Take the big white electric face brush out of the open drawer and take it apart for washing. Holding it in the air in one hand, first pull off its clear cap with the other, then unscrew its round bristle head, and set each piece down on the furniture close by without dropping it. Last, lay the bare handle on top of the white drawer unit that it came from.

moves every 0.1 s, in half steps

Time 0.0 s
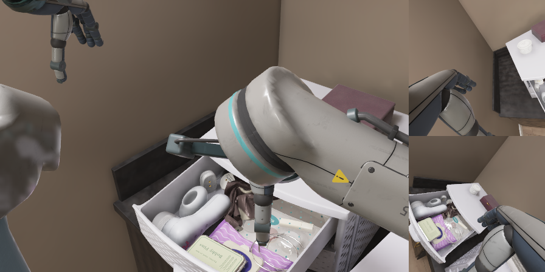C538 R515602349500600500530500595093t515490622i521603619m504605623r487605619l472601598e578580279 L445586418500600500468500405093t515510622i521397619m504395623r487394619l472398598e374579349

Rt500501500i500499500m500499500r500499500l500499500
R500500504502496500500t500504501i500498501
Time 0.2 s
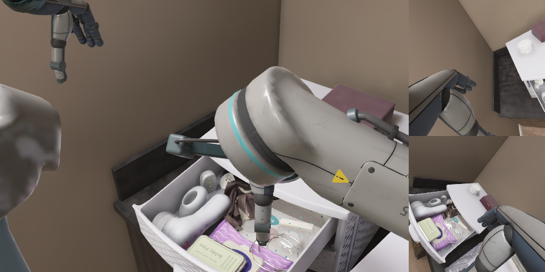C538 R515602349500600500530500595093t515491622i521603619m504605623r487605620l472601599e578580279 L445586418500600500468500405093t515510622i521397619m504395623r487394619l472398598e374579349

R499502510504488502500t500511502i500495502m500497501r500498500l500498501
R497502518508480503500t500506501i500498501m500498500r500498500l500499501
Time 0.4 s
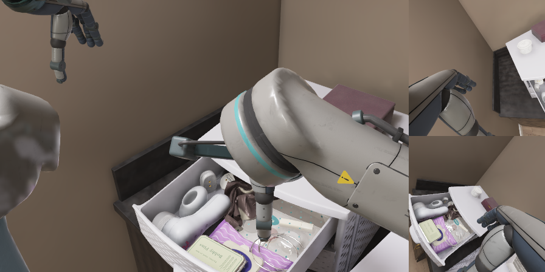C538 R515602351499600502525498597090t515497623i521600620m504603623r487604620l472600599e578582279 L445586418500600500468500405093t515510622i521397619m504395623r487394619l472398598e375579350

R496502524514472503500t501517502i500493502m500495501r500497500l500498501
R496502530518470503500t500500499i500498501m500499500l500499501
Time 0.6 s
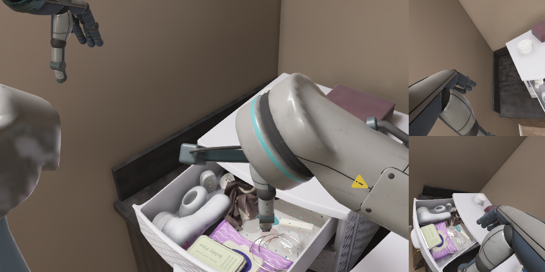C538 R514602354498600508514492599080t515503624i521597621m504601624r488602620l472599600e580585278 L445586418500600500468500405093t515510622i521397619m504395623r487394619l472398598e374579349

R499502534522470504500t500512500i500492502m500496500r500497500l500498501
R499502540526474504500t500494498i500499500m500501499
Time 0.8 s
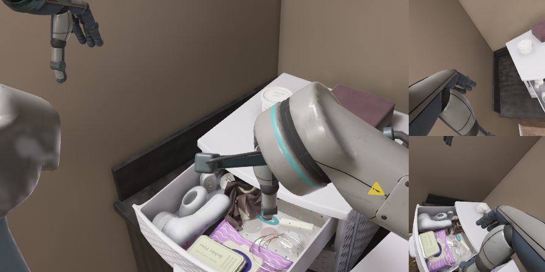C538 R514602358495599516503484599076t515506624i521594622m504600623r488600620l472598600e582589278 L445586418500600500468500405093t515510622i521397619m504395623r487394619l472398598e374579349

R498504546528478504500t500494498i500502499r500499500l500501499
R499504558532484501500i500504499m500499499r500499500l500499501
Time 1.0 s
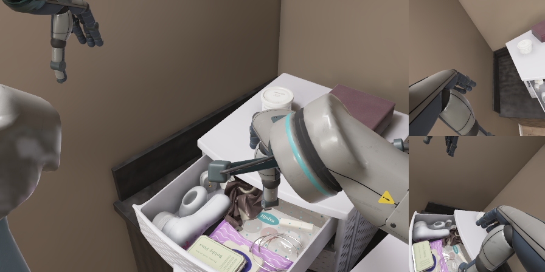C538 R514603364493596527496473596083t515500622i521596621m504601623r488599620l472598600e584592277 L445586418500600500468500405093t515510622i521397619m504395623r487394619l472398598e374579349

R502506568536492501500t500497499i500501500m500496500r500497500l500497502
R501512580536500501500
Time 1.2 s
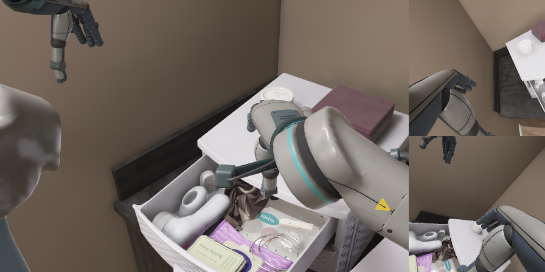C538 R514603373492592539494460592084t515498622i521597621m504598623r488598620l472596601e585595278 L445586418500600500469500405093t515510622i521397619m504395623r487394619l472398598e374579349

R499518590534510501500t500501500i500502499r500499500l500501500
R494524597532514503500t500504500i500499500m500498500r500498500l500499500
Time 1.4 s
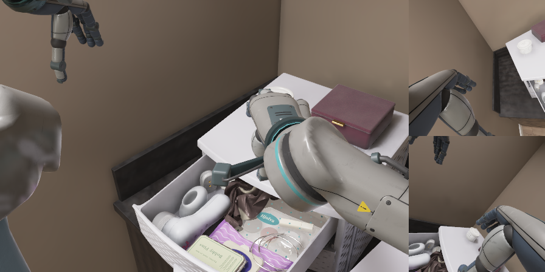C538 R514605380493588547496452588083t515499622i521597621m504597623r488597620l472596602e585595281 L445586418500600500469500405093t515510622i521397619m504395623r487394619l472398598e374579349

R488526601533512505500t500514501i500494501m500496500r500497500l500498501e491502567
R483524592535504507500t500502500i500496501m500497500
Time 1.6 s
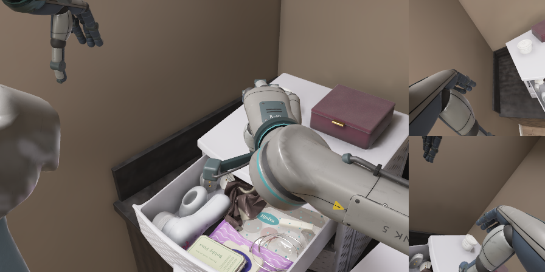C538 R512608394494580560502440580073t515506622i521594622m504595623r488595620l472594602e584595289 L445586418500600500469500405093t515510622i521397619m504395623r487394619l472398598e375579349

R480524578535494509500t499500500i500496501m500497500r500497500l500497501
R477520560531484511500t500496499m500498500
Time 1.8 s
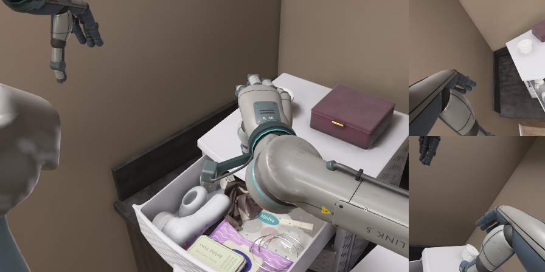C538 R510610403488571569501430572074t515504622i521592622m504593623r488593620l472593603e583597294 L445586418500600500469500405093t515510622i521397619m504395623r487394619l472398598e375579349

R478518546527478512500t500498500i500498501r500499500l500501500
R479514536523472510500t500501500m500498500r500498500l500499501
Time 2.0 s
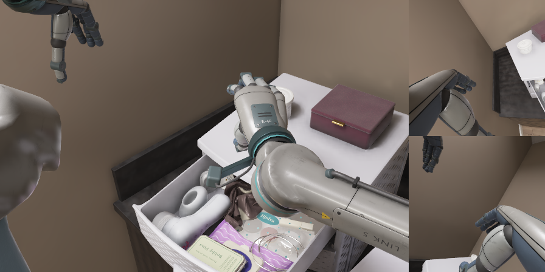C538 R507611407479564574497424565073t515503622i521591622m504592623r488593620l472593603e584602297 L445586418500600500468500405093t515510622i521397619m504395623r487394619l472398598e375579349

R478514526519468508500t500500501i500498500r500499500l501501500
R479514518515466507500t500503500i500496501r500497500l501497501
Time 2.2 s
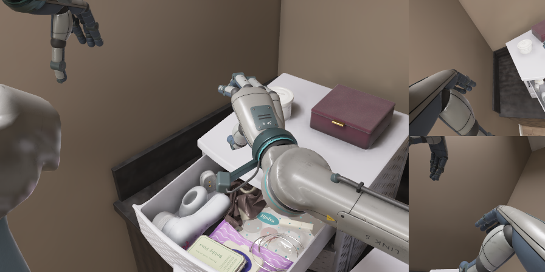C538 R504613410468559574492420559072t515504622i521590623m504591623r488592620l472593603e584607299 L445586418500600500468500405093t515510622i521397619m504395623r487394619l472398598e375579349

R481516514510464505500t501517499i500488501m500495500r500496500l500496501
R483518509506464503500t500506500i500495501m500498500
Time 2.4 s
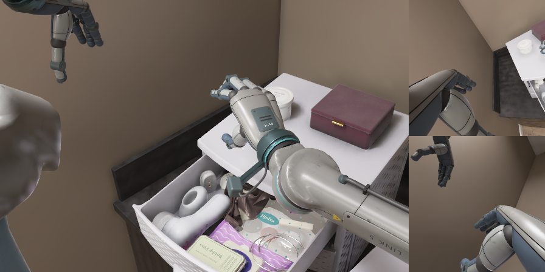C538 R502614411457556571485418555059t515512622i521583623m504589623r488589620l472590604e585611299 L445586418500600500468500405093t515510622i521397619m504395623r487394619l472398598e374579349

R482518505504464500500t501517498i500489500m500494500r500497500l500497501
R482518501502464496500t500498500i500502500m500498500
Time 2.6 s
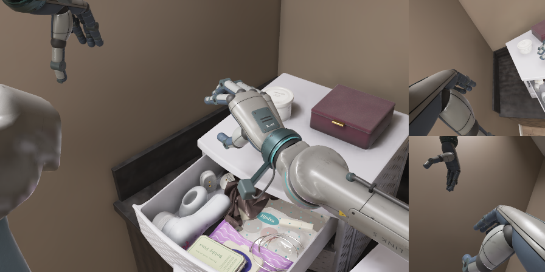C538 R500615411450555567480417553055t516515622i521582624m504588623r488588620l472588604e585615301 L445586418500600500468500405093t515510622i521397619m504395623r487394619l472398598e374579349

R482520499500462494500t500510499i500495500m500495500r500497500l500498501
R486520495495464492500t499495501i500504500m500499500
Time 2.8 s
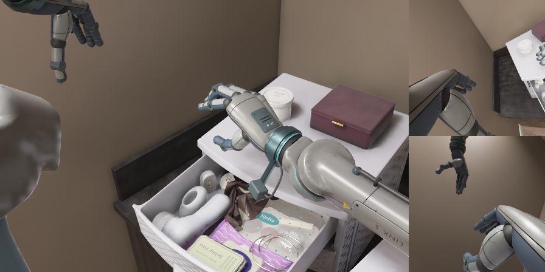C538 R497618411441557557468419548048t516519622i521580624m504585623r488586620l472587605e584617302 L445586418500600500469500405093t515510622i521397619m504395623r487394619l472398598e374579349

R487522493493466489500t500507499i500496500m500495500r500497500l500498501
R487524489491468483500t500496500i500505500m500499500
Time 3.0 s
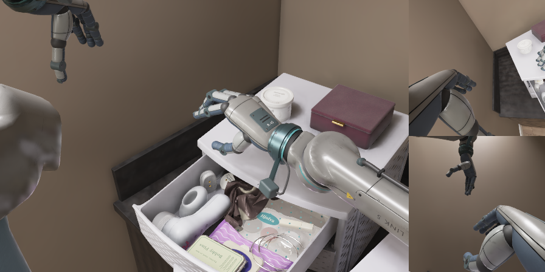C538 R496621410437562548458422546047t515520622i521580624m504583623r488585620l472586605e583616304 L445586418500600500469500405093t515510622i521397619m504395623r487394619l472398598e374579349

R487526487488470479500t501507499i500499500m500496500r500497500l500497501
R491528487488476477500t500493500i500503499m500499500
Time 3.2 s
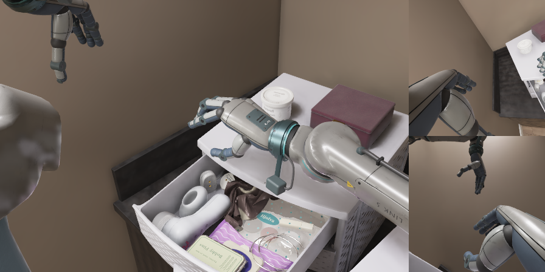C538 R494624408438569538447428544046t516521621i521581624m504582623r488583620l472584606e582611306 L445586418500600500469500405093t515510622i521397619m504395623r487394619l472398598e375579349

R493532485486480473500t500495500i500502499m500498500r500497500l500498501
R497532484485486469500i500501500
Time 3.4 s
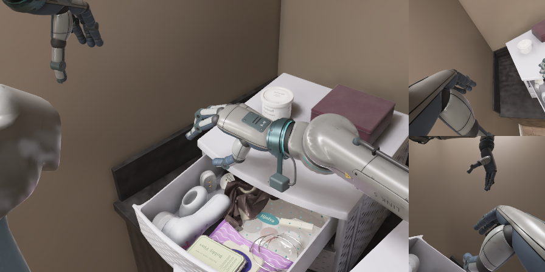C538 R494628406444577530437436544051t515516622i521583623m504581623r488582620l472583606e580607308 L445586418500600500469500405093t515510622i521397619m504395623r487394619l472398598e375579349

R499532482485490467500t499500500i500501500m500498500r500497500l500498501
R501532482485496465500t501513498i500494500m500495499
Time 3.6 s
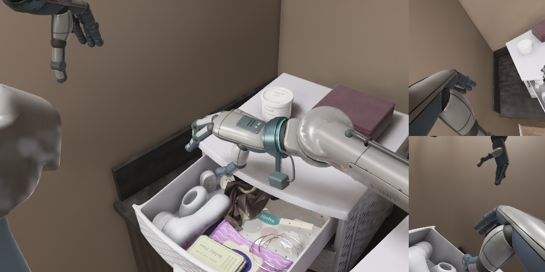C538 R494632404453585524428447545051t515516622i521583623m504580623r488580620l472582606e578601309 L445586418500600500468500405093t515510622i521397619m504395623r487394619l472398598e375579349

R503532482487502465500t500502501i500498500m500497500r500498500l500497501
R505532482489508465500t500500501i500497500r500498500
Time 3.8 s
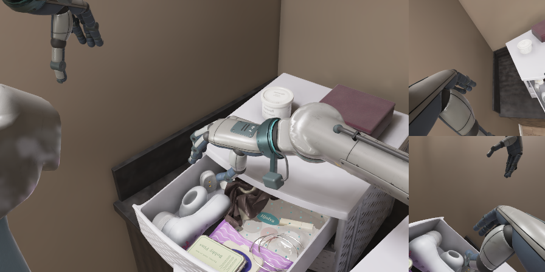C538 R495636402465591521423459549043t516521622i521580623m504577623r488579620l472581607e576594309 L445586418500600500468500405093t515510622i521397619m504395623r487394619l472398598e375579349

R505530484491512467500t500498500m500499500e461420491
R505528484491516469500t501513496i500492499m500496499
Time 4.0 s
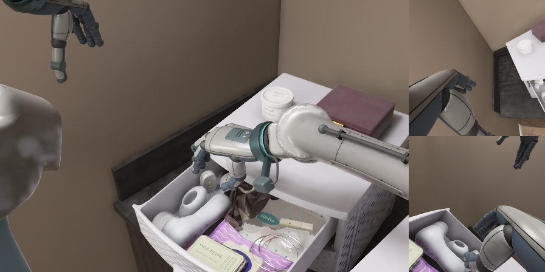C538 R496640400477595519421470554043t515520622i521579623m504577623r488578620l472580607e572586308 L445586418500600500468500405093t515510622i521397619m504395623r487394619l472398598e375579349

R507528483493520468500t500503499i500499500m500498500
R507524485496520472500t499496501m500501500
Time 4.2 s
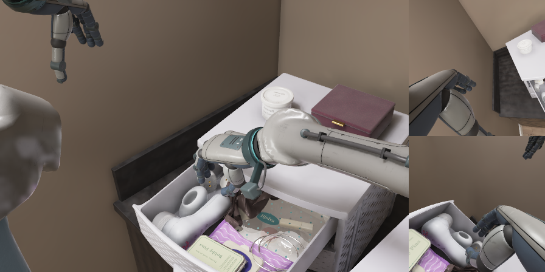C538 R498643398490598518423481561035t516525620i521576623m504575622r488578620l472580607e566577306 L445586418500600500468500405093t515510622i521397619m504395623r487394619l472398598e375579349

R507516489498516480500t499491502i500502500
R505508494499510488500
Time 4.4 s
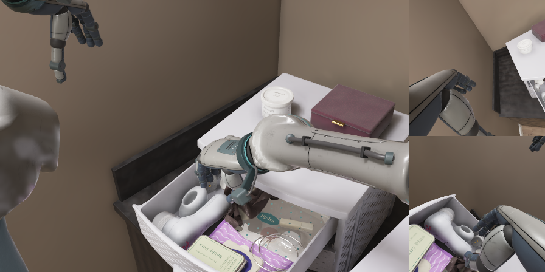C538 R498644397496598518425485564042t515520622i521578623m504577623r488578620l472580607e560570305 L445586418500600500468500405093t515510622i521397619m504395623r487394619l472398598e375579349

hold
R500502500
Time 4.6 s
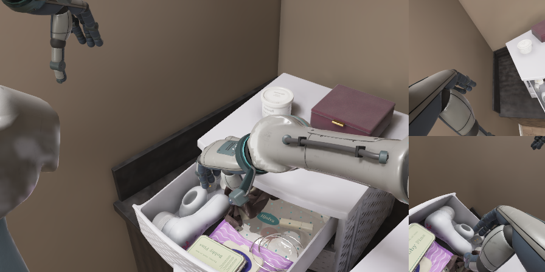C538 R499644397498598518426487566044t515518622i521577623m504577623r488578620l472580607e558568305 L445586418500600500468500405093t515510622i521397619m504395623r487394619l472398598e375579349

hold
hold
hold
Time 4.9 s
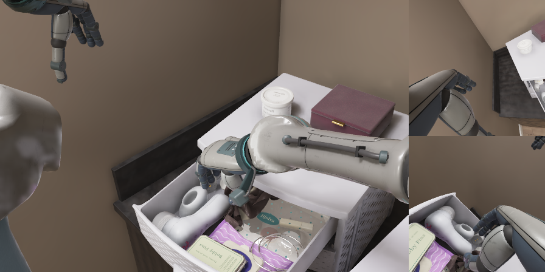C538 R499645397498598518426487565044t515518622i521577623m504577623r488578620l472580607e558568305 L445586418500600500468500405093t515510622i521397619m504395623r487394619l472398598e375579349

R495516510498500498500
R490534521494500497500
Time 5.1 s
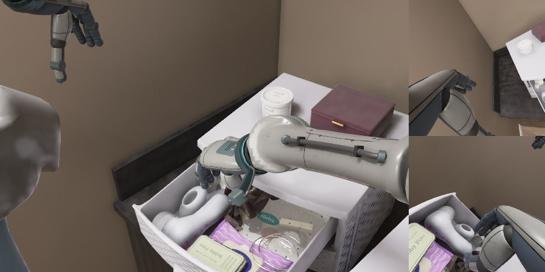C538 R498646398499598518426487566044t515518622i521577623m504577623r488578620l472580607e558568306 L445586418500600500469501405093t515510622i521397619m504395623r487394619l472398598e375579349

R486550527492500495500
R486556527491500493500
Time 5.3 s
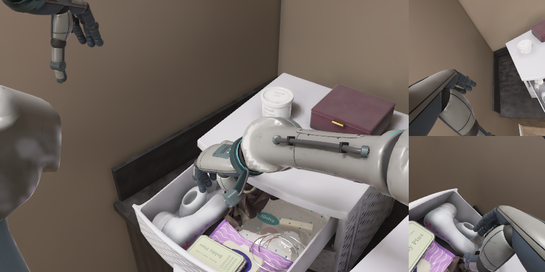C538 R497649400500599515425490566044t515518622i521577623m504577623r488578620l472580607e555570312 L445586418500600500468501405093t515510622i521397619m504395623r487394619l472398598e375579349

R492552519494500495500
R497542506
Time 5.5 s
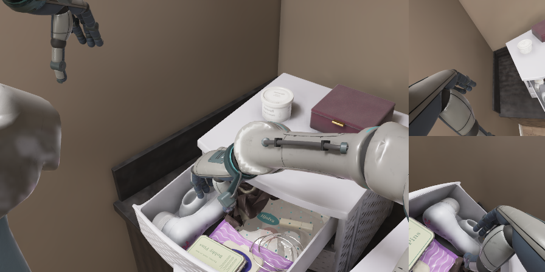C538 R496657403503599511425495566044t515518622i521577623m504577623r488578620l472580607e552571316 L445586418500600500469500405093t515510622i521397619m504395623r487394619l472398598e375579349

R500532500
R500524498
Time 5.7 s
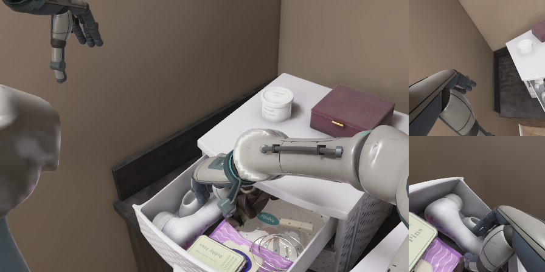C538 R496661403503599511425495566044t515518622i521577623m504577623r488578620l472580607e552573318 L445586418500600500468500405093t515510622i521397619m504395623r487394619l472398598e375579349

R503514494
R509506491
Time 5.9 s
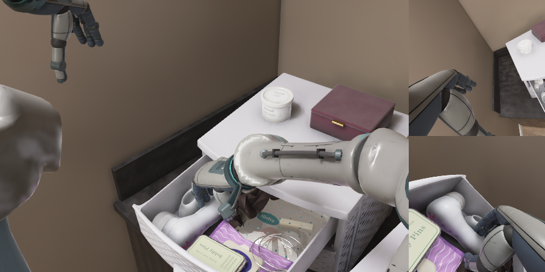C538 R496662402503599511425495566044t515518622i521578623m504577623r488578620l472580607e552573318 L445586418500600500468500405093t515510622i521397619m504395623r487394619l472398598e375579349

R513502489
R511504489500502500500
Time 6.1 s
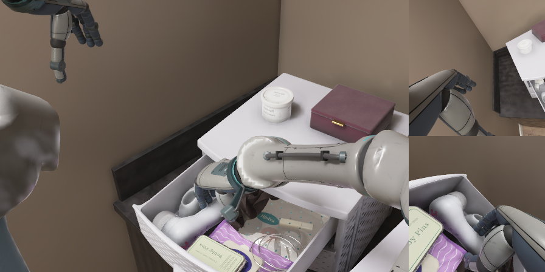C538 R497662402503599511425495566045t515518622i521578623m504577623r488578620l472580607e553573317 L445586418500600500469500405093t515510622i521397619m504395623r487394619l472398598e375579349

R500508498500510500500
R489512507500516500500
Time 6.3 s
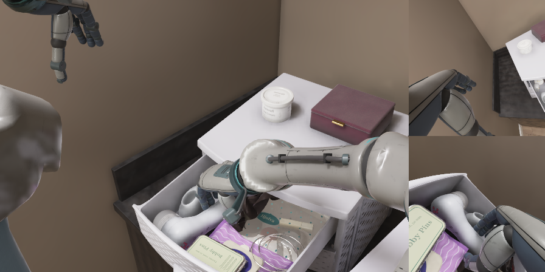C538 R498663401503599512427494568045t515518622i521579623m504577623r488578620l472580607e552572317 L445586418500600500468500405093t515510622i521397619m504395623r487394619l472398598e374579349

R489518509498516498500
R493520507500512498500t500505500i500500501m500496500r500495500l500495501
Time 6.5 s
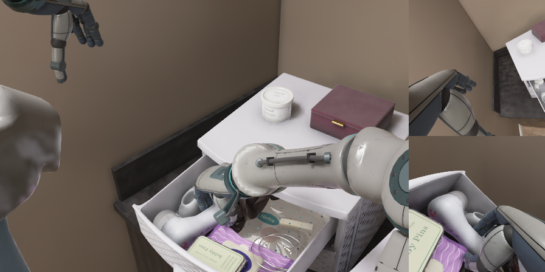C538 R496665402504599511432495573044t515518622i521578623m504577622r488578620l472580607e547570318 L445586418500600500468500405093t515510622i521397619m504395623r487394619l472398598e375579349

R498520502i500501500
R498522498t500505500m500500501r500495500l501495501
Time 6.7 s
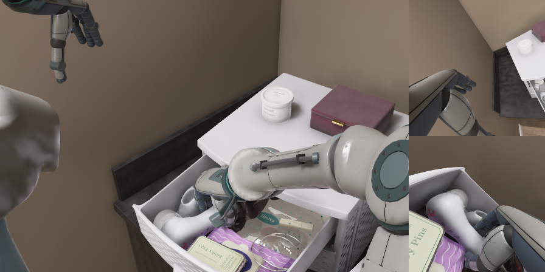C538 R496667402505599512434494575040t514520622i521578624m504573622r488574620l472576607e545569319 L445586418500600500468500405093t515510622i521397619m504395623r487394619l472398598e375579349

R498516500498500500500t501507499i500503500m500499500r499500500l501500500
Rt503526492i499491499m500492498r500499500l500499500
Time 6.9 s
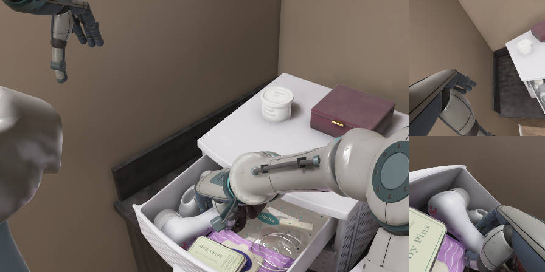C538 R496667402504599512434494575040t514521622i521578623m504573623r488573620l472575608e545570320 L445586418500600501468501405093t515510622i521397619m504395623r487394619l472398598e375579350

Rt505541482i499480497m501487496r500493499
Rt506544478i499477496m501485496
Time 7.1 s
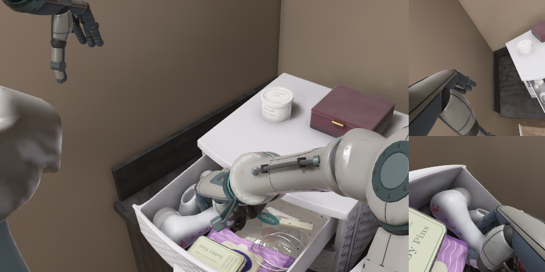C538 R496668402504599512434494575034t516525621i520574623m503574623r488573620l472574608e545570320 L445586418500600501468501405093t515510622i521397619m504395623r487394619l472398598e375579349

Rt505544477i500479495m501483495r500492498l500498500
Rm501482495l500497500
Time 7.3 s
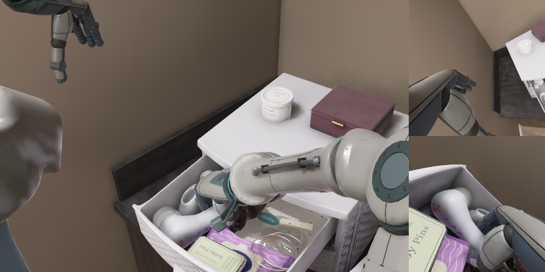C538 R496668402504599512434494575033t516526621i520574623m503574623r487573620l472574608e545570320 L445586418500600501469501405093t515510622i521397619m504395623r487394619l472398598e375579349

Rt505544476i500478495m501481494l500497500
Rt505545476l500497500
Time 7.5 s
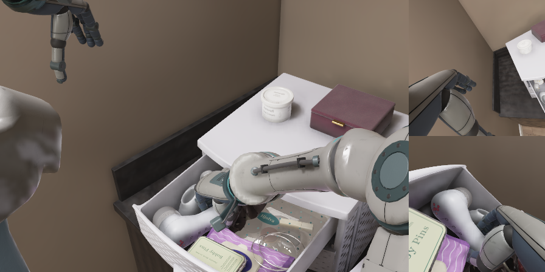C538 R496668402504599512434494575033t516525622i521573623m503573623r487572619l472571608e545570320 L445586418500600500469501405093t515510622i521397619m504395623r487394619l472398598e374579349

hold
Rt505546475i500478495m501480494
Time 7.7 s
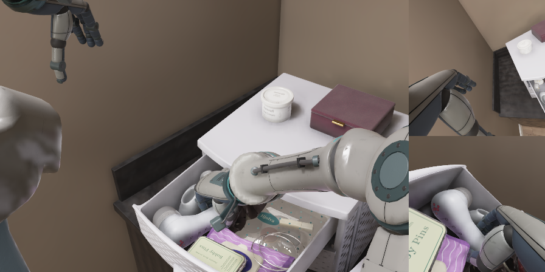C538 R496668402504599512434494575033t516525622i521573623m503573623r487572619l472570608e545570320 L445586418500600501469501405093t515510622i521397619m504395623r487394619l472398598e374579349

R496502500
R496482500
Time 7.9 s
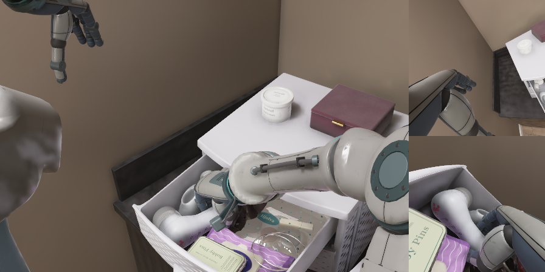C538 R496668402504599511434495575033t516525622i521573623m503573623r487572619l472569608e545570320 L445586418500600500468500405093t515510622i521397619m504395623r487394619l472398598e375579349

R496456498
R496434496t506547474i499477494m502480494r501494499l500499500
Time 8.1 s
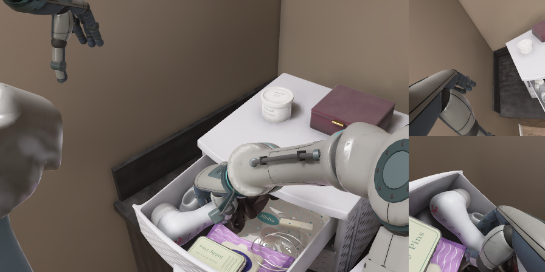C538 R496664402505599511434495575033t516525622i521573623m503572623r487572619l472569608e545568318 L445586418500600500469500405093t515510622i521397619m504395623r487394619l472398598e375579349

R497422492 L502500494t500494500i500505502m500506500r500506500l500504502
R506418481 L519504484496506494500t500488500i500511503m500512500r500512500l500508504
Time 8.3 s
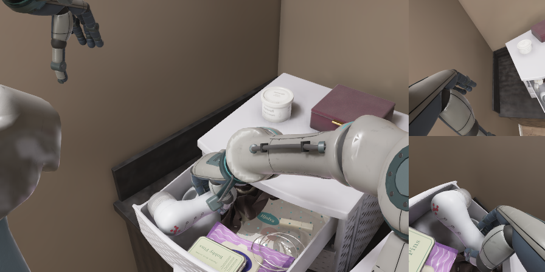C538 R496653400505599511434495575032t518525622i520573623m503572624r487571619l472569608e545565313 L446586417501600500468500405093t515507622i521399620m504398623r488398620l472401600e375579349

R520416472500500502500 L540510473491510487500t500488500i500511503m500512500r500512500
R535422463507498509500 L563516459486514481500t500489500i500510502m500511500r500511500l500505503
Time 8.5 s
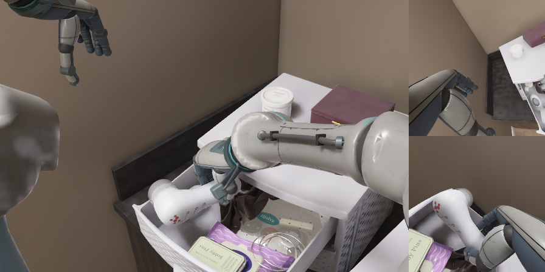C538 R498644397504599512434493574032t519525622i520574623m503572624r487570619l472569608e547562307 L451588414507600496464498407077t515499622i521407622m504407623r488406620l472406602e375579350

R549434456513496517500 L576520448484518479500t500494500i500502500m500501500r500505500l500504502
R557454455520496522500 L584520443482522477500t501478499i500511502m500507500r500504500l500505502e503510514
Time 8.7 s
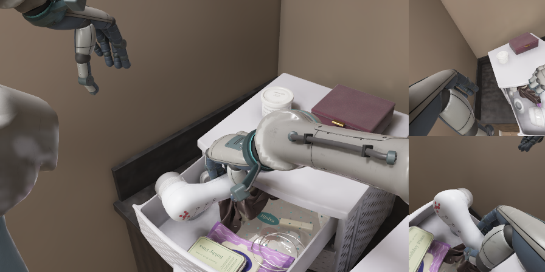C538 R504638392497598519433484573032t519525622i520574623m503572624r487570619l472569608e556563297 L460590407514598489456496410070t515494622i521410622m504409623r488410620l472408603e375579350

R557474461524496524500 L584520443482522475500t500498500i500504501m500501500e505514518
R556484467524496526500 L582524447482520475500t501485499i499512501m500507500e507512517
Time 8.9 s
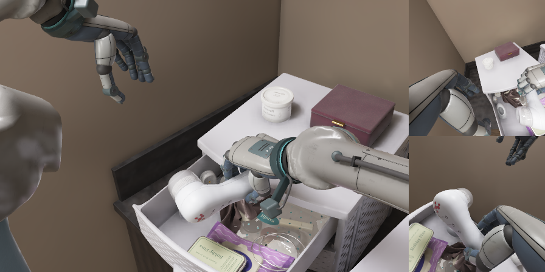C538 R510635388487595528434471569032t519525622i520574623m503572624r487570619l472569608e567569288 L469592401521596481449494414058t515486622i521415623m504412623r488411620l472411604e375581352

R554486468524494528500 L580524447482520475500t499509500i500497500m500501500e509510517
R553484466524494528500 L582522445482520475500m500499500e510512519
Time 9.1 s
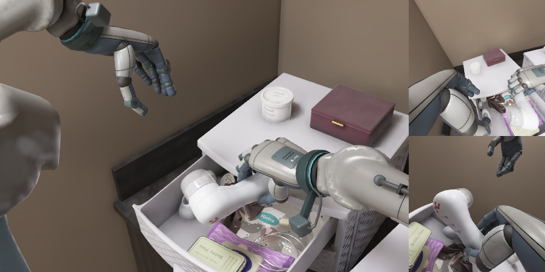C538 R515633385477590537436457564032t519525622i520574623m503572624r487570619l472569608e578581280 L478595395528592472442493419056t515486622i521416623m504414623r488411620l472411604e377582354

R555484465524496528500 L582522443482520475500m500498500e514514523
R555484465524496528500 L582524443482520475500t500504500e518514525
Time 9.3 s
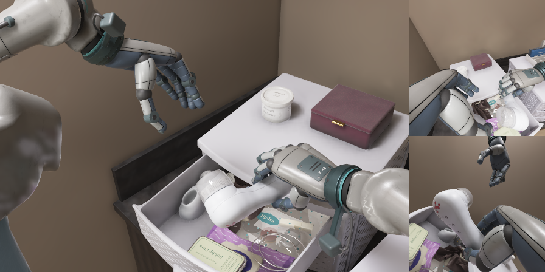C538 R521631382467583545440445559032t519525622i520574623m503572624r487570619l472569608e585596271 L488597388533587464435493424065t515492622i521413623m504412623r488411620l472411604e378583356

R554484468524494526500 L580524445482520475500e522514526
R552484468524494526500 L580524447482520475500e527516530
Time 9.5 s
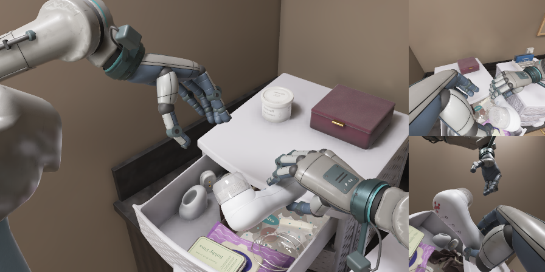C538 R525630379461577550443437553032t519525622i520574623m503572624r487570619l472569608e588612263 L494599383537583457430494429066t515493622i521412623m504412623r488411620l472411604e381584359

R550486470522496526500 L574522452484518477500e529516530
R540488477516496521500 L557516461487514483500e524514524
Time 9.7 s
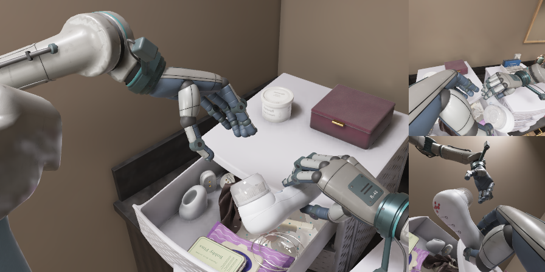C538 R532628375452566557451425545032t519525622i520573623m503572624r487571619l472569608e587625257 L505601376540575448424496435066t515493622i521412623m504412623r488411620l472411604e384586362

R527492484511496513500e490540477 L540512473491510487500
R513494493507498507500e495514488 L519506486
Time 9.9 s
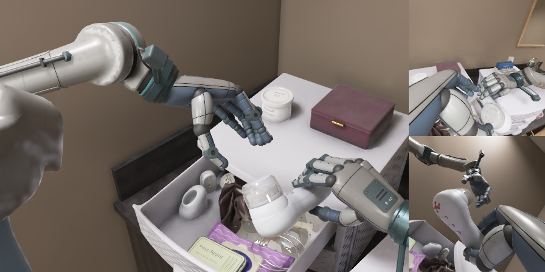C538 R534627374448562559453422541032t519525622i520573623m503572624r488571619l472569608e585630255 L508602374542572445422497438066t515493622i521412623m504412623r488411620l472411604e386587365

R502498498 L504502496
L500500500
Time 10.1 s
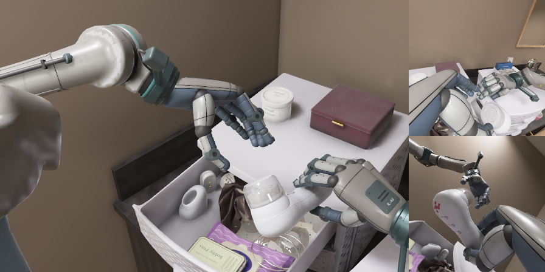C538 R534627374448561559453421540032t519525622i520573623m503572624r488571619l472569608e585630254 L508602373542572445422498438066t515493622i521412623m504412623r488411620l472411604e386587365

L500500500498500500500
hold
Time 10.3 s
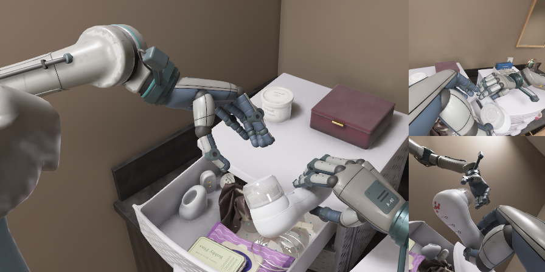C538 R534627374448562559453421541032t519525622i520573623m503572624r488571619l472569608e585630254 L509602373542572444422497438066t515493622i521412623m504412623r488411620l472411604e387588365

hold
R500500500 L509516487500504504500
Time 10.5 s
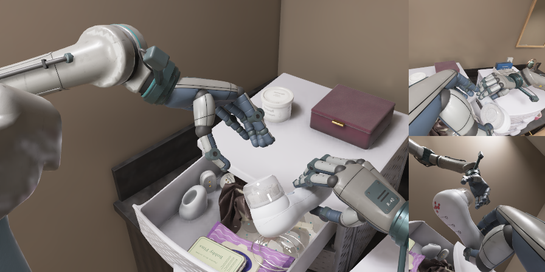C538 R534627374448562559453422541032t519525622i520573623m503572624r488571619l472569608e585630254 L509603373541572444422497438066t515493622i521412623m504412623r488411620l472411604e387588365

L518532474501506508500
L520536472500504506500
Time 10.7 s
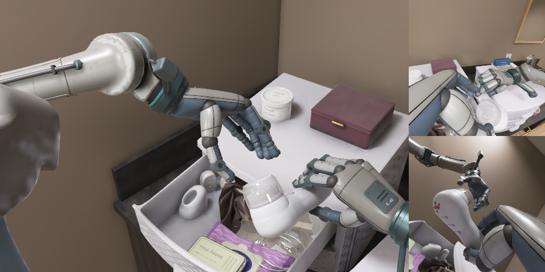C538 R534627374448562559453422541032t519525622i520573623m503572624r488571619l472569608e585630254 L510606371538573443420495440066t515493622i521412623m504412623r488411620l472411604e388587366

R502498500498500502500 L518532472500502504500t500494500i500504500m500505500r500504500l500502501
R500498500 L514528477
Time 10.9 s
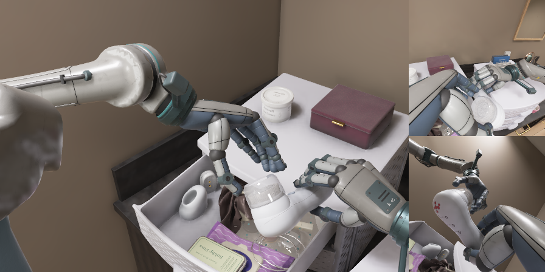C538 R534627374448562559454421541032t519525622i520573623m503572624r488571619l472569608e585630254 L513610367536573443420493440061t515490622i521414623m504414623r488413620l472412605e390586366

L510524481m500505500r500504500l500502501
L507514487i500504500m500505500r500504500l500504501
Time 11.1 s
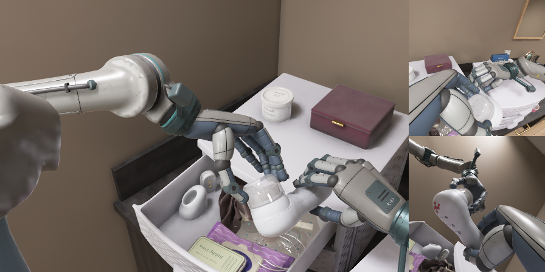C538 R534627374448562559454422541032t519525622i520573623m503572624r488571619l472569608e585630254 L514612365536573443420493440056t515487622i521416623m504416623r488416620l472413605e390586366

Li500504500m500501500r500505500l500504501
Lt500499500i500504500l500504501
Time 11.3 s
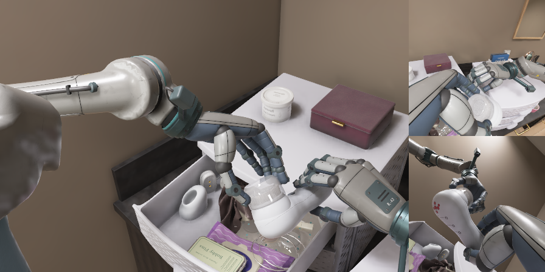C538 R534627374448562559454422541032t518525622i520573623m504572624r488571619l472569608e585630254 L514613365537573443420493440054t515487622i521419623m504417623r488419620l472416606e391586366

Lt500498500i500504500r500505500l500501500
Lt500497500i500499500r500505500l500501500
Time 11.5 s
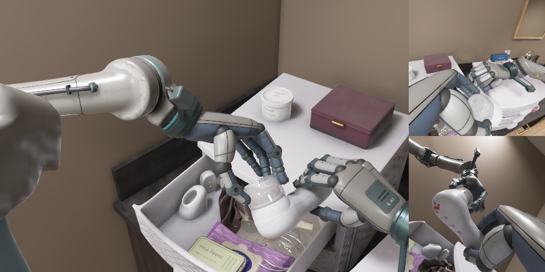C538 R534627374448562559454421541032t518525622i520573623m504572624r488571619l472569608e585630254 L514613365537574443420493440054t515487622i521419623m504417623r488421620l472417606e391586366

Lt500493499i500504500m500503499r500503500l500505501
Lt502475494i499514499m500509499
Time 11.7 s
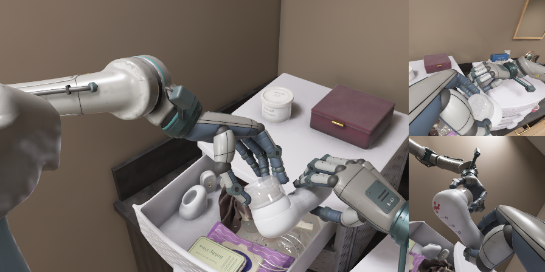C538 R534627374448562559454421541032t518525622i520573623m504572624r488571619l472569608e585630254 L514613365537574443420493440052t515485622i521419623m504417623r488423620l472420607e391586366

Lt504460485i499525496m500514497
Lt505457482i499527495m500516497
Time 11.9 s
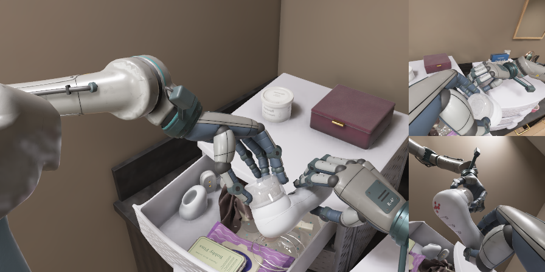C538 R534627374448562559454421541032t518525622i520573623m504572624r488571619l472569608e585630254 L514613365537574443420493440050t515483622i521420623m504417623r488423620l472422607e391586366

Lt505457482i499529494m501518496r500502500l500501500
Li499530494m501518496l500502500
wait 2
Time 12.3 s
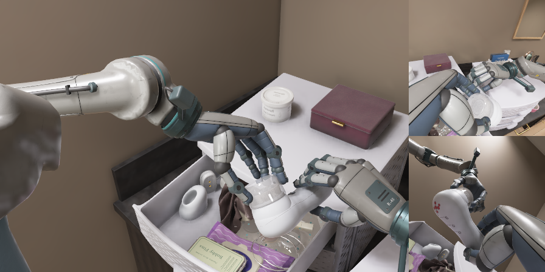C538 R534627374448562559454422541032t518525622i520573623m503572624r488571619l472569608e585630254 L514613365537573443420493440049t515482622i521420623m504417623r488424620l472424607e391586366

L498498502
L497494506
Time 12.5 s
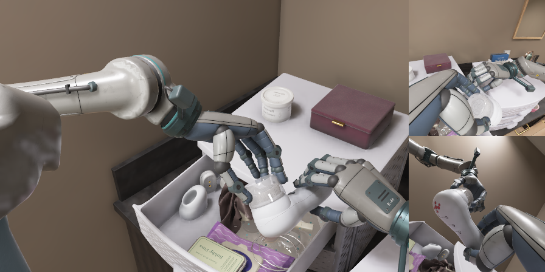C538 R534627374448562559454422541032t518525622i520573623m503572624r488571619l472569608e585630254 L514612365536574443420493440049t515482622i521420623m504417623r488424620l472424607e391586366

L495488508
L493484511
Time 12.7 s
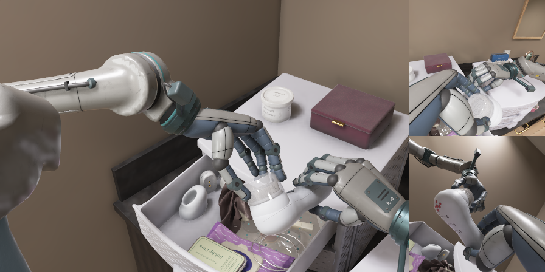C538 R534627374448562559454421541032t519526622i520574623m503573624r488571619l472569608e585630254 L513612366536573442420493441049t515482622i521419623m504417623r488424620l472424607e390586366

L491478517r500508498
L489478517
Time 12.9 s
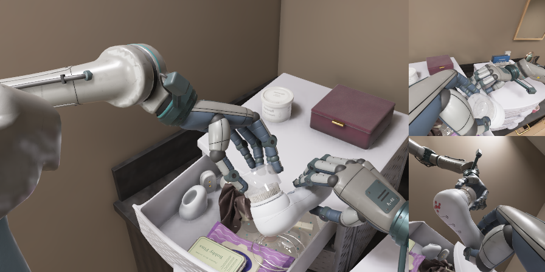C538 R534627374448562559454422541032t519526622i520574623m503572624r488571619l472569608e585630254 L512609368536573443420493440049t516482622i520420623m504418623r487426619l472424607e390586366

L487478517r500505499
L489478517t503457481r500502500
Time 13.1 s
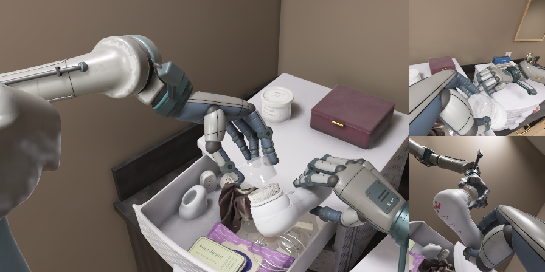C538 R534627374448562559454421541032t519526622i520574623m503572624r488571619l472569608e585630254 L511607370537574443420493440049t517482622i520420623m504418623r487427619l472424607e389586365

L491482513e498508504
Rt502546474m501479493r501494499l500499500 L495488508e498508504
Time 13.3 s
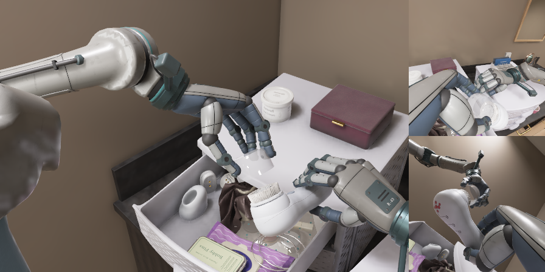C538 R534627374448562559454421541032t519526622i520574623m503572624r488571619l472569608e585630254 L510605371537574443420493440049t517482622i520420623m504418623r487426619l472424607e389586366

Le500502500
hold
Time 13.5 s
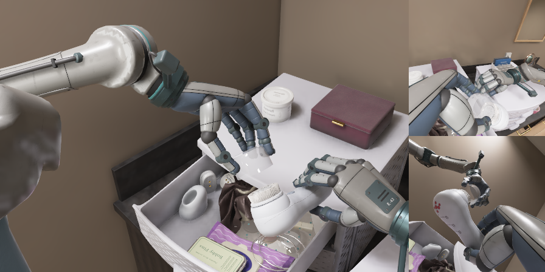C538 R534627374448562559454421541032t518526622i520574623m503572624r488571619l472568608e585630254 L510604372537574443420493440049t517482622i520420623m504418623r487426619l472424607e389587366

hold
Lt501457481i500530494r501501500
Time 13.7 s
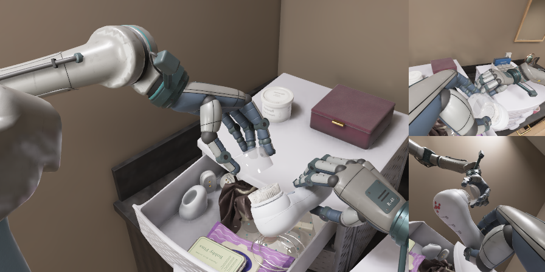C538 R534627374448562559454421541032t518526622i520574623m503572624r488571619l472568608e585630254 L510604371537574443420493440049t516482622i520420623m504418623r487426619l472424607e389587366

L498502504500502500500t501460484i500526496m501516497
L496508526508504503500t500466488i500522497m501514497
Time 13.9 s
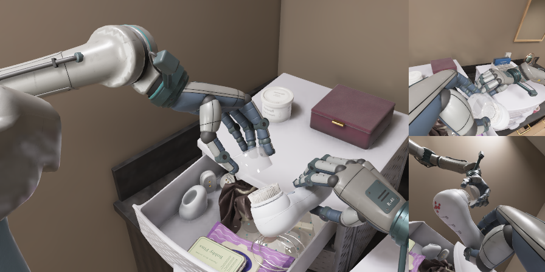C538 R534627374448562559454421541032t518526622i520574623m503572624r488571619l472568608e585630254 L510605373536574443419494441049t515482622i521420623m504418623r488425620l472424607e389587366

L496516552517506509500t501470490i500520497m500513497r500503499
L494526577523508512500t500474492i500518498m500513498
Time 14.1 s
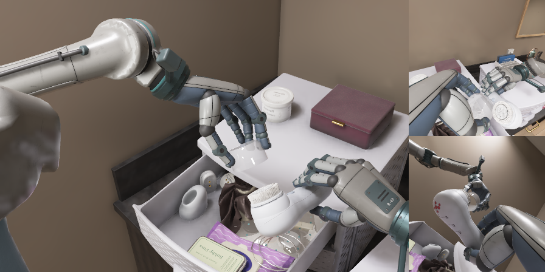C538 R534627374448562559454421541032t518526622i520574623m503572624r488571619l472568608e585630254 L509606378533578447419495442049t514483622i521420623m504418623r488425620l472424607e391587367

L493532591529510514500t500475493m500512498
L492534599531510515500t500477494i499516498m500511498
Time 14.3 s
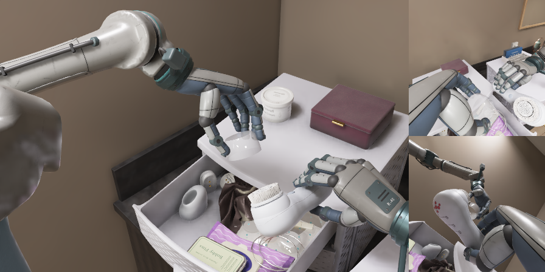C538 R534627374448562559454421541032t518526622i520574623m503572624r488571619l472568608e585630254 L508610388527585454417497445050t514483622i522420623m504418623r487426619l472424607e395587368

L490534601531510515500t501477494m500510498r500502500e538512519
L490534599533510515500t501478495i499514499e538514519
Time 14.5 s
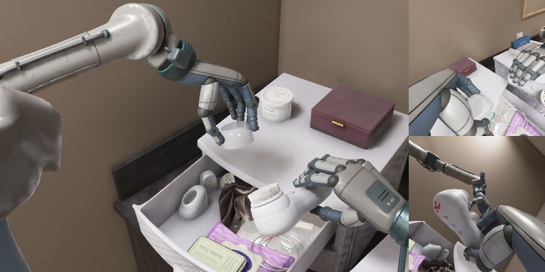C538 R534627374448562559454421541032t518526622i520574623m503572624r488571619l472568608e585630254 L507614399520591463415498448050t514484622i521421623m504418623r487426619l472424607e399588370

L490534599533510515500e540512517
L490534599533512515500t502478495i500513499m501509499r501501500e541512515
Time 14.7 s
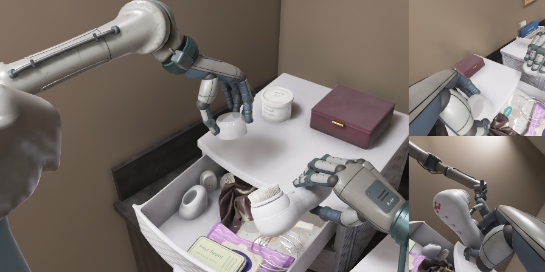C538 R534627374448562559454422541032t518526622i520574623m503572624r488571619l472568608e585630254 L506618414512597477412499452050t513484622i521421623m503418623r487426619l472424607e403590372

L492536599533512515500e543514514
L493540591531510515500t502479495m501508499e539516513
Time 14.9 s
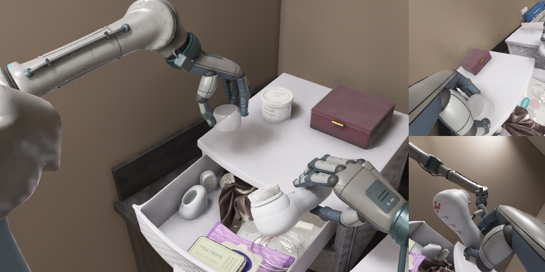C538 R534627374448562559454422541032t518526622i520574623m503572624r488571619l472568608e585630254 L505623425505599488410500456050t514484622i521421623m504418623r488426619l472424607e408591374

L492546579527508512500r500501500e529520512
L494556551519504506500e513524511
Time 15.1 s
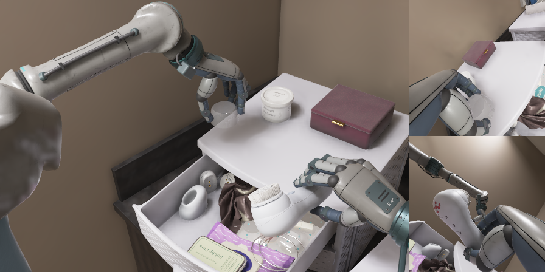C538 R534627374448562559454421541032t518526622i520574623m503572624r488571619l472568608e585630254 L504628433501600497409500459050t514484622i522421623m504418623r488426619l472424607e412594375

L498562522510502503500e499522508
L499560508e493522507
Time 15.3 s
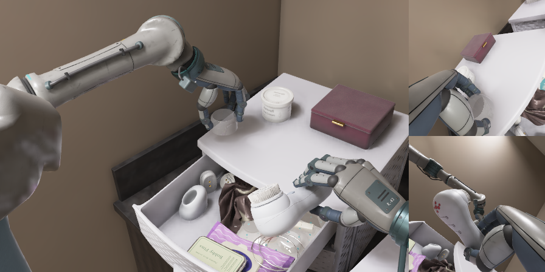C538 R534627374448562559454421541032t518526622i520574623m503572624r488571619l472568608e585630254 L503635435500600500409500459050t514484622i522421623m504418623r488426620l472424607e412596376

L500552500e493520507
L500540498
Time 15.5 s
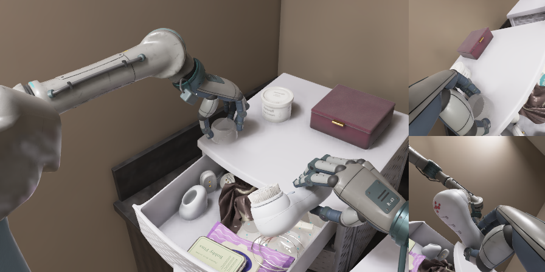C538 R534627374448562559454421541032t518526622i520574623m503572624r488571619l472568608e585630254 L503639435500600500409500459050t514484622i522421623m504418623r488426620l472424607e411599377

L500528498
L500514500
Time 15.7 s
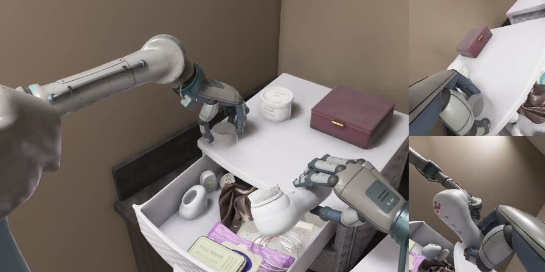C538 R534627374448562559454421541032t518526622i520574623m503572624r488571619l472568608e585630254 L503642435501600500409501459050t514484622i522421623m504418623r488426620l472424607e410599377

hold
Lt503480496
hold
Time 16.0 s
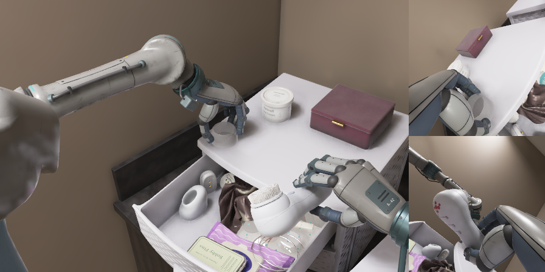C538 R534627374448562559454421541032t518526622i520574623m503572624r488571619l472568608e585630254 L503642435501600500409501459050t514484622i522421623m504418623r488426620l472424607e410600377

Lt502485497i499510499m500507499l501501500
L500506500t500495499i500503500m500502500r500501500l500500501
L500502500t500501500i500499500m500499500r500499500l500499500
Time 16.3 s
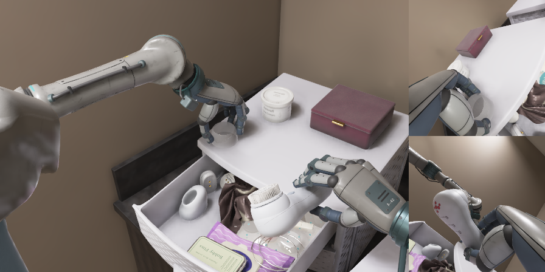C538 R534627374448562559454421541032t518526622i520574623m503572624r488571619l472568608e585630254 L503642435501600500409501459051t514485622i521420623m504418623r488426620l473424607e410600377

Lt500503500i500497500m500497500r500496500l500496500
Lt500505500i500495500m500495500r500494500l500494499
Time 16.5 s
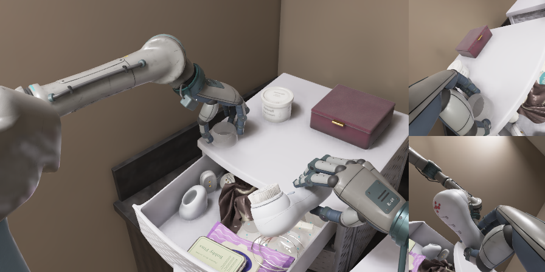C538 R534627374448562559454421541032t518526622i520574623m503572624r488571619l472568608e585630254 L503642435500600500409500459053t514486622i522419623m504417623r488425620l472423607e410599377

L502500500t500509500i500492500m500492500r500487500l500485496
Lt500507500i500494500m500496500l500488497
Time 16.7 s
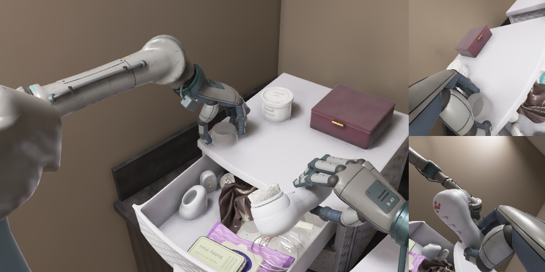C538 R534627374448562559454421541032t518526622i520574623m503572624r488571619l472568608e585630254 L503643435500600500409500459059t514489622i522416623m504414623r488421620l473419607e411600377

Lt501503500i500497500m500499500l500493498
hold
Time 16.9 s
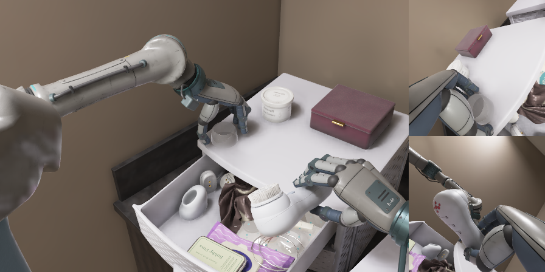C538 R534627374448562559454421541032t518526622i520574623m503572624r488571619l472568608e585630254 L504642435500600500409500459068t515494622i522411623m504411623r488412620l473410604e411599377

Ll500501500
Li499501500
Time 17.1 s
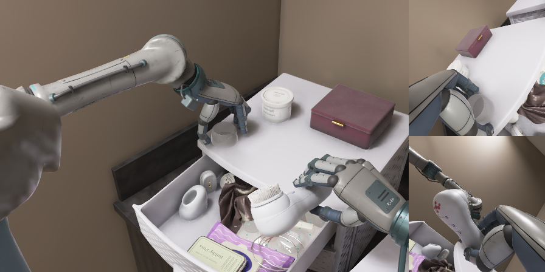C538 R534627374448562559454421541032t518526622i520574623m503572624r488571619l472568608e585630254 L504642435500600500409500459067t515493622i522411623m504411623r488412620l473411604e411599377

hold
Ll500501501
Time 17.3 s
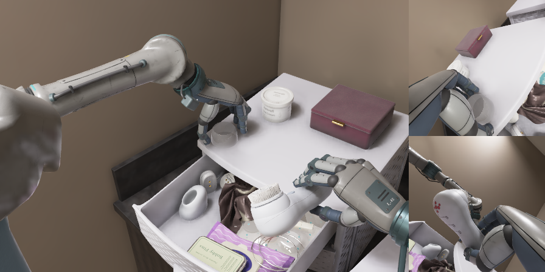C538 R534627374448562559454421541032t518526622i520574623m503572624r488571619l472568608e585630254 L504642435500600500409500459067t515493622i521412623m504411623r488412620l473411604e411599377

Rm502479492r500493498 L498496500l499500500
L498472500
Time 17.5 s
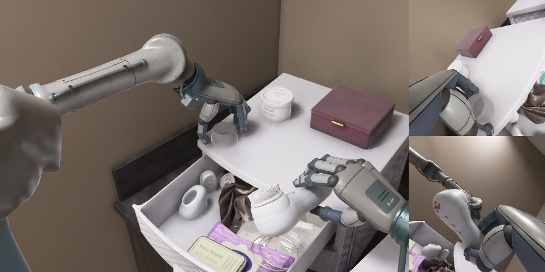C538 R534627374448562559454421541032t518526622i520574623m504572624r488571619l472568608e585630254 L503641435500600500409500459066t515493622i521412623m504411623r488412620l472411604e411599377

L500446496t500497500i500503500m500504500r500503500l500502501
L503426482496502496500t500494500m500502500
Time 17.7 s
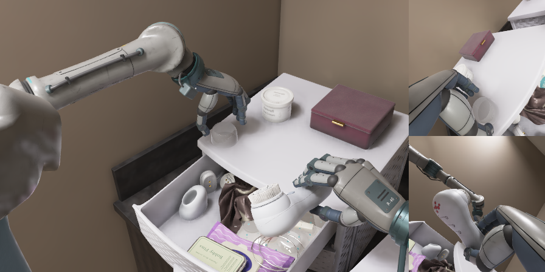C538 R534627374448562559454421541032t518526622i520574623m504572624r487571619l472568608e585630254 L503635434501600500409500459064t515492622i521414623m504413623r488413620l472412605e411597376

L505416463489506491500t500497500m500503500e493480493
L505430437483510485500t500493499i500504500e475490494
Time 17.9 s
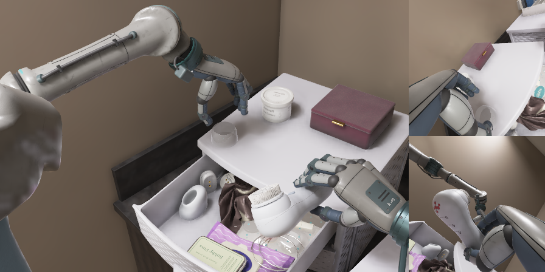C538 R534627374448562559454421541032t518526622i520574623m504572624r487571619l472568608e585630254 L504625429505600495408503462059t515489622i521415623m504414623r488414620l472413605e411594375

L505454415476512480500t500502500i501500500m500500499e459500493
L506466405474514478500t500502500i500499500m500501500e455508494
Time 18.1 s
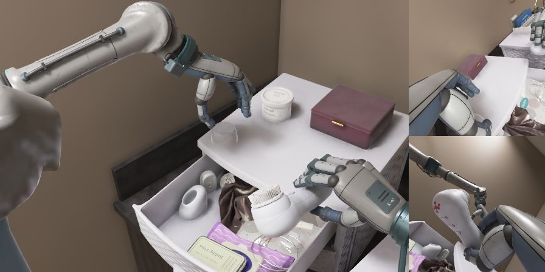C538 R534627374448562559454421541032t518526622i520574623m504572624r487571619l472568608e585630254 L505621419512598486406507466058t515488622i521417623m504414623r488414620l472413605e406594375

L508466403474514478500i500498500e457512495
L510466401472514476500
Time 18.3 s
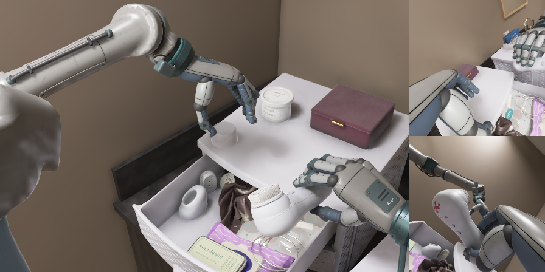C538 R534627374448562559454421541032t518526622i520574623m504572624r487571619l472568608e585630254 L506618411517596479405510469060t515490622i521415623m504415623r488414620l472413605e401595374

L510468401472516476500
L508468403472516476500
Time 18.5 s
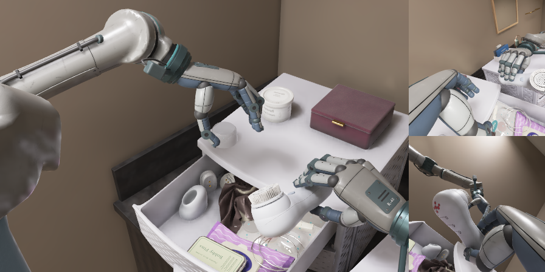C538 R534627374448562559454421541032t518526622i520574623m504572624r487571619l472568608e585630254 L507613397525590465405517475060t515490622i521415623m504415623r488414620l472413605e397597374

L508468405472514476500
L510470407474514478500e476522498
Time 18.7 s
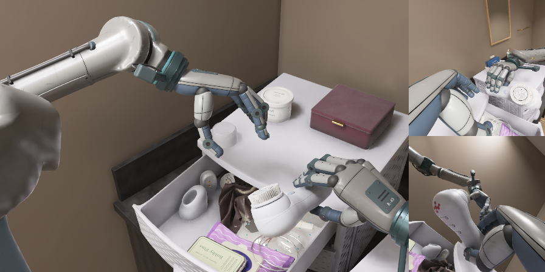C538 R534627374448562559454421541032t518526622i520574623m504572624r487571619l472568608e585630254 L508610389530586458405521477060t515490622i521415623m504415623r488414620l472413605e394598373

L511470409476514480500e482528501
L508478429481510484500e488522501
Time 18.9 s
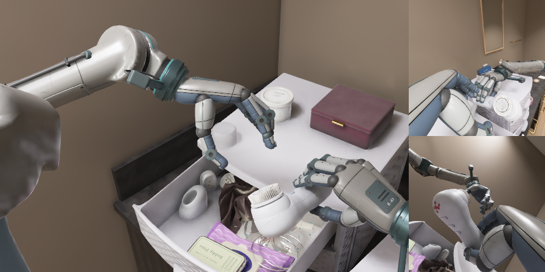C538 R534627374448562559454421541032t518526622i520574623m504572624r487571619l472568608e585630254 L509607378533580449406527480060t515490622i521415623m504415623r488414620l472413605e392601373

L504484452485508487500
L502492476491504493500
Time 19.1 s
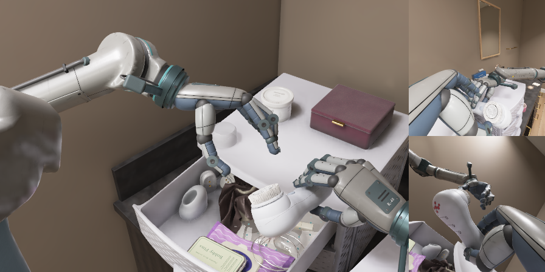C538 R534627374448562559454421541032t518526622i520574623m504572624r487571619l472568608e585630254 L510605372536574443407531481060t515490622i521415623m504415623r488414620l472413605e391603373

hold
hold
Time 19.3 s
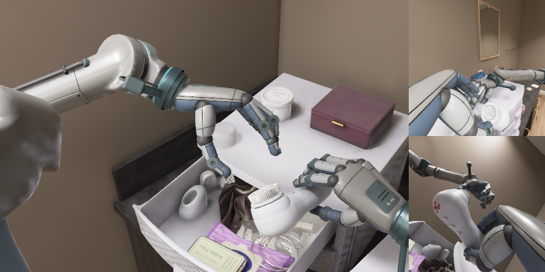C538 R534627374448562559454421541032t518526622i520574623m504572624r487571619l472568608e585630254 L510605371536574443407531481060t515490622i521415623m504415623r488414620l472413605e391603373

hold
L505512488
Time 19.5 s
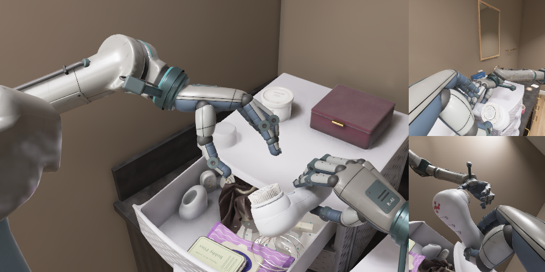C538 R534627374448562559454421541032t518526622i520574623m504572624r487571619l472568608e585630254 L510605371536574443407531481060t515490622i521415623m504415623r488414620l472413605e391603373

Rt504547474r500494499 L512526475
L514530473
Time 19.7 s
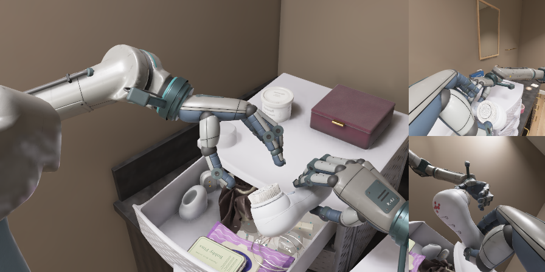C538 R534627374448562559454421541032t518526622i520574623m504572624r487571619l472568608e585630254 L511607369536574443407531481060t515490622i521415623m504415623r488414620l472413605e391603373

L514526477502500500500t500496500i500505500m500505500r500505500l500504501
L512524481
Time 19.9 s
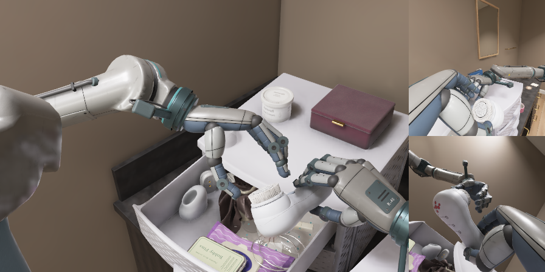C538 R534627374448562559454421541032t519526622i520574623m504572624r487571619l472568608e585630254 L513611366536574443407531481056t515488622i521417623m504418623r488417620l473415606e391604373

L511524483i500505500m500505500r500505500l500504501
L505514490t500497500i500505500m500506500r500505500
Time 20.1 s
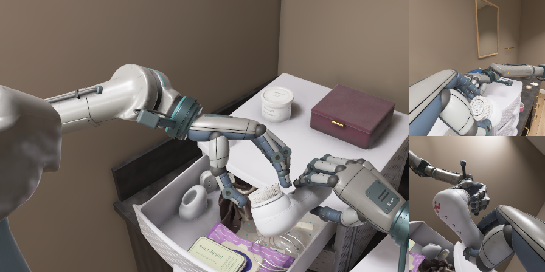C538 R534627374448562559454421541032t519526622i520574623m504572624r487571619l472568608e585630254 L514613364536574443407531481051t516486622i521420623m504421623r488420620l473417606e391604373

Li500505500m500506500r500505500
Lt499498500i500505500m500506500r500505500l500501500
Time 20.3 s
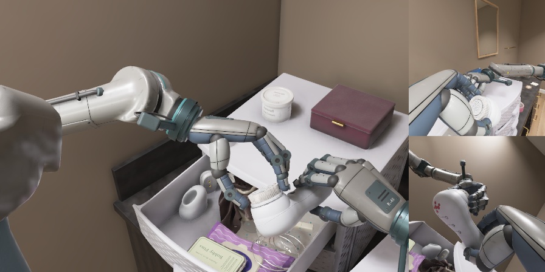C538 R534627374448562559454421541032t519526622i520574623m504572624r487571619l472568608e585630254 L514614364536574443407531481046t516485622i521424623m504424623r488423620l473418606e391604373

Lt499497500i500505500m500506500r500505500l500497499
Li500505500m500501499r500505500
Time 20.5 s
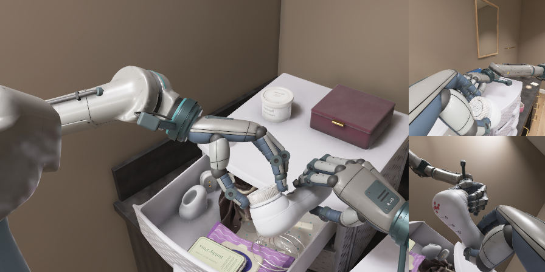C538 R534627374448562559454422541032t519526622i520574623m504572624r487571619l472568608e585630254 L514613364536574443407531481042t515483622i521427623m504426624r488426620l473417606e391604373

Lt500496500i500505500r500506500l500495499
Lt500496500i500505500r500506500l500495499
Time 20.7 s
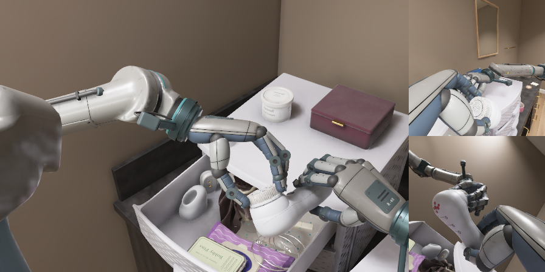C538 R534627374448562559454422541032t519526622i520574623m504572624r487571619l472568608e585630254 L514613364536574443407531481041t515482622i521428623m504425623r488430620l473414605e391604373

Lt500497500i500502500m500502500
Lt501489498i500506499m500505499l500499500
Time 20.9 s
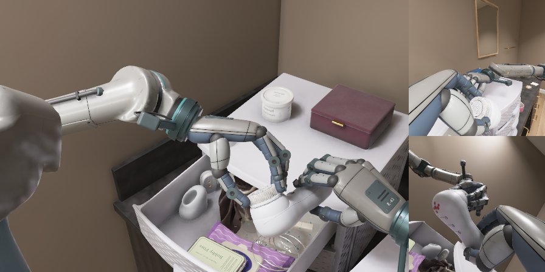C538 R534627374448562559454422541032t519526622i520574623m504572624r487571619l472568608e585630254 L514613364536574443407531481040t515482622i521429623m504425623r488432620l473411604e391604373

Lt502482496i500510498m500507499
Lt502479494i500512497m500507498
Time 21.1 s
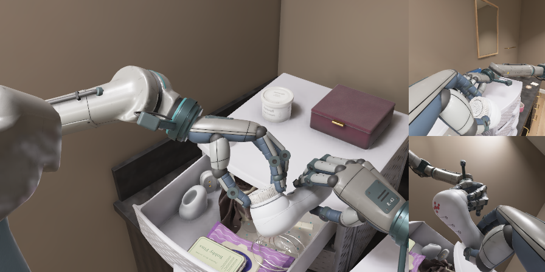C538 R534627374448562559454422541032t519526622i520574623m504572624r487571619l472568608e585630254 L514613364536574443407531481038t515481622i521429623m504426623r488432620l473412604e391604373

Lt502479494i500513497m500509498r500502500l500501500
hold
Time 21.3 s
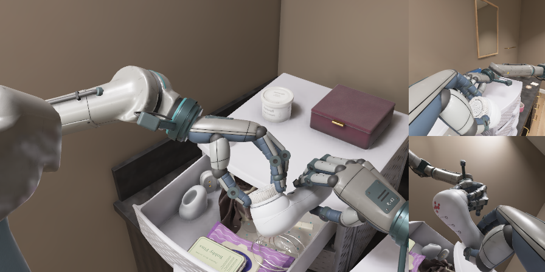C538 R534627374448562559454422541032t519526622i520574623m504572624r487571619l472568608e585630254 L514613364536574443407531481037t515480622i522429623m504426623r488433620l473412605e391604373

L500500500496494504500
L500500500493488509500i499513498r500504499l499497499
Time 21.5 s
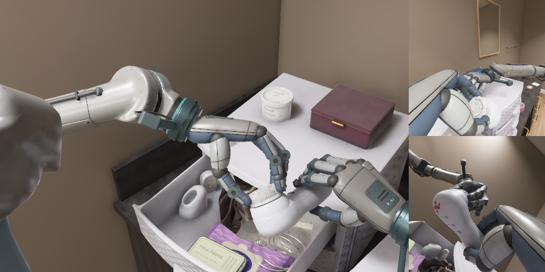C538 R534627374448562559454422541032t519526622i520574623m504572624r487571619l472568608e585630254 L514613364536574443407529478037t515480622i522429623m504426623r488433620l473413604e391603373

L502500500491480515500l499496499
L502498500488474519500
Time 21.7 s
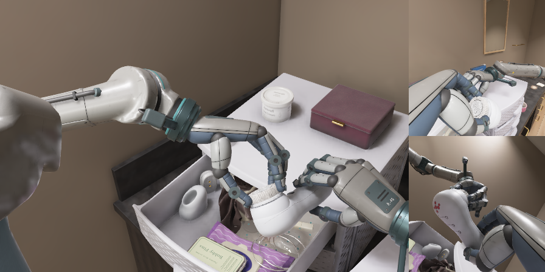C538 R534627374448562559454422541032t519526622i520574623m504572624r487571619l472568608e585630254 L514613364536574443407524472037t515480622i521430623m504426623r487434620l472410604e390600372

L502498500486472521500m500509498l500497499
L502500502488474521500l501500500
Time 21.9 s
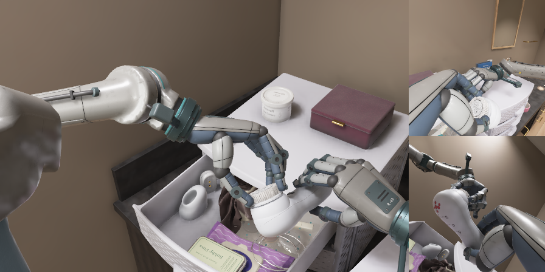C538 R534627374448562559454422541032t519526622i520574623m504572624r487571619l472568608e585630254 L515613364537573443410513459037t515480622i521430623m504426623r487434620l472408603e390595370

Rm500479493r501493499 L502500502488474523500e505456484
L502500500486472523500
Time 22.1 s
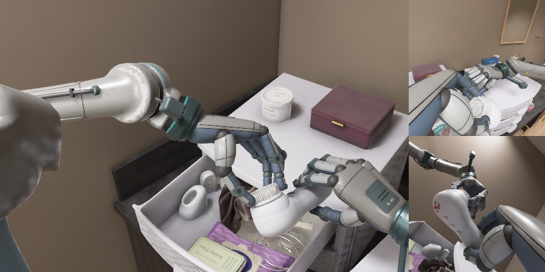C538 R534627374448562559454422541032t519526622i520574623m504572624r487571619l472568608e585630254 L515613364536574443414503449037t516480622i521430623m504427623r487435619l472409603e391590368

L502500500488472521500
L500500500488472521500
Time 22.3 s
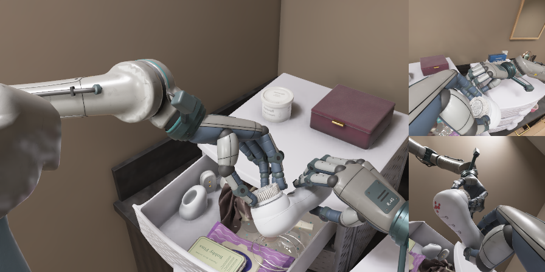C538 R534627374448562559454422541032t519526622i520574623m503572624r487571620l472568608e585630254 L515613364536574443420494441037t516480622i521430623m504427623r487435619l472409603e391585366

L500500500488474521500
L502500500488474521500
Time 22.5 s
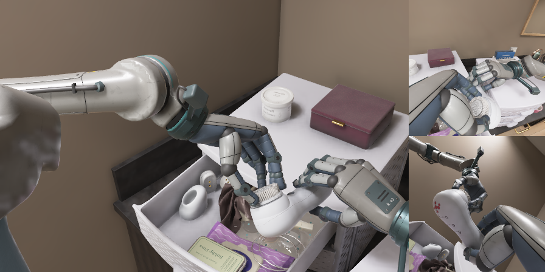C538 R534627374448562559454421541032t519526622i520574623m503572624r487571620l472568608e585630254 L515614365536574443425487435037t516480622i521430623m504427623r487435619l472409603e393580363

L502498502488472521500t500479494i499514497l500501500
L502498502488472521500
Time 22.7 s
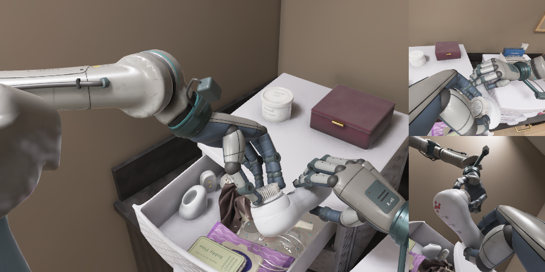C538 R534627374448562559454421541032t519526622i520574623m503572624r487571620l472568608e585630254 L515613365536574443434477428037t516480622i521430623m504427623r487435619l472409604e395575360

L500500500488474521500
L500500500486474521500l500496499e525470482
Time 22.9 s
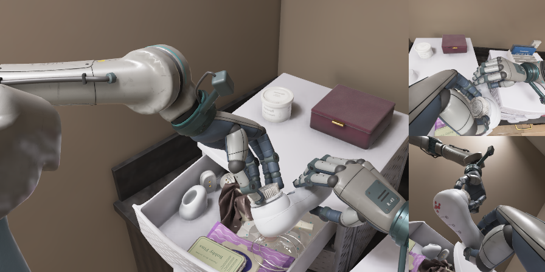C538 R534627374448562559454421541032t519526622i520574623m503572624r487571620l472568608e585630254 L515614365536574443446467423037t515480622i521430623m504427623r487435619l472410604e398571358

L502500502488474519500
L502500502488474521500
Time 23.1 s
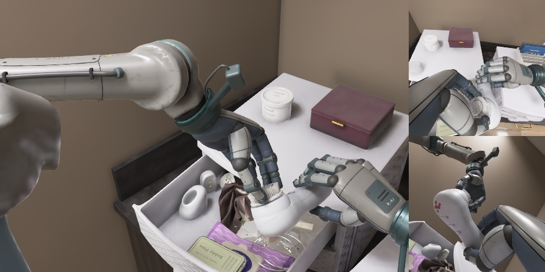C538 R534627374448562559454422541032t519526622i520574623m503572624r487571620l472568608e585630254 L516614365536574443457459420037t515480622i521430623m504427623r487435619l472406602e401568356

L500500500488472521500
L502500498488474521500
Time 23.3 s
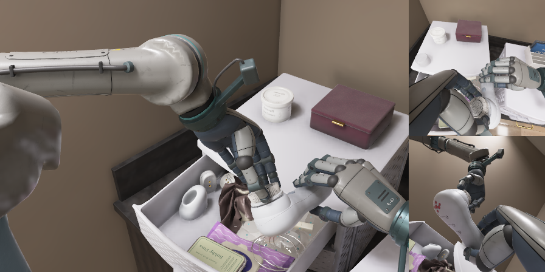C538 R534627374448562559454421541032t519526622i520574623m503572624r487571620l472568608e585630254 L516614365536574443466454418037t515480622i521430623m504427623r487435619l472406602e404565353

L500500500486474521500
L500500502488476519500
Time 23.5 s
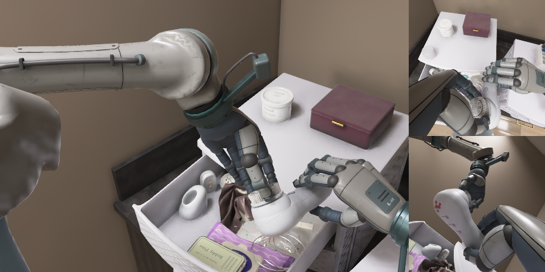C538 R534627374448562559454421541032t519526622i520574623m503572624r487571620l472568608e585630254 L516614365536574443481446418037t515480622i521430623m504427623r487435619l472406602e408562351

Rr501492498 L498498504493484511500
L497492506
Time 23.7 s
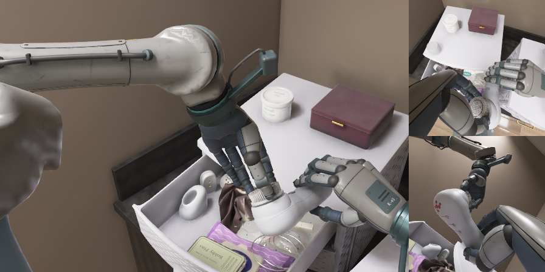C538 R534627374447562559454421541032t519526622i520574623m503572624r488570619l472568608e585630254 L516613366537574443487444418037t515480622i521430623m504427623r487435619l472406602e410561349

L491486511t499479494l500501500
L491484511
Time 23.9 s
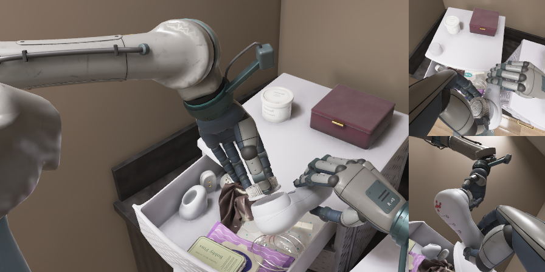C538 R534627374448562559454421541032t519526622i520574623m503572624r488570619l472568608e585630254 L515612367537574443487444418037t515480622i521430623m504427623r487435619l472407603e410561349

L495490506
Lt499485497i500509498m501507498r501501500l500496498e498506506
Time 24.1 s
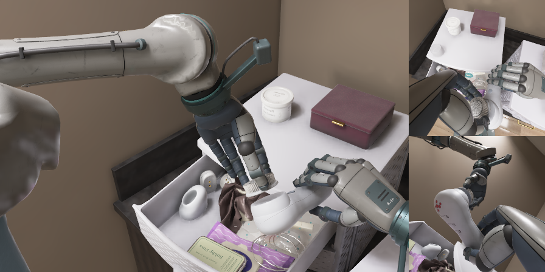C538 R534627374448562559454421541032t519526622i520574623m503572624r488570619l472568608e585630254 L514611368537574443487444418037t514480622i521430623m504427623r487434619l472407602e409561349

L500500500500500502500l500494498
Lt500485497l500494498
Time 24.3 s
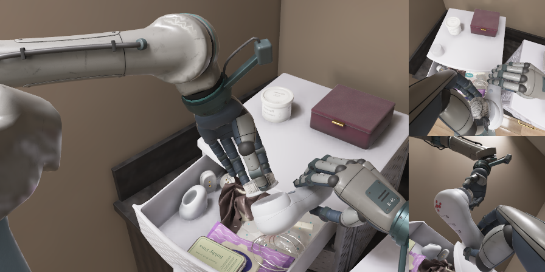C538 R534627374448562559454421541032t519526622i520574623m503572624r488570619l472568608e585630254 L514611368536574443487444418038t513481622i521430623m504427623r488434620l472402601e409561350

Lm500506499l500496498
Rt502547474r501493498 L498496502i499508499l500499500
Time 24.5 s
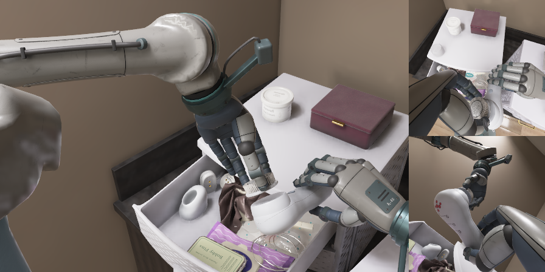C538 R534627374448562559454421541032t519526622i520574623m503572624r488570619l472568608e585630254 L514611368536574443487444418038t513481622i521431623m504427623r488434620l472401600e409561350

L493484517502500500500
L489476537504502502500
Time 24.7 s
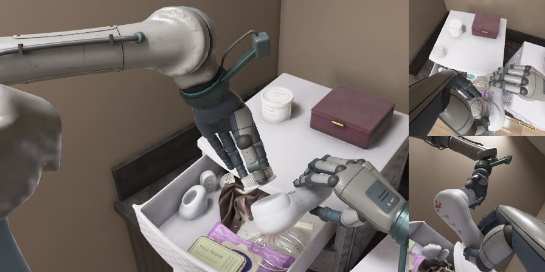C538 R534627374448562559454421541032t519526622i520574623m503572624r488570619l472568608e585630254 L513609370536575444487444418038t514481622i521430623m504427623r488434620l472401600e409561350

L495492563515506507500
L509516582523510512500t502484496
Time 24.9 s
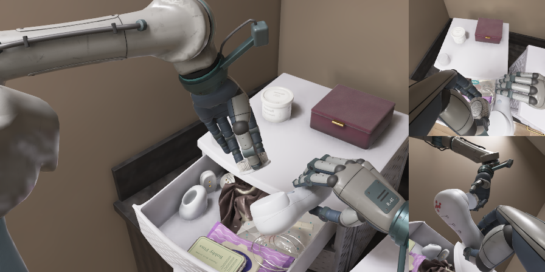C538 R534627374448562559454422541032t519526622i520574623m503572624r488570619l472568608e585630254 L513609378532579448486450415038t514481622i521430623m504427623r488434620l472401600e411562351

L517530589529510514500t502483496i499509498m500507498l500501500e548512522
L517532589531510513500t502481495i499511498r500502499e546516522
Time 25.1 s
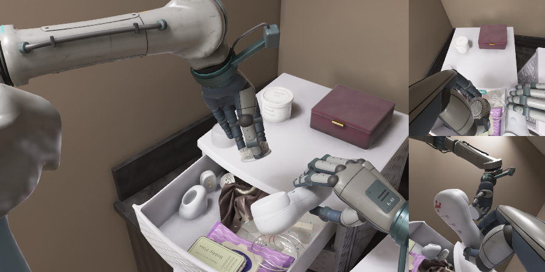C538 R534627374448562559454421541032t519526622i520574623m503572624r488570619l472568608e585630254 L514611386527584454486456411038t514481622i521430623m504427623r488434620l472401600e416563353

L516532591531512513500t502479495i499512498m500508498l500499500e550518518
L516534591531512515500t502478494l500498499e552520518
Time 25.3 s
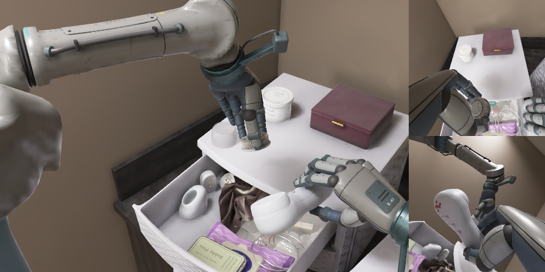C538 R534627374448562559454422541032t519526622i520574623m503572624r488570619l472568608e585630254 L516616399519592465483468407037t515481622i520430623m504427623r488434619l472401600e422565355

L518534591531510513500e550522518
L518534591533510513500i500513497e548526518
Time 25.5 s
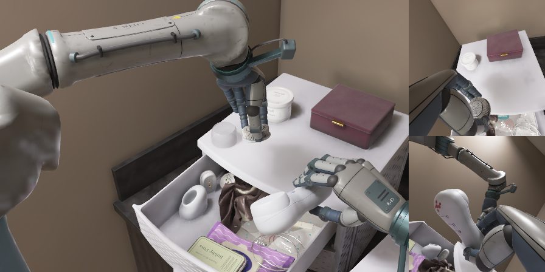C538 R534627374448562559454422541032t519526622i520574623m503572624r488570619l472568608e585630254 L518619407514595472481475405037t515481622i520430623m504427623r488434619l472400599e427567357

L518534591533512513500
L517536589531512513500
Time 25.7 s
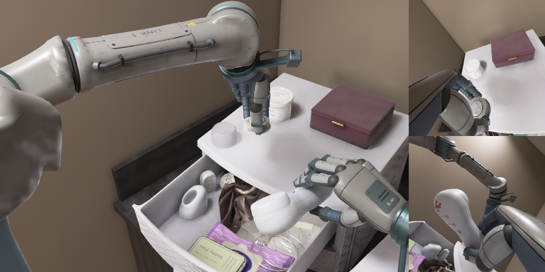C538 R534627374448562559454421541032t519526622i520574623m503572624r488570619l472568608e585630254 L520623419506599486477487403037t515481622i521430623m504427623r488434619l472400599e433571359

L514540577527510512500
L511548563523508510500
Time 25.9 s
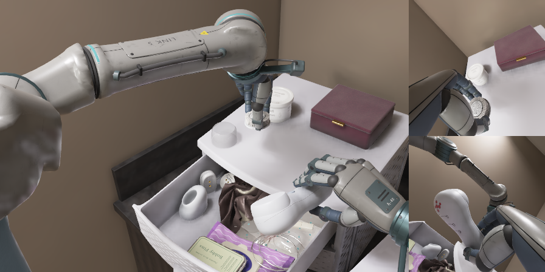C538 R534627374448562559454422541032t519526622i520574623m503572624r488570619l472568608e585630254 L521628428501600494474495404037t515481622i521430623m504427623r488434619l472400599e438575361

L507556540516504505500
Rt501547474m501479492r500494499 L503562516508502501500e505516512
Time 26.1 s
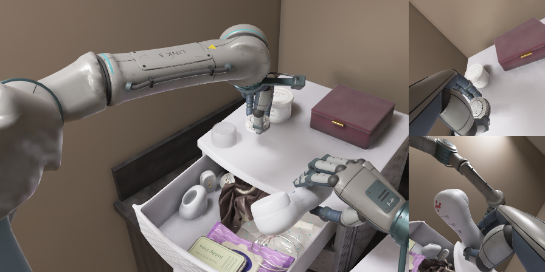C538 R534627374448562559454422541032t519526622i520574623m503572624r488570619l472568608e585630254 L521634432500600499473499404037t515481622i521430623m504427623r488434619l472400599e440577362

L500554504e501514512
L500544500e500510506
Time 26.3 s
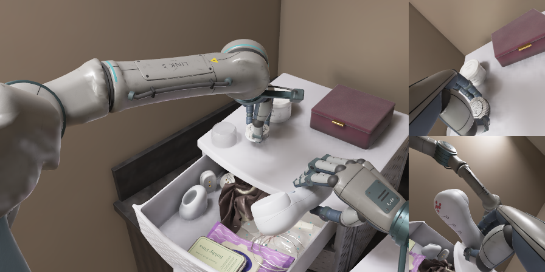C538 R534627374448562559454422541032t518526622i520574623m502572624r487570619l472568608e585630254 L521639432500600499473499404037t515481622i521430623m504427623r488434619l472400599e440579363

L500536498e502506504
L500528498e502506504
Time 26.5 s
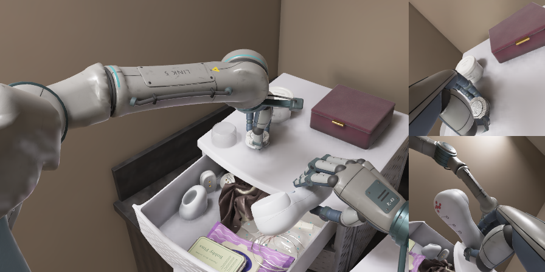C538 R534627374448562559454421541032t518526622i519574623m502572624r487570619l472568608e585630254 L521644432500600500473499404037t515481622i521430623m504427623r488434619l472400599e441580364

L500512500
L500504500
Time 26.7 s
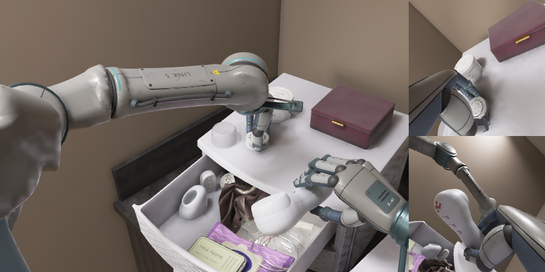C538 R534627374448562559454421541032t518526622i519574623m502572624r487570619l472568608e585630254 L521644432500600500473500404037t515481622i521430623m504427623r488435619l472400599e441580364

hold
Lt500480495i499511498l500501500
Lt501478494i499512497
L500508500l500499500
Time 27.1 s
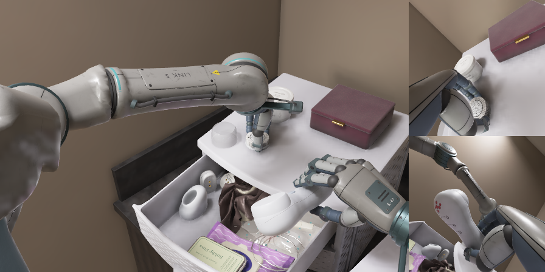C538 R534627374448562559454421541032t518526622i519574623m502572624r487570619l472568608e585630254 L521644432500600500473500404037t515481622i520430623m504427623r488435619l472401599e441580364

L500510500
L500510500m501508498
hold
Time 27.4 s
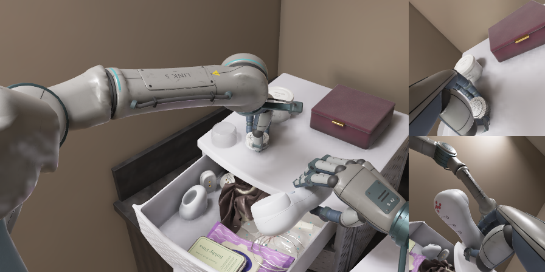C538 R534627374448562559454421541032t518526622i519574623m502572624r487570619l472568608e585630254 L521644432500600500473500404037t515481622i520430623m504427623r488435619l472399599e441580364

hold
L500506500t500489498i500506499m500504499r500501500
L500502500t499500500i500499500m499500500r500499500
Lt500502500i500498500m500498500r500498500
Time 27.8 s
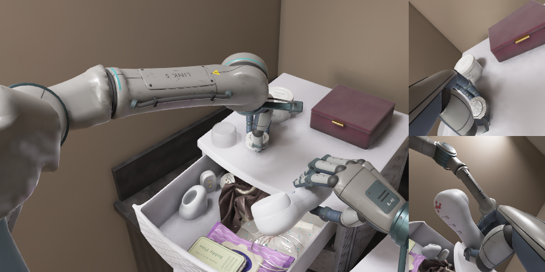C538 R534627374448562559454421541032t518526622i519574623m502572624r487570619l472568608e585630254 L521644432500600500473500404039t515481622i521429623m504426623r487434619l472399599e441580364

L500502500t500504500i500496500m500496500r500495500
Lt500509500i500488500m500488500r500485500l500499500
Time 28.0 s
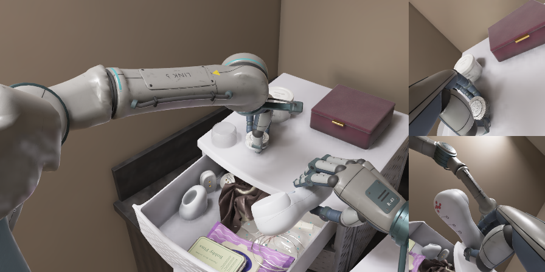C538 R534627374448562559454421541032t518526622i519574623m502572624r487570619l472568608e585630254 L521645432500600500473500404044t515484622i521427623m504424623r487431619l472399599e441580364

Lt500509500m500490500r500486500
Lt500504500m500494499r500487500
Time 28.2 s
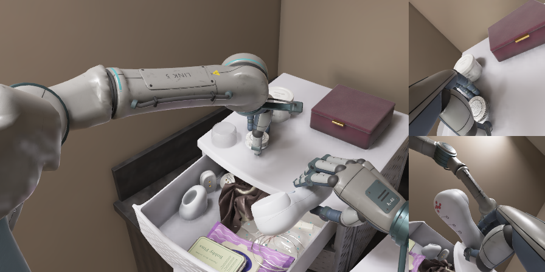C538 R534627374448562559454421541032t518526622i519574623m502572624r487570619l472568608e585630254 L521645432500600500473500404059t515490622i521418623m504416623r487420619l471399599e441580364

hold
Ll500501501
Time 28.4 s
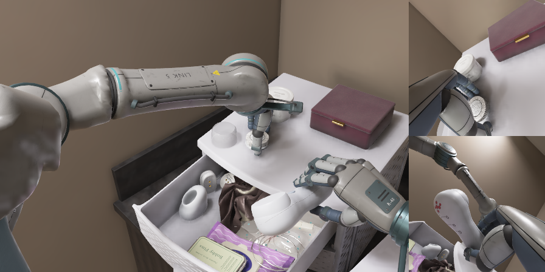C538 R534627374448562559454421541032t518526622i519574623m502572624r487570619l472568608e585630254 L521645432500600500473500404059t515490622i521417623m504416622r487416619l471399599e441580364

Ll500504502
Li500499500l501505503
Ll501507503
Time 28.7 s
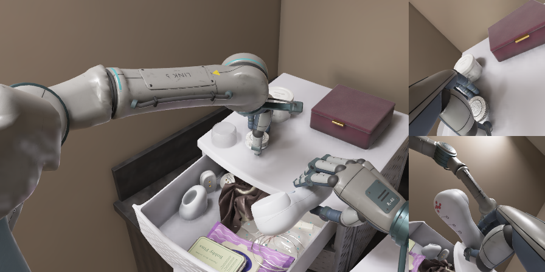C538 R534627374448562559454421541032t518526622i519574623m502572624r487570619l472568608e585630254 L521645432500600500473500404059t515490622i521417623m504416622r487415619l472402600e441580364

Ll501507503
Ll500506503
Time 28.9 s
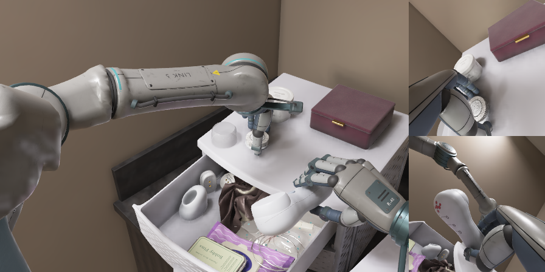C538 R534627374448562559454421541032t518526622i519574623m502572624r487570619l472568608e585630254 L521645432500600500473500404059t515490622i521416623m504416622r487415619l472405602e441580364

L500494500l499504502
L500472500l500504502
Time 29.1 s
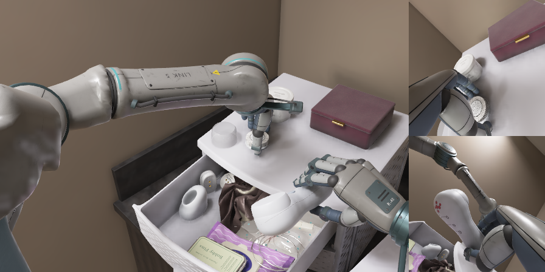C538 R534627374448562559454421541032t518526622i519574623m502572624r487570619l472568608e585630254 L521644432500600500473500404059t515489622i521416623m504416622r487415619l472409604e441580364

L498446500l500505502
L486424505
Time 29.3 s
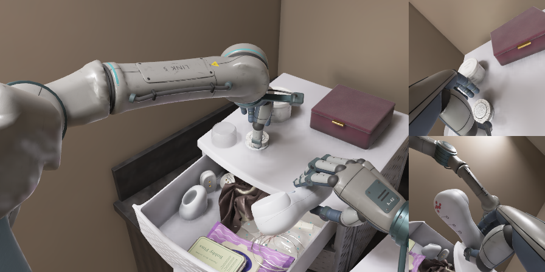C538 R534627374448562559454421541032t518526622i519574623m502572624r487570619l472568608e585630254 L521639432500600500473500404059t515489622i521416623m504416622r487415619l472412605e440578363

R500498500500502498500 L469416513e474482496
R505498514494504495500 L442426527e454484504
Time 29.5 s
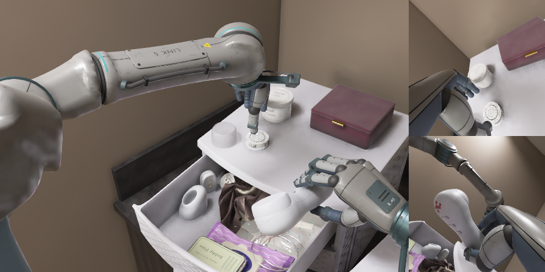C538 R534627374448562559454422541032t518526622i519574623m502572624r487570619l472568608e585630254 L519629433500600500473500404059t515489622i521416623m504416622r487415619l472414605e438576362

R510498529485508489500t501547474i501477495m503479492r501493498 L419446537e440486507
R514496543479512486500 L409460544500498500500e438490505
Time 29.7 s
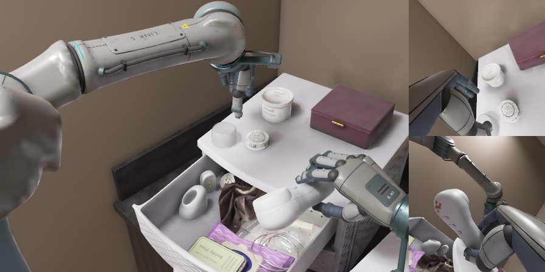C538 R535627377452567557452426547032t518525622i520574623m503572624r487570619l472568608e587625257 L510623437500600500473500404059t515489622i521416623m504416622r487415619l472414605e431575363

R518494553474516482500 L405462544e438494505
R521494554472516480500 L409462542e442498505
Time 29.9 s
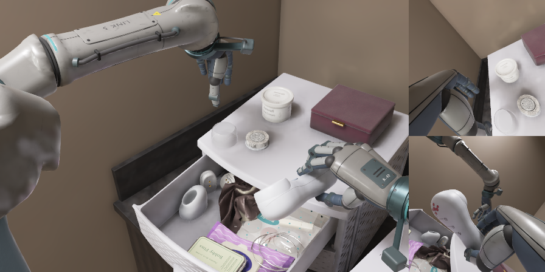C538 R538627382460575553450434556032t517525622i521573623m504572624r487571619l472568608e588616261 L500619442500600500474500404059t515489622i521416623m504416622r487415619l472414605e424574364

R523492554472516480500 L409460542e448502504
R523494554472518480500 L411462539e454504504
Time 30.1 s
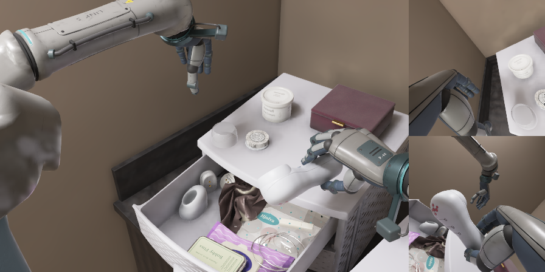C538 R540626388469583546449444565032t517525622i521573623m504572624r488571619l472568608e587606268 L490615446500600500473500404059t515489622i521416623m504416622r487415619l472414605e419574364

R523496556472518478500 L417464537e460506503
R523496556472516478500 L432472530
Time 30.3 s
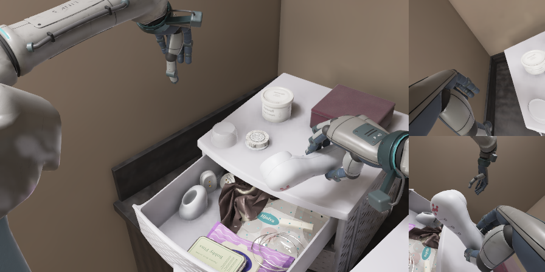C538 R543626394478590539450456574032t517525622i521573623m504572624r488571619l472568608e585595274 L481611450500600500473500404059t515489622i521416623m504416622r487415619l472414605e414575365

R523496556472516478500 L452482522
R523496556472518480500 L477490510
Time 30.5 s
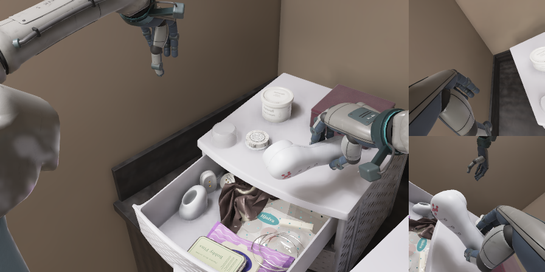C538 R546626400488595530451468581032t517525622i521573623m504572624r488571619l472568608e580585282 L475609453500600500473500404059t515489622i521416623m504416622r487415619l472414605e412575365

R523496556472518480500t504547474r501493498 L494496502
R523500554472516480500
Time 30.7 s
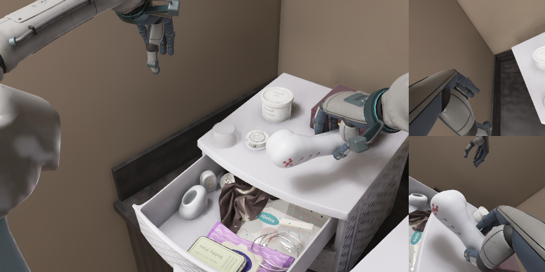C538 R548626404494597523454477586032t517525622i521573623m504572624r488571619l472568608e573577291 L474608453500600500473500404059t515489622i521416623m504416622r487415619l472414605e411575365

R520508549476514482500
R513532533485510487500
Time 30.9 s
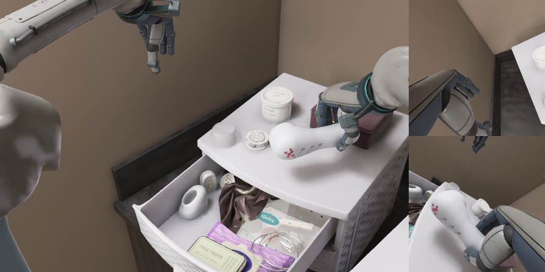C538 R551627411504599510459492591032t517525622i521573623m504572624r488571619l472568608e567573299 L474608453500600500473500404059t515489622i521416623m504416622r487415619l472414605e411575365

R505554518491506493500
R504560506
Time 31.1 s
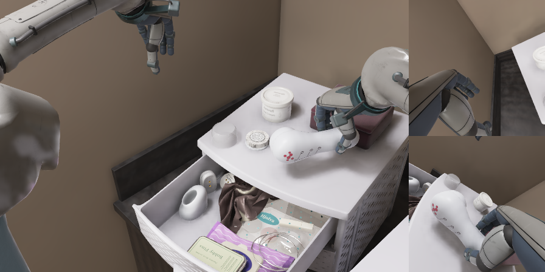C538 R551631413507600507460496592032t517525622i521573623m504572624r488571619l472568608e565573304 L474608453500600500473500404059t515489622i521416623m504416622r487415619l472414605e411575365

R502550500
R500538498
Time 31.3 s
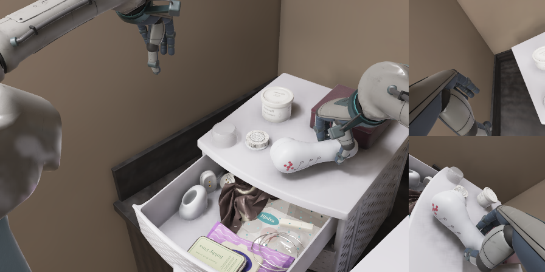C538 R552639413508600506461497592032t517525622i521573623m504572624r488571619l472568608e565574305 L475608453500600500473500404059t515489622i521416623m504416622r487415619l472414605e412575365

R498528498t504547473r500494499
R500514498
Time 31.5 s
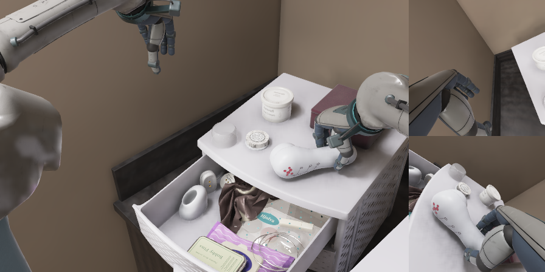C538 R552642413508599507461497592032t517525622i521573623m505572624r488571619l472568608e566575305 L475608453500600500473500404059t515489622i521416623m504416622r487415619l472414605e412575365

R500508498
hold
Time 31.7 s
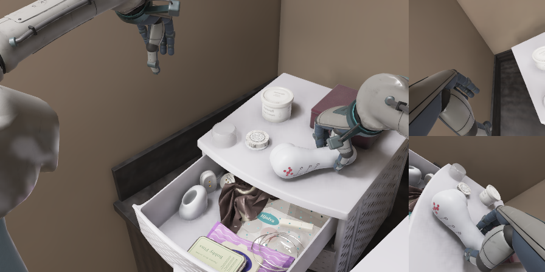C538 R552642413508599507461497592032t517525622i521573623m505572624r488571619l472568608e566575305 L474608453500600500473500404059t515489622i521416623m504416622r487415619l472414605e412575365

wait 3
L500502504
Rt505547473
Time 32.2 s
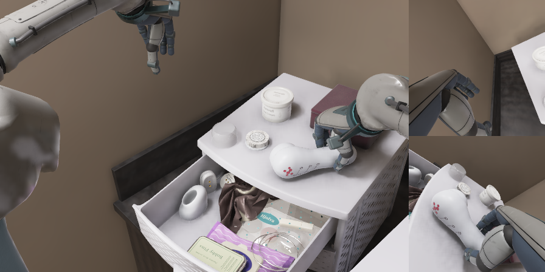C538 R552642413508599507461497592032t517525622i521573623m505572624r488571619l472568608e566575305 L474608453500600500473500404059t515489622i521416623m504416622r487415619l472414605e412575365

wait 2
R500504500t502527490i500489498m500489497r500497499
R500502500t499500500i500499500m499500500r500501500
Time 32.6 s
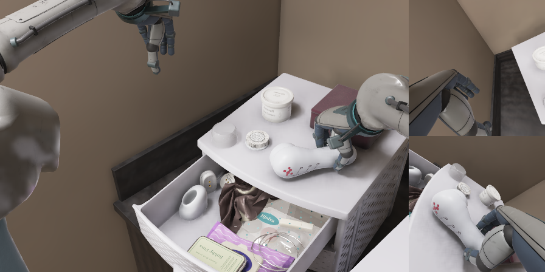C538 R552642413508599507461497592033t518525622i521574623m504573624r488572619l472568608e566575305 L474608453500600500473500404059t515489622i521416623m504416622r487415619l472414605e412575365

Rt500498500i500502500m500502500r500502500l500502500
Rt500496500i500504500m500504500r500504500l500505500
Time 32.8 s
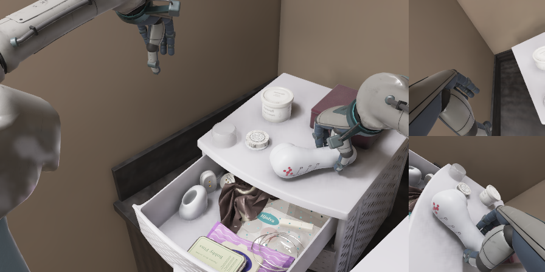C538 R552642413507599507461497592037t518522623i521575623m504574624r488573619l472569608e566575305 L474608454500600500473500404059t515489622i521416623m504416622r487415619l472414605e412575365

Rt499489499i500510500m501509499r500511500l500512499
R500500500t498486499i500515500m500511499r500513500l500514498
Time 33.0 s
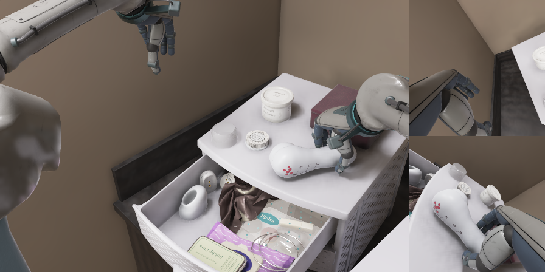C538 R552642413507600506461497592048t518517622i521581623m504579624r488579619l472576607e566575305 L474608454500600500473500404059t515489622i521416623m504416622r487415619l472414605e412575365

R500498500t498491500i500508500m500506499r500507500l500511498
Rt498497500i500499500r500501500
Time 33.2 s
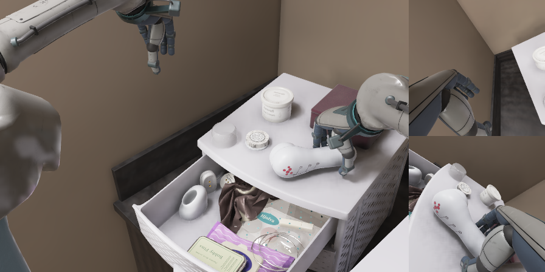C538 R552642413507600506461497592060t516511622i521588623m504584623r488584619l472583606e566575305 L474608454500600500473500404059t515489622i521416623m504416622r487415619l472414605e412575365

Rt499501500
Ri500496500m500499500l501500500
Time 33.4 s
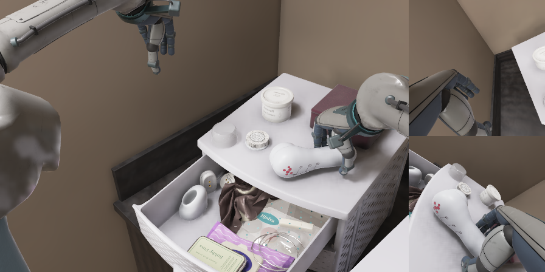C538 R552642413507600506461497592056t515512622i521583623m504583623r488583619l472584606e566575305 L474608454500600500473500404059t515489622i521416623m504416622r487415619l472414605e412575365

hold
Rt500501500
R500496500
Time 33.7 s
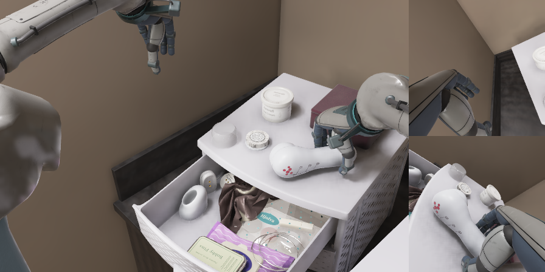C538 R552642413507600506461497592055t515512622i521582623m504583623r488583619l473584606e566575305 L474608454500600500473500404059t515489622i521416623m504416622r487415619l472414605e412575365

R500478500l500501500
R500456500
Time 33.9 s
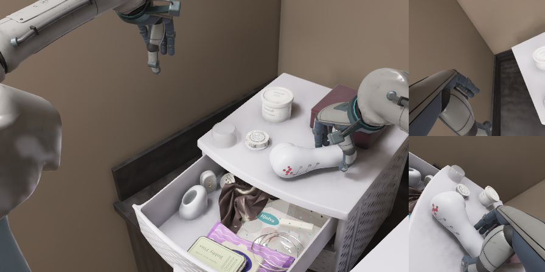C538 R552639413507600506461497592055t515513622i521582623m504583623r488583619l473584606e566575305 L475608454500600500473500404059t515489622i521416623m504416622r487415619l472414605e412575365

R498434498
R494422495
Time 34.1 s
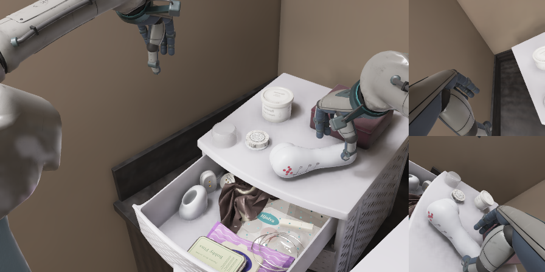C538 R552633413507600506461497592055t515513622i521582623m504583623r488583619l473585606e565573304 L475608454500600500473500404059t515489622i521416623m504416622r487415619l472414605e412575365

R485418483
R473422468e491474465
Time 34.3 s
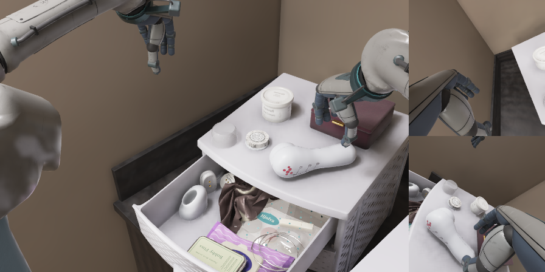C538 R549622410507600507461497592055t515513622i521582623m504583623r488583619l473585606e563570301 L474608454500600500473500404059t515489622i521416623m504416622r487415619l472414605e412575365

R467432461
R467442461
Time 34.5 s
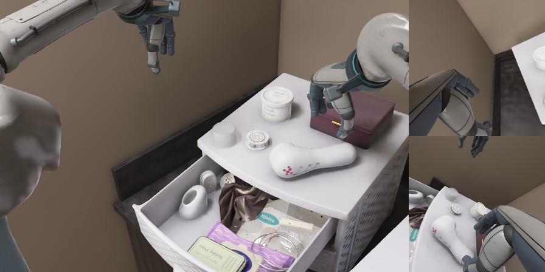C538 R545615406508599507461497592055t515513622i521582623m504583623r488583619l473585606e562567297 L474608453500600500473500404059t515489622i521416623m504416622r487415619l472414605e412575365

R471458468
R480472478
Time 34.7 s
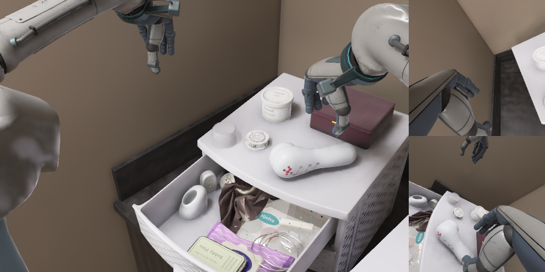C538 R543610403508599507461497592055t515513622i521582623m504583623r488583619l473585606e561565293 L474608453500600500473500404059t515489622i521416623m504416622r487415619l472414605e412575365

R491486491500500500500
R498496498
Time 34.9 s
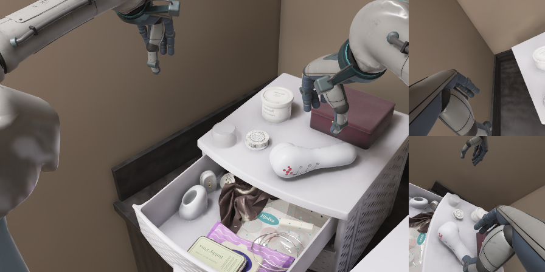C538 R542609402508599507461497592055t515513622i521582623m504583623r488583619l473585606e560564292 L474608453500600500473500404059t515489622i521416623m504416622r487415619l472414605e412575365

hold
hold
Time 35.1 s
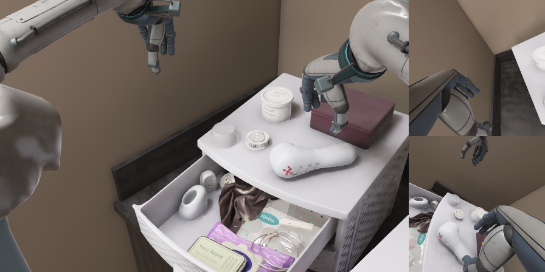C538 R542609402508599507461497592055t515513622i521582623m504583623r488583619l473585606e560564292 L475608454500600500473500404059t515489622i521416623m504416622r487415619l472414605e412575365

hold
hold
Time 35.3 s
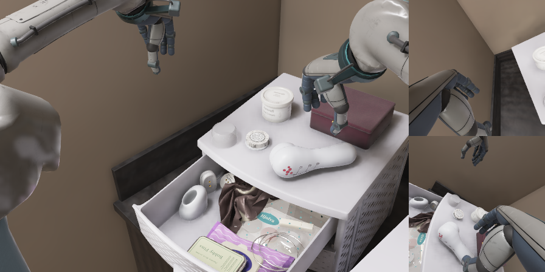C538 R542609402508599507461497592055t515513622i521582623m504583623r488583619l473585606e560564292 L474608454500600500473500404059t515489622i521416623m504416622r487415619l472414605e412575365

hold
hold
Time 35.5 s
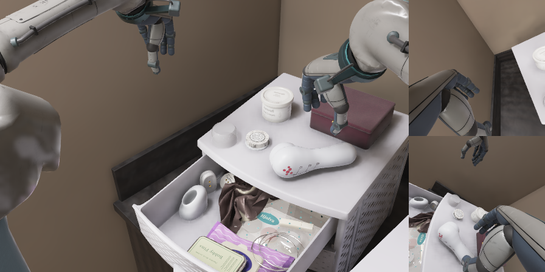C538 R542609402508599507461497592055t515513622i521582623m504583623r488583619l473585606e560564292 L474608454500600500473500404059t515489622i521416623m504416622r487415619l472414605e412575365

hold
hold
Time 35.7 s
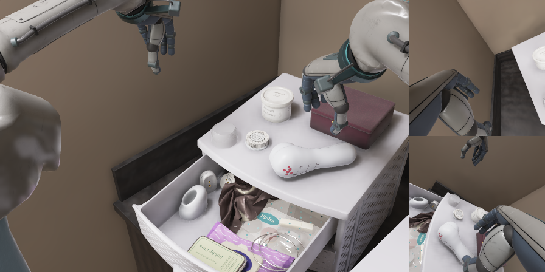C538 R542609402508599507461497592055t515513622i521582623m504583623r488583619l473585606e560564292 L474608454500600500473500404059t515489622i521416623m504416622r487415619l472414605e412575365

done
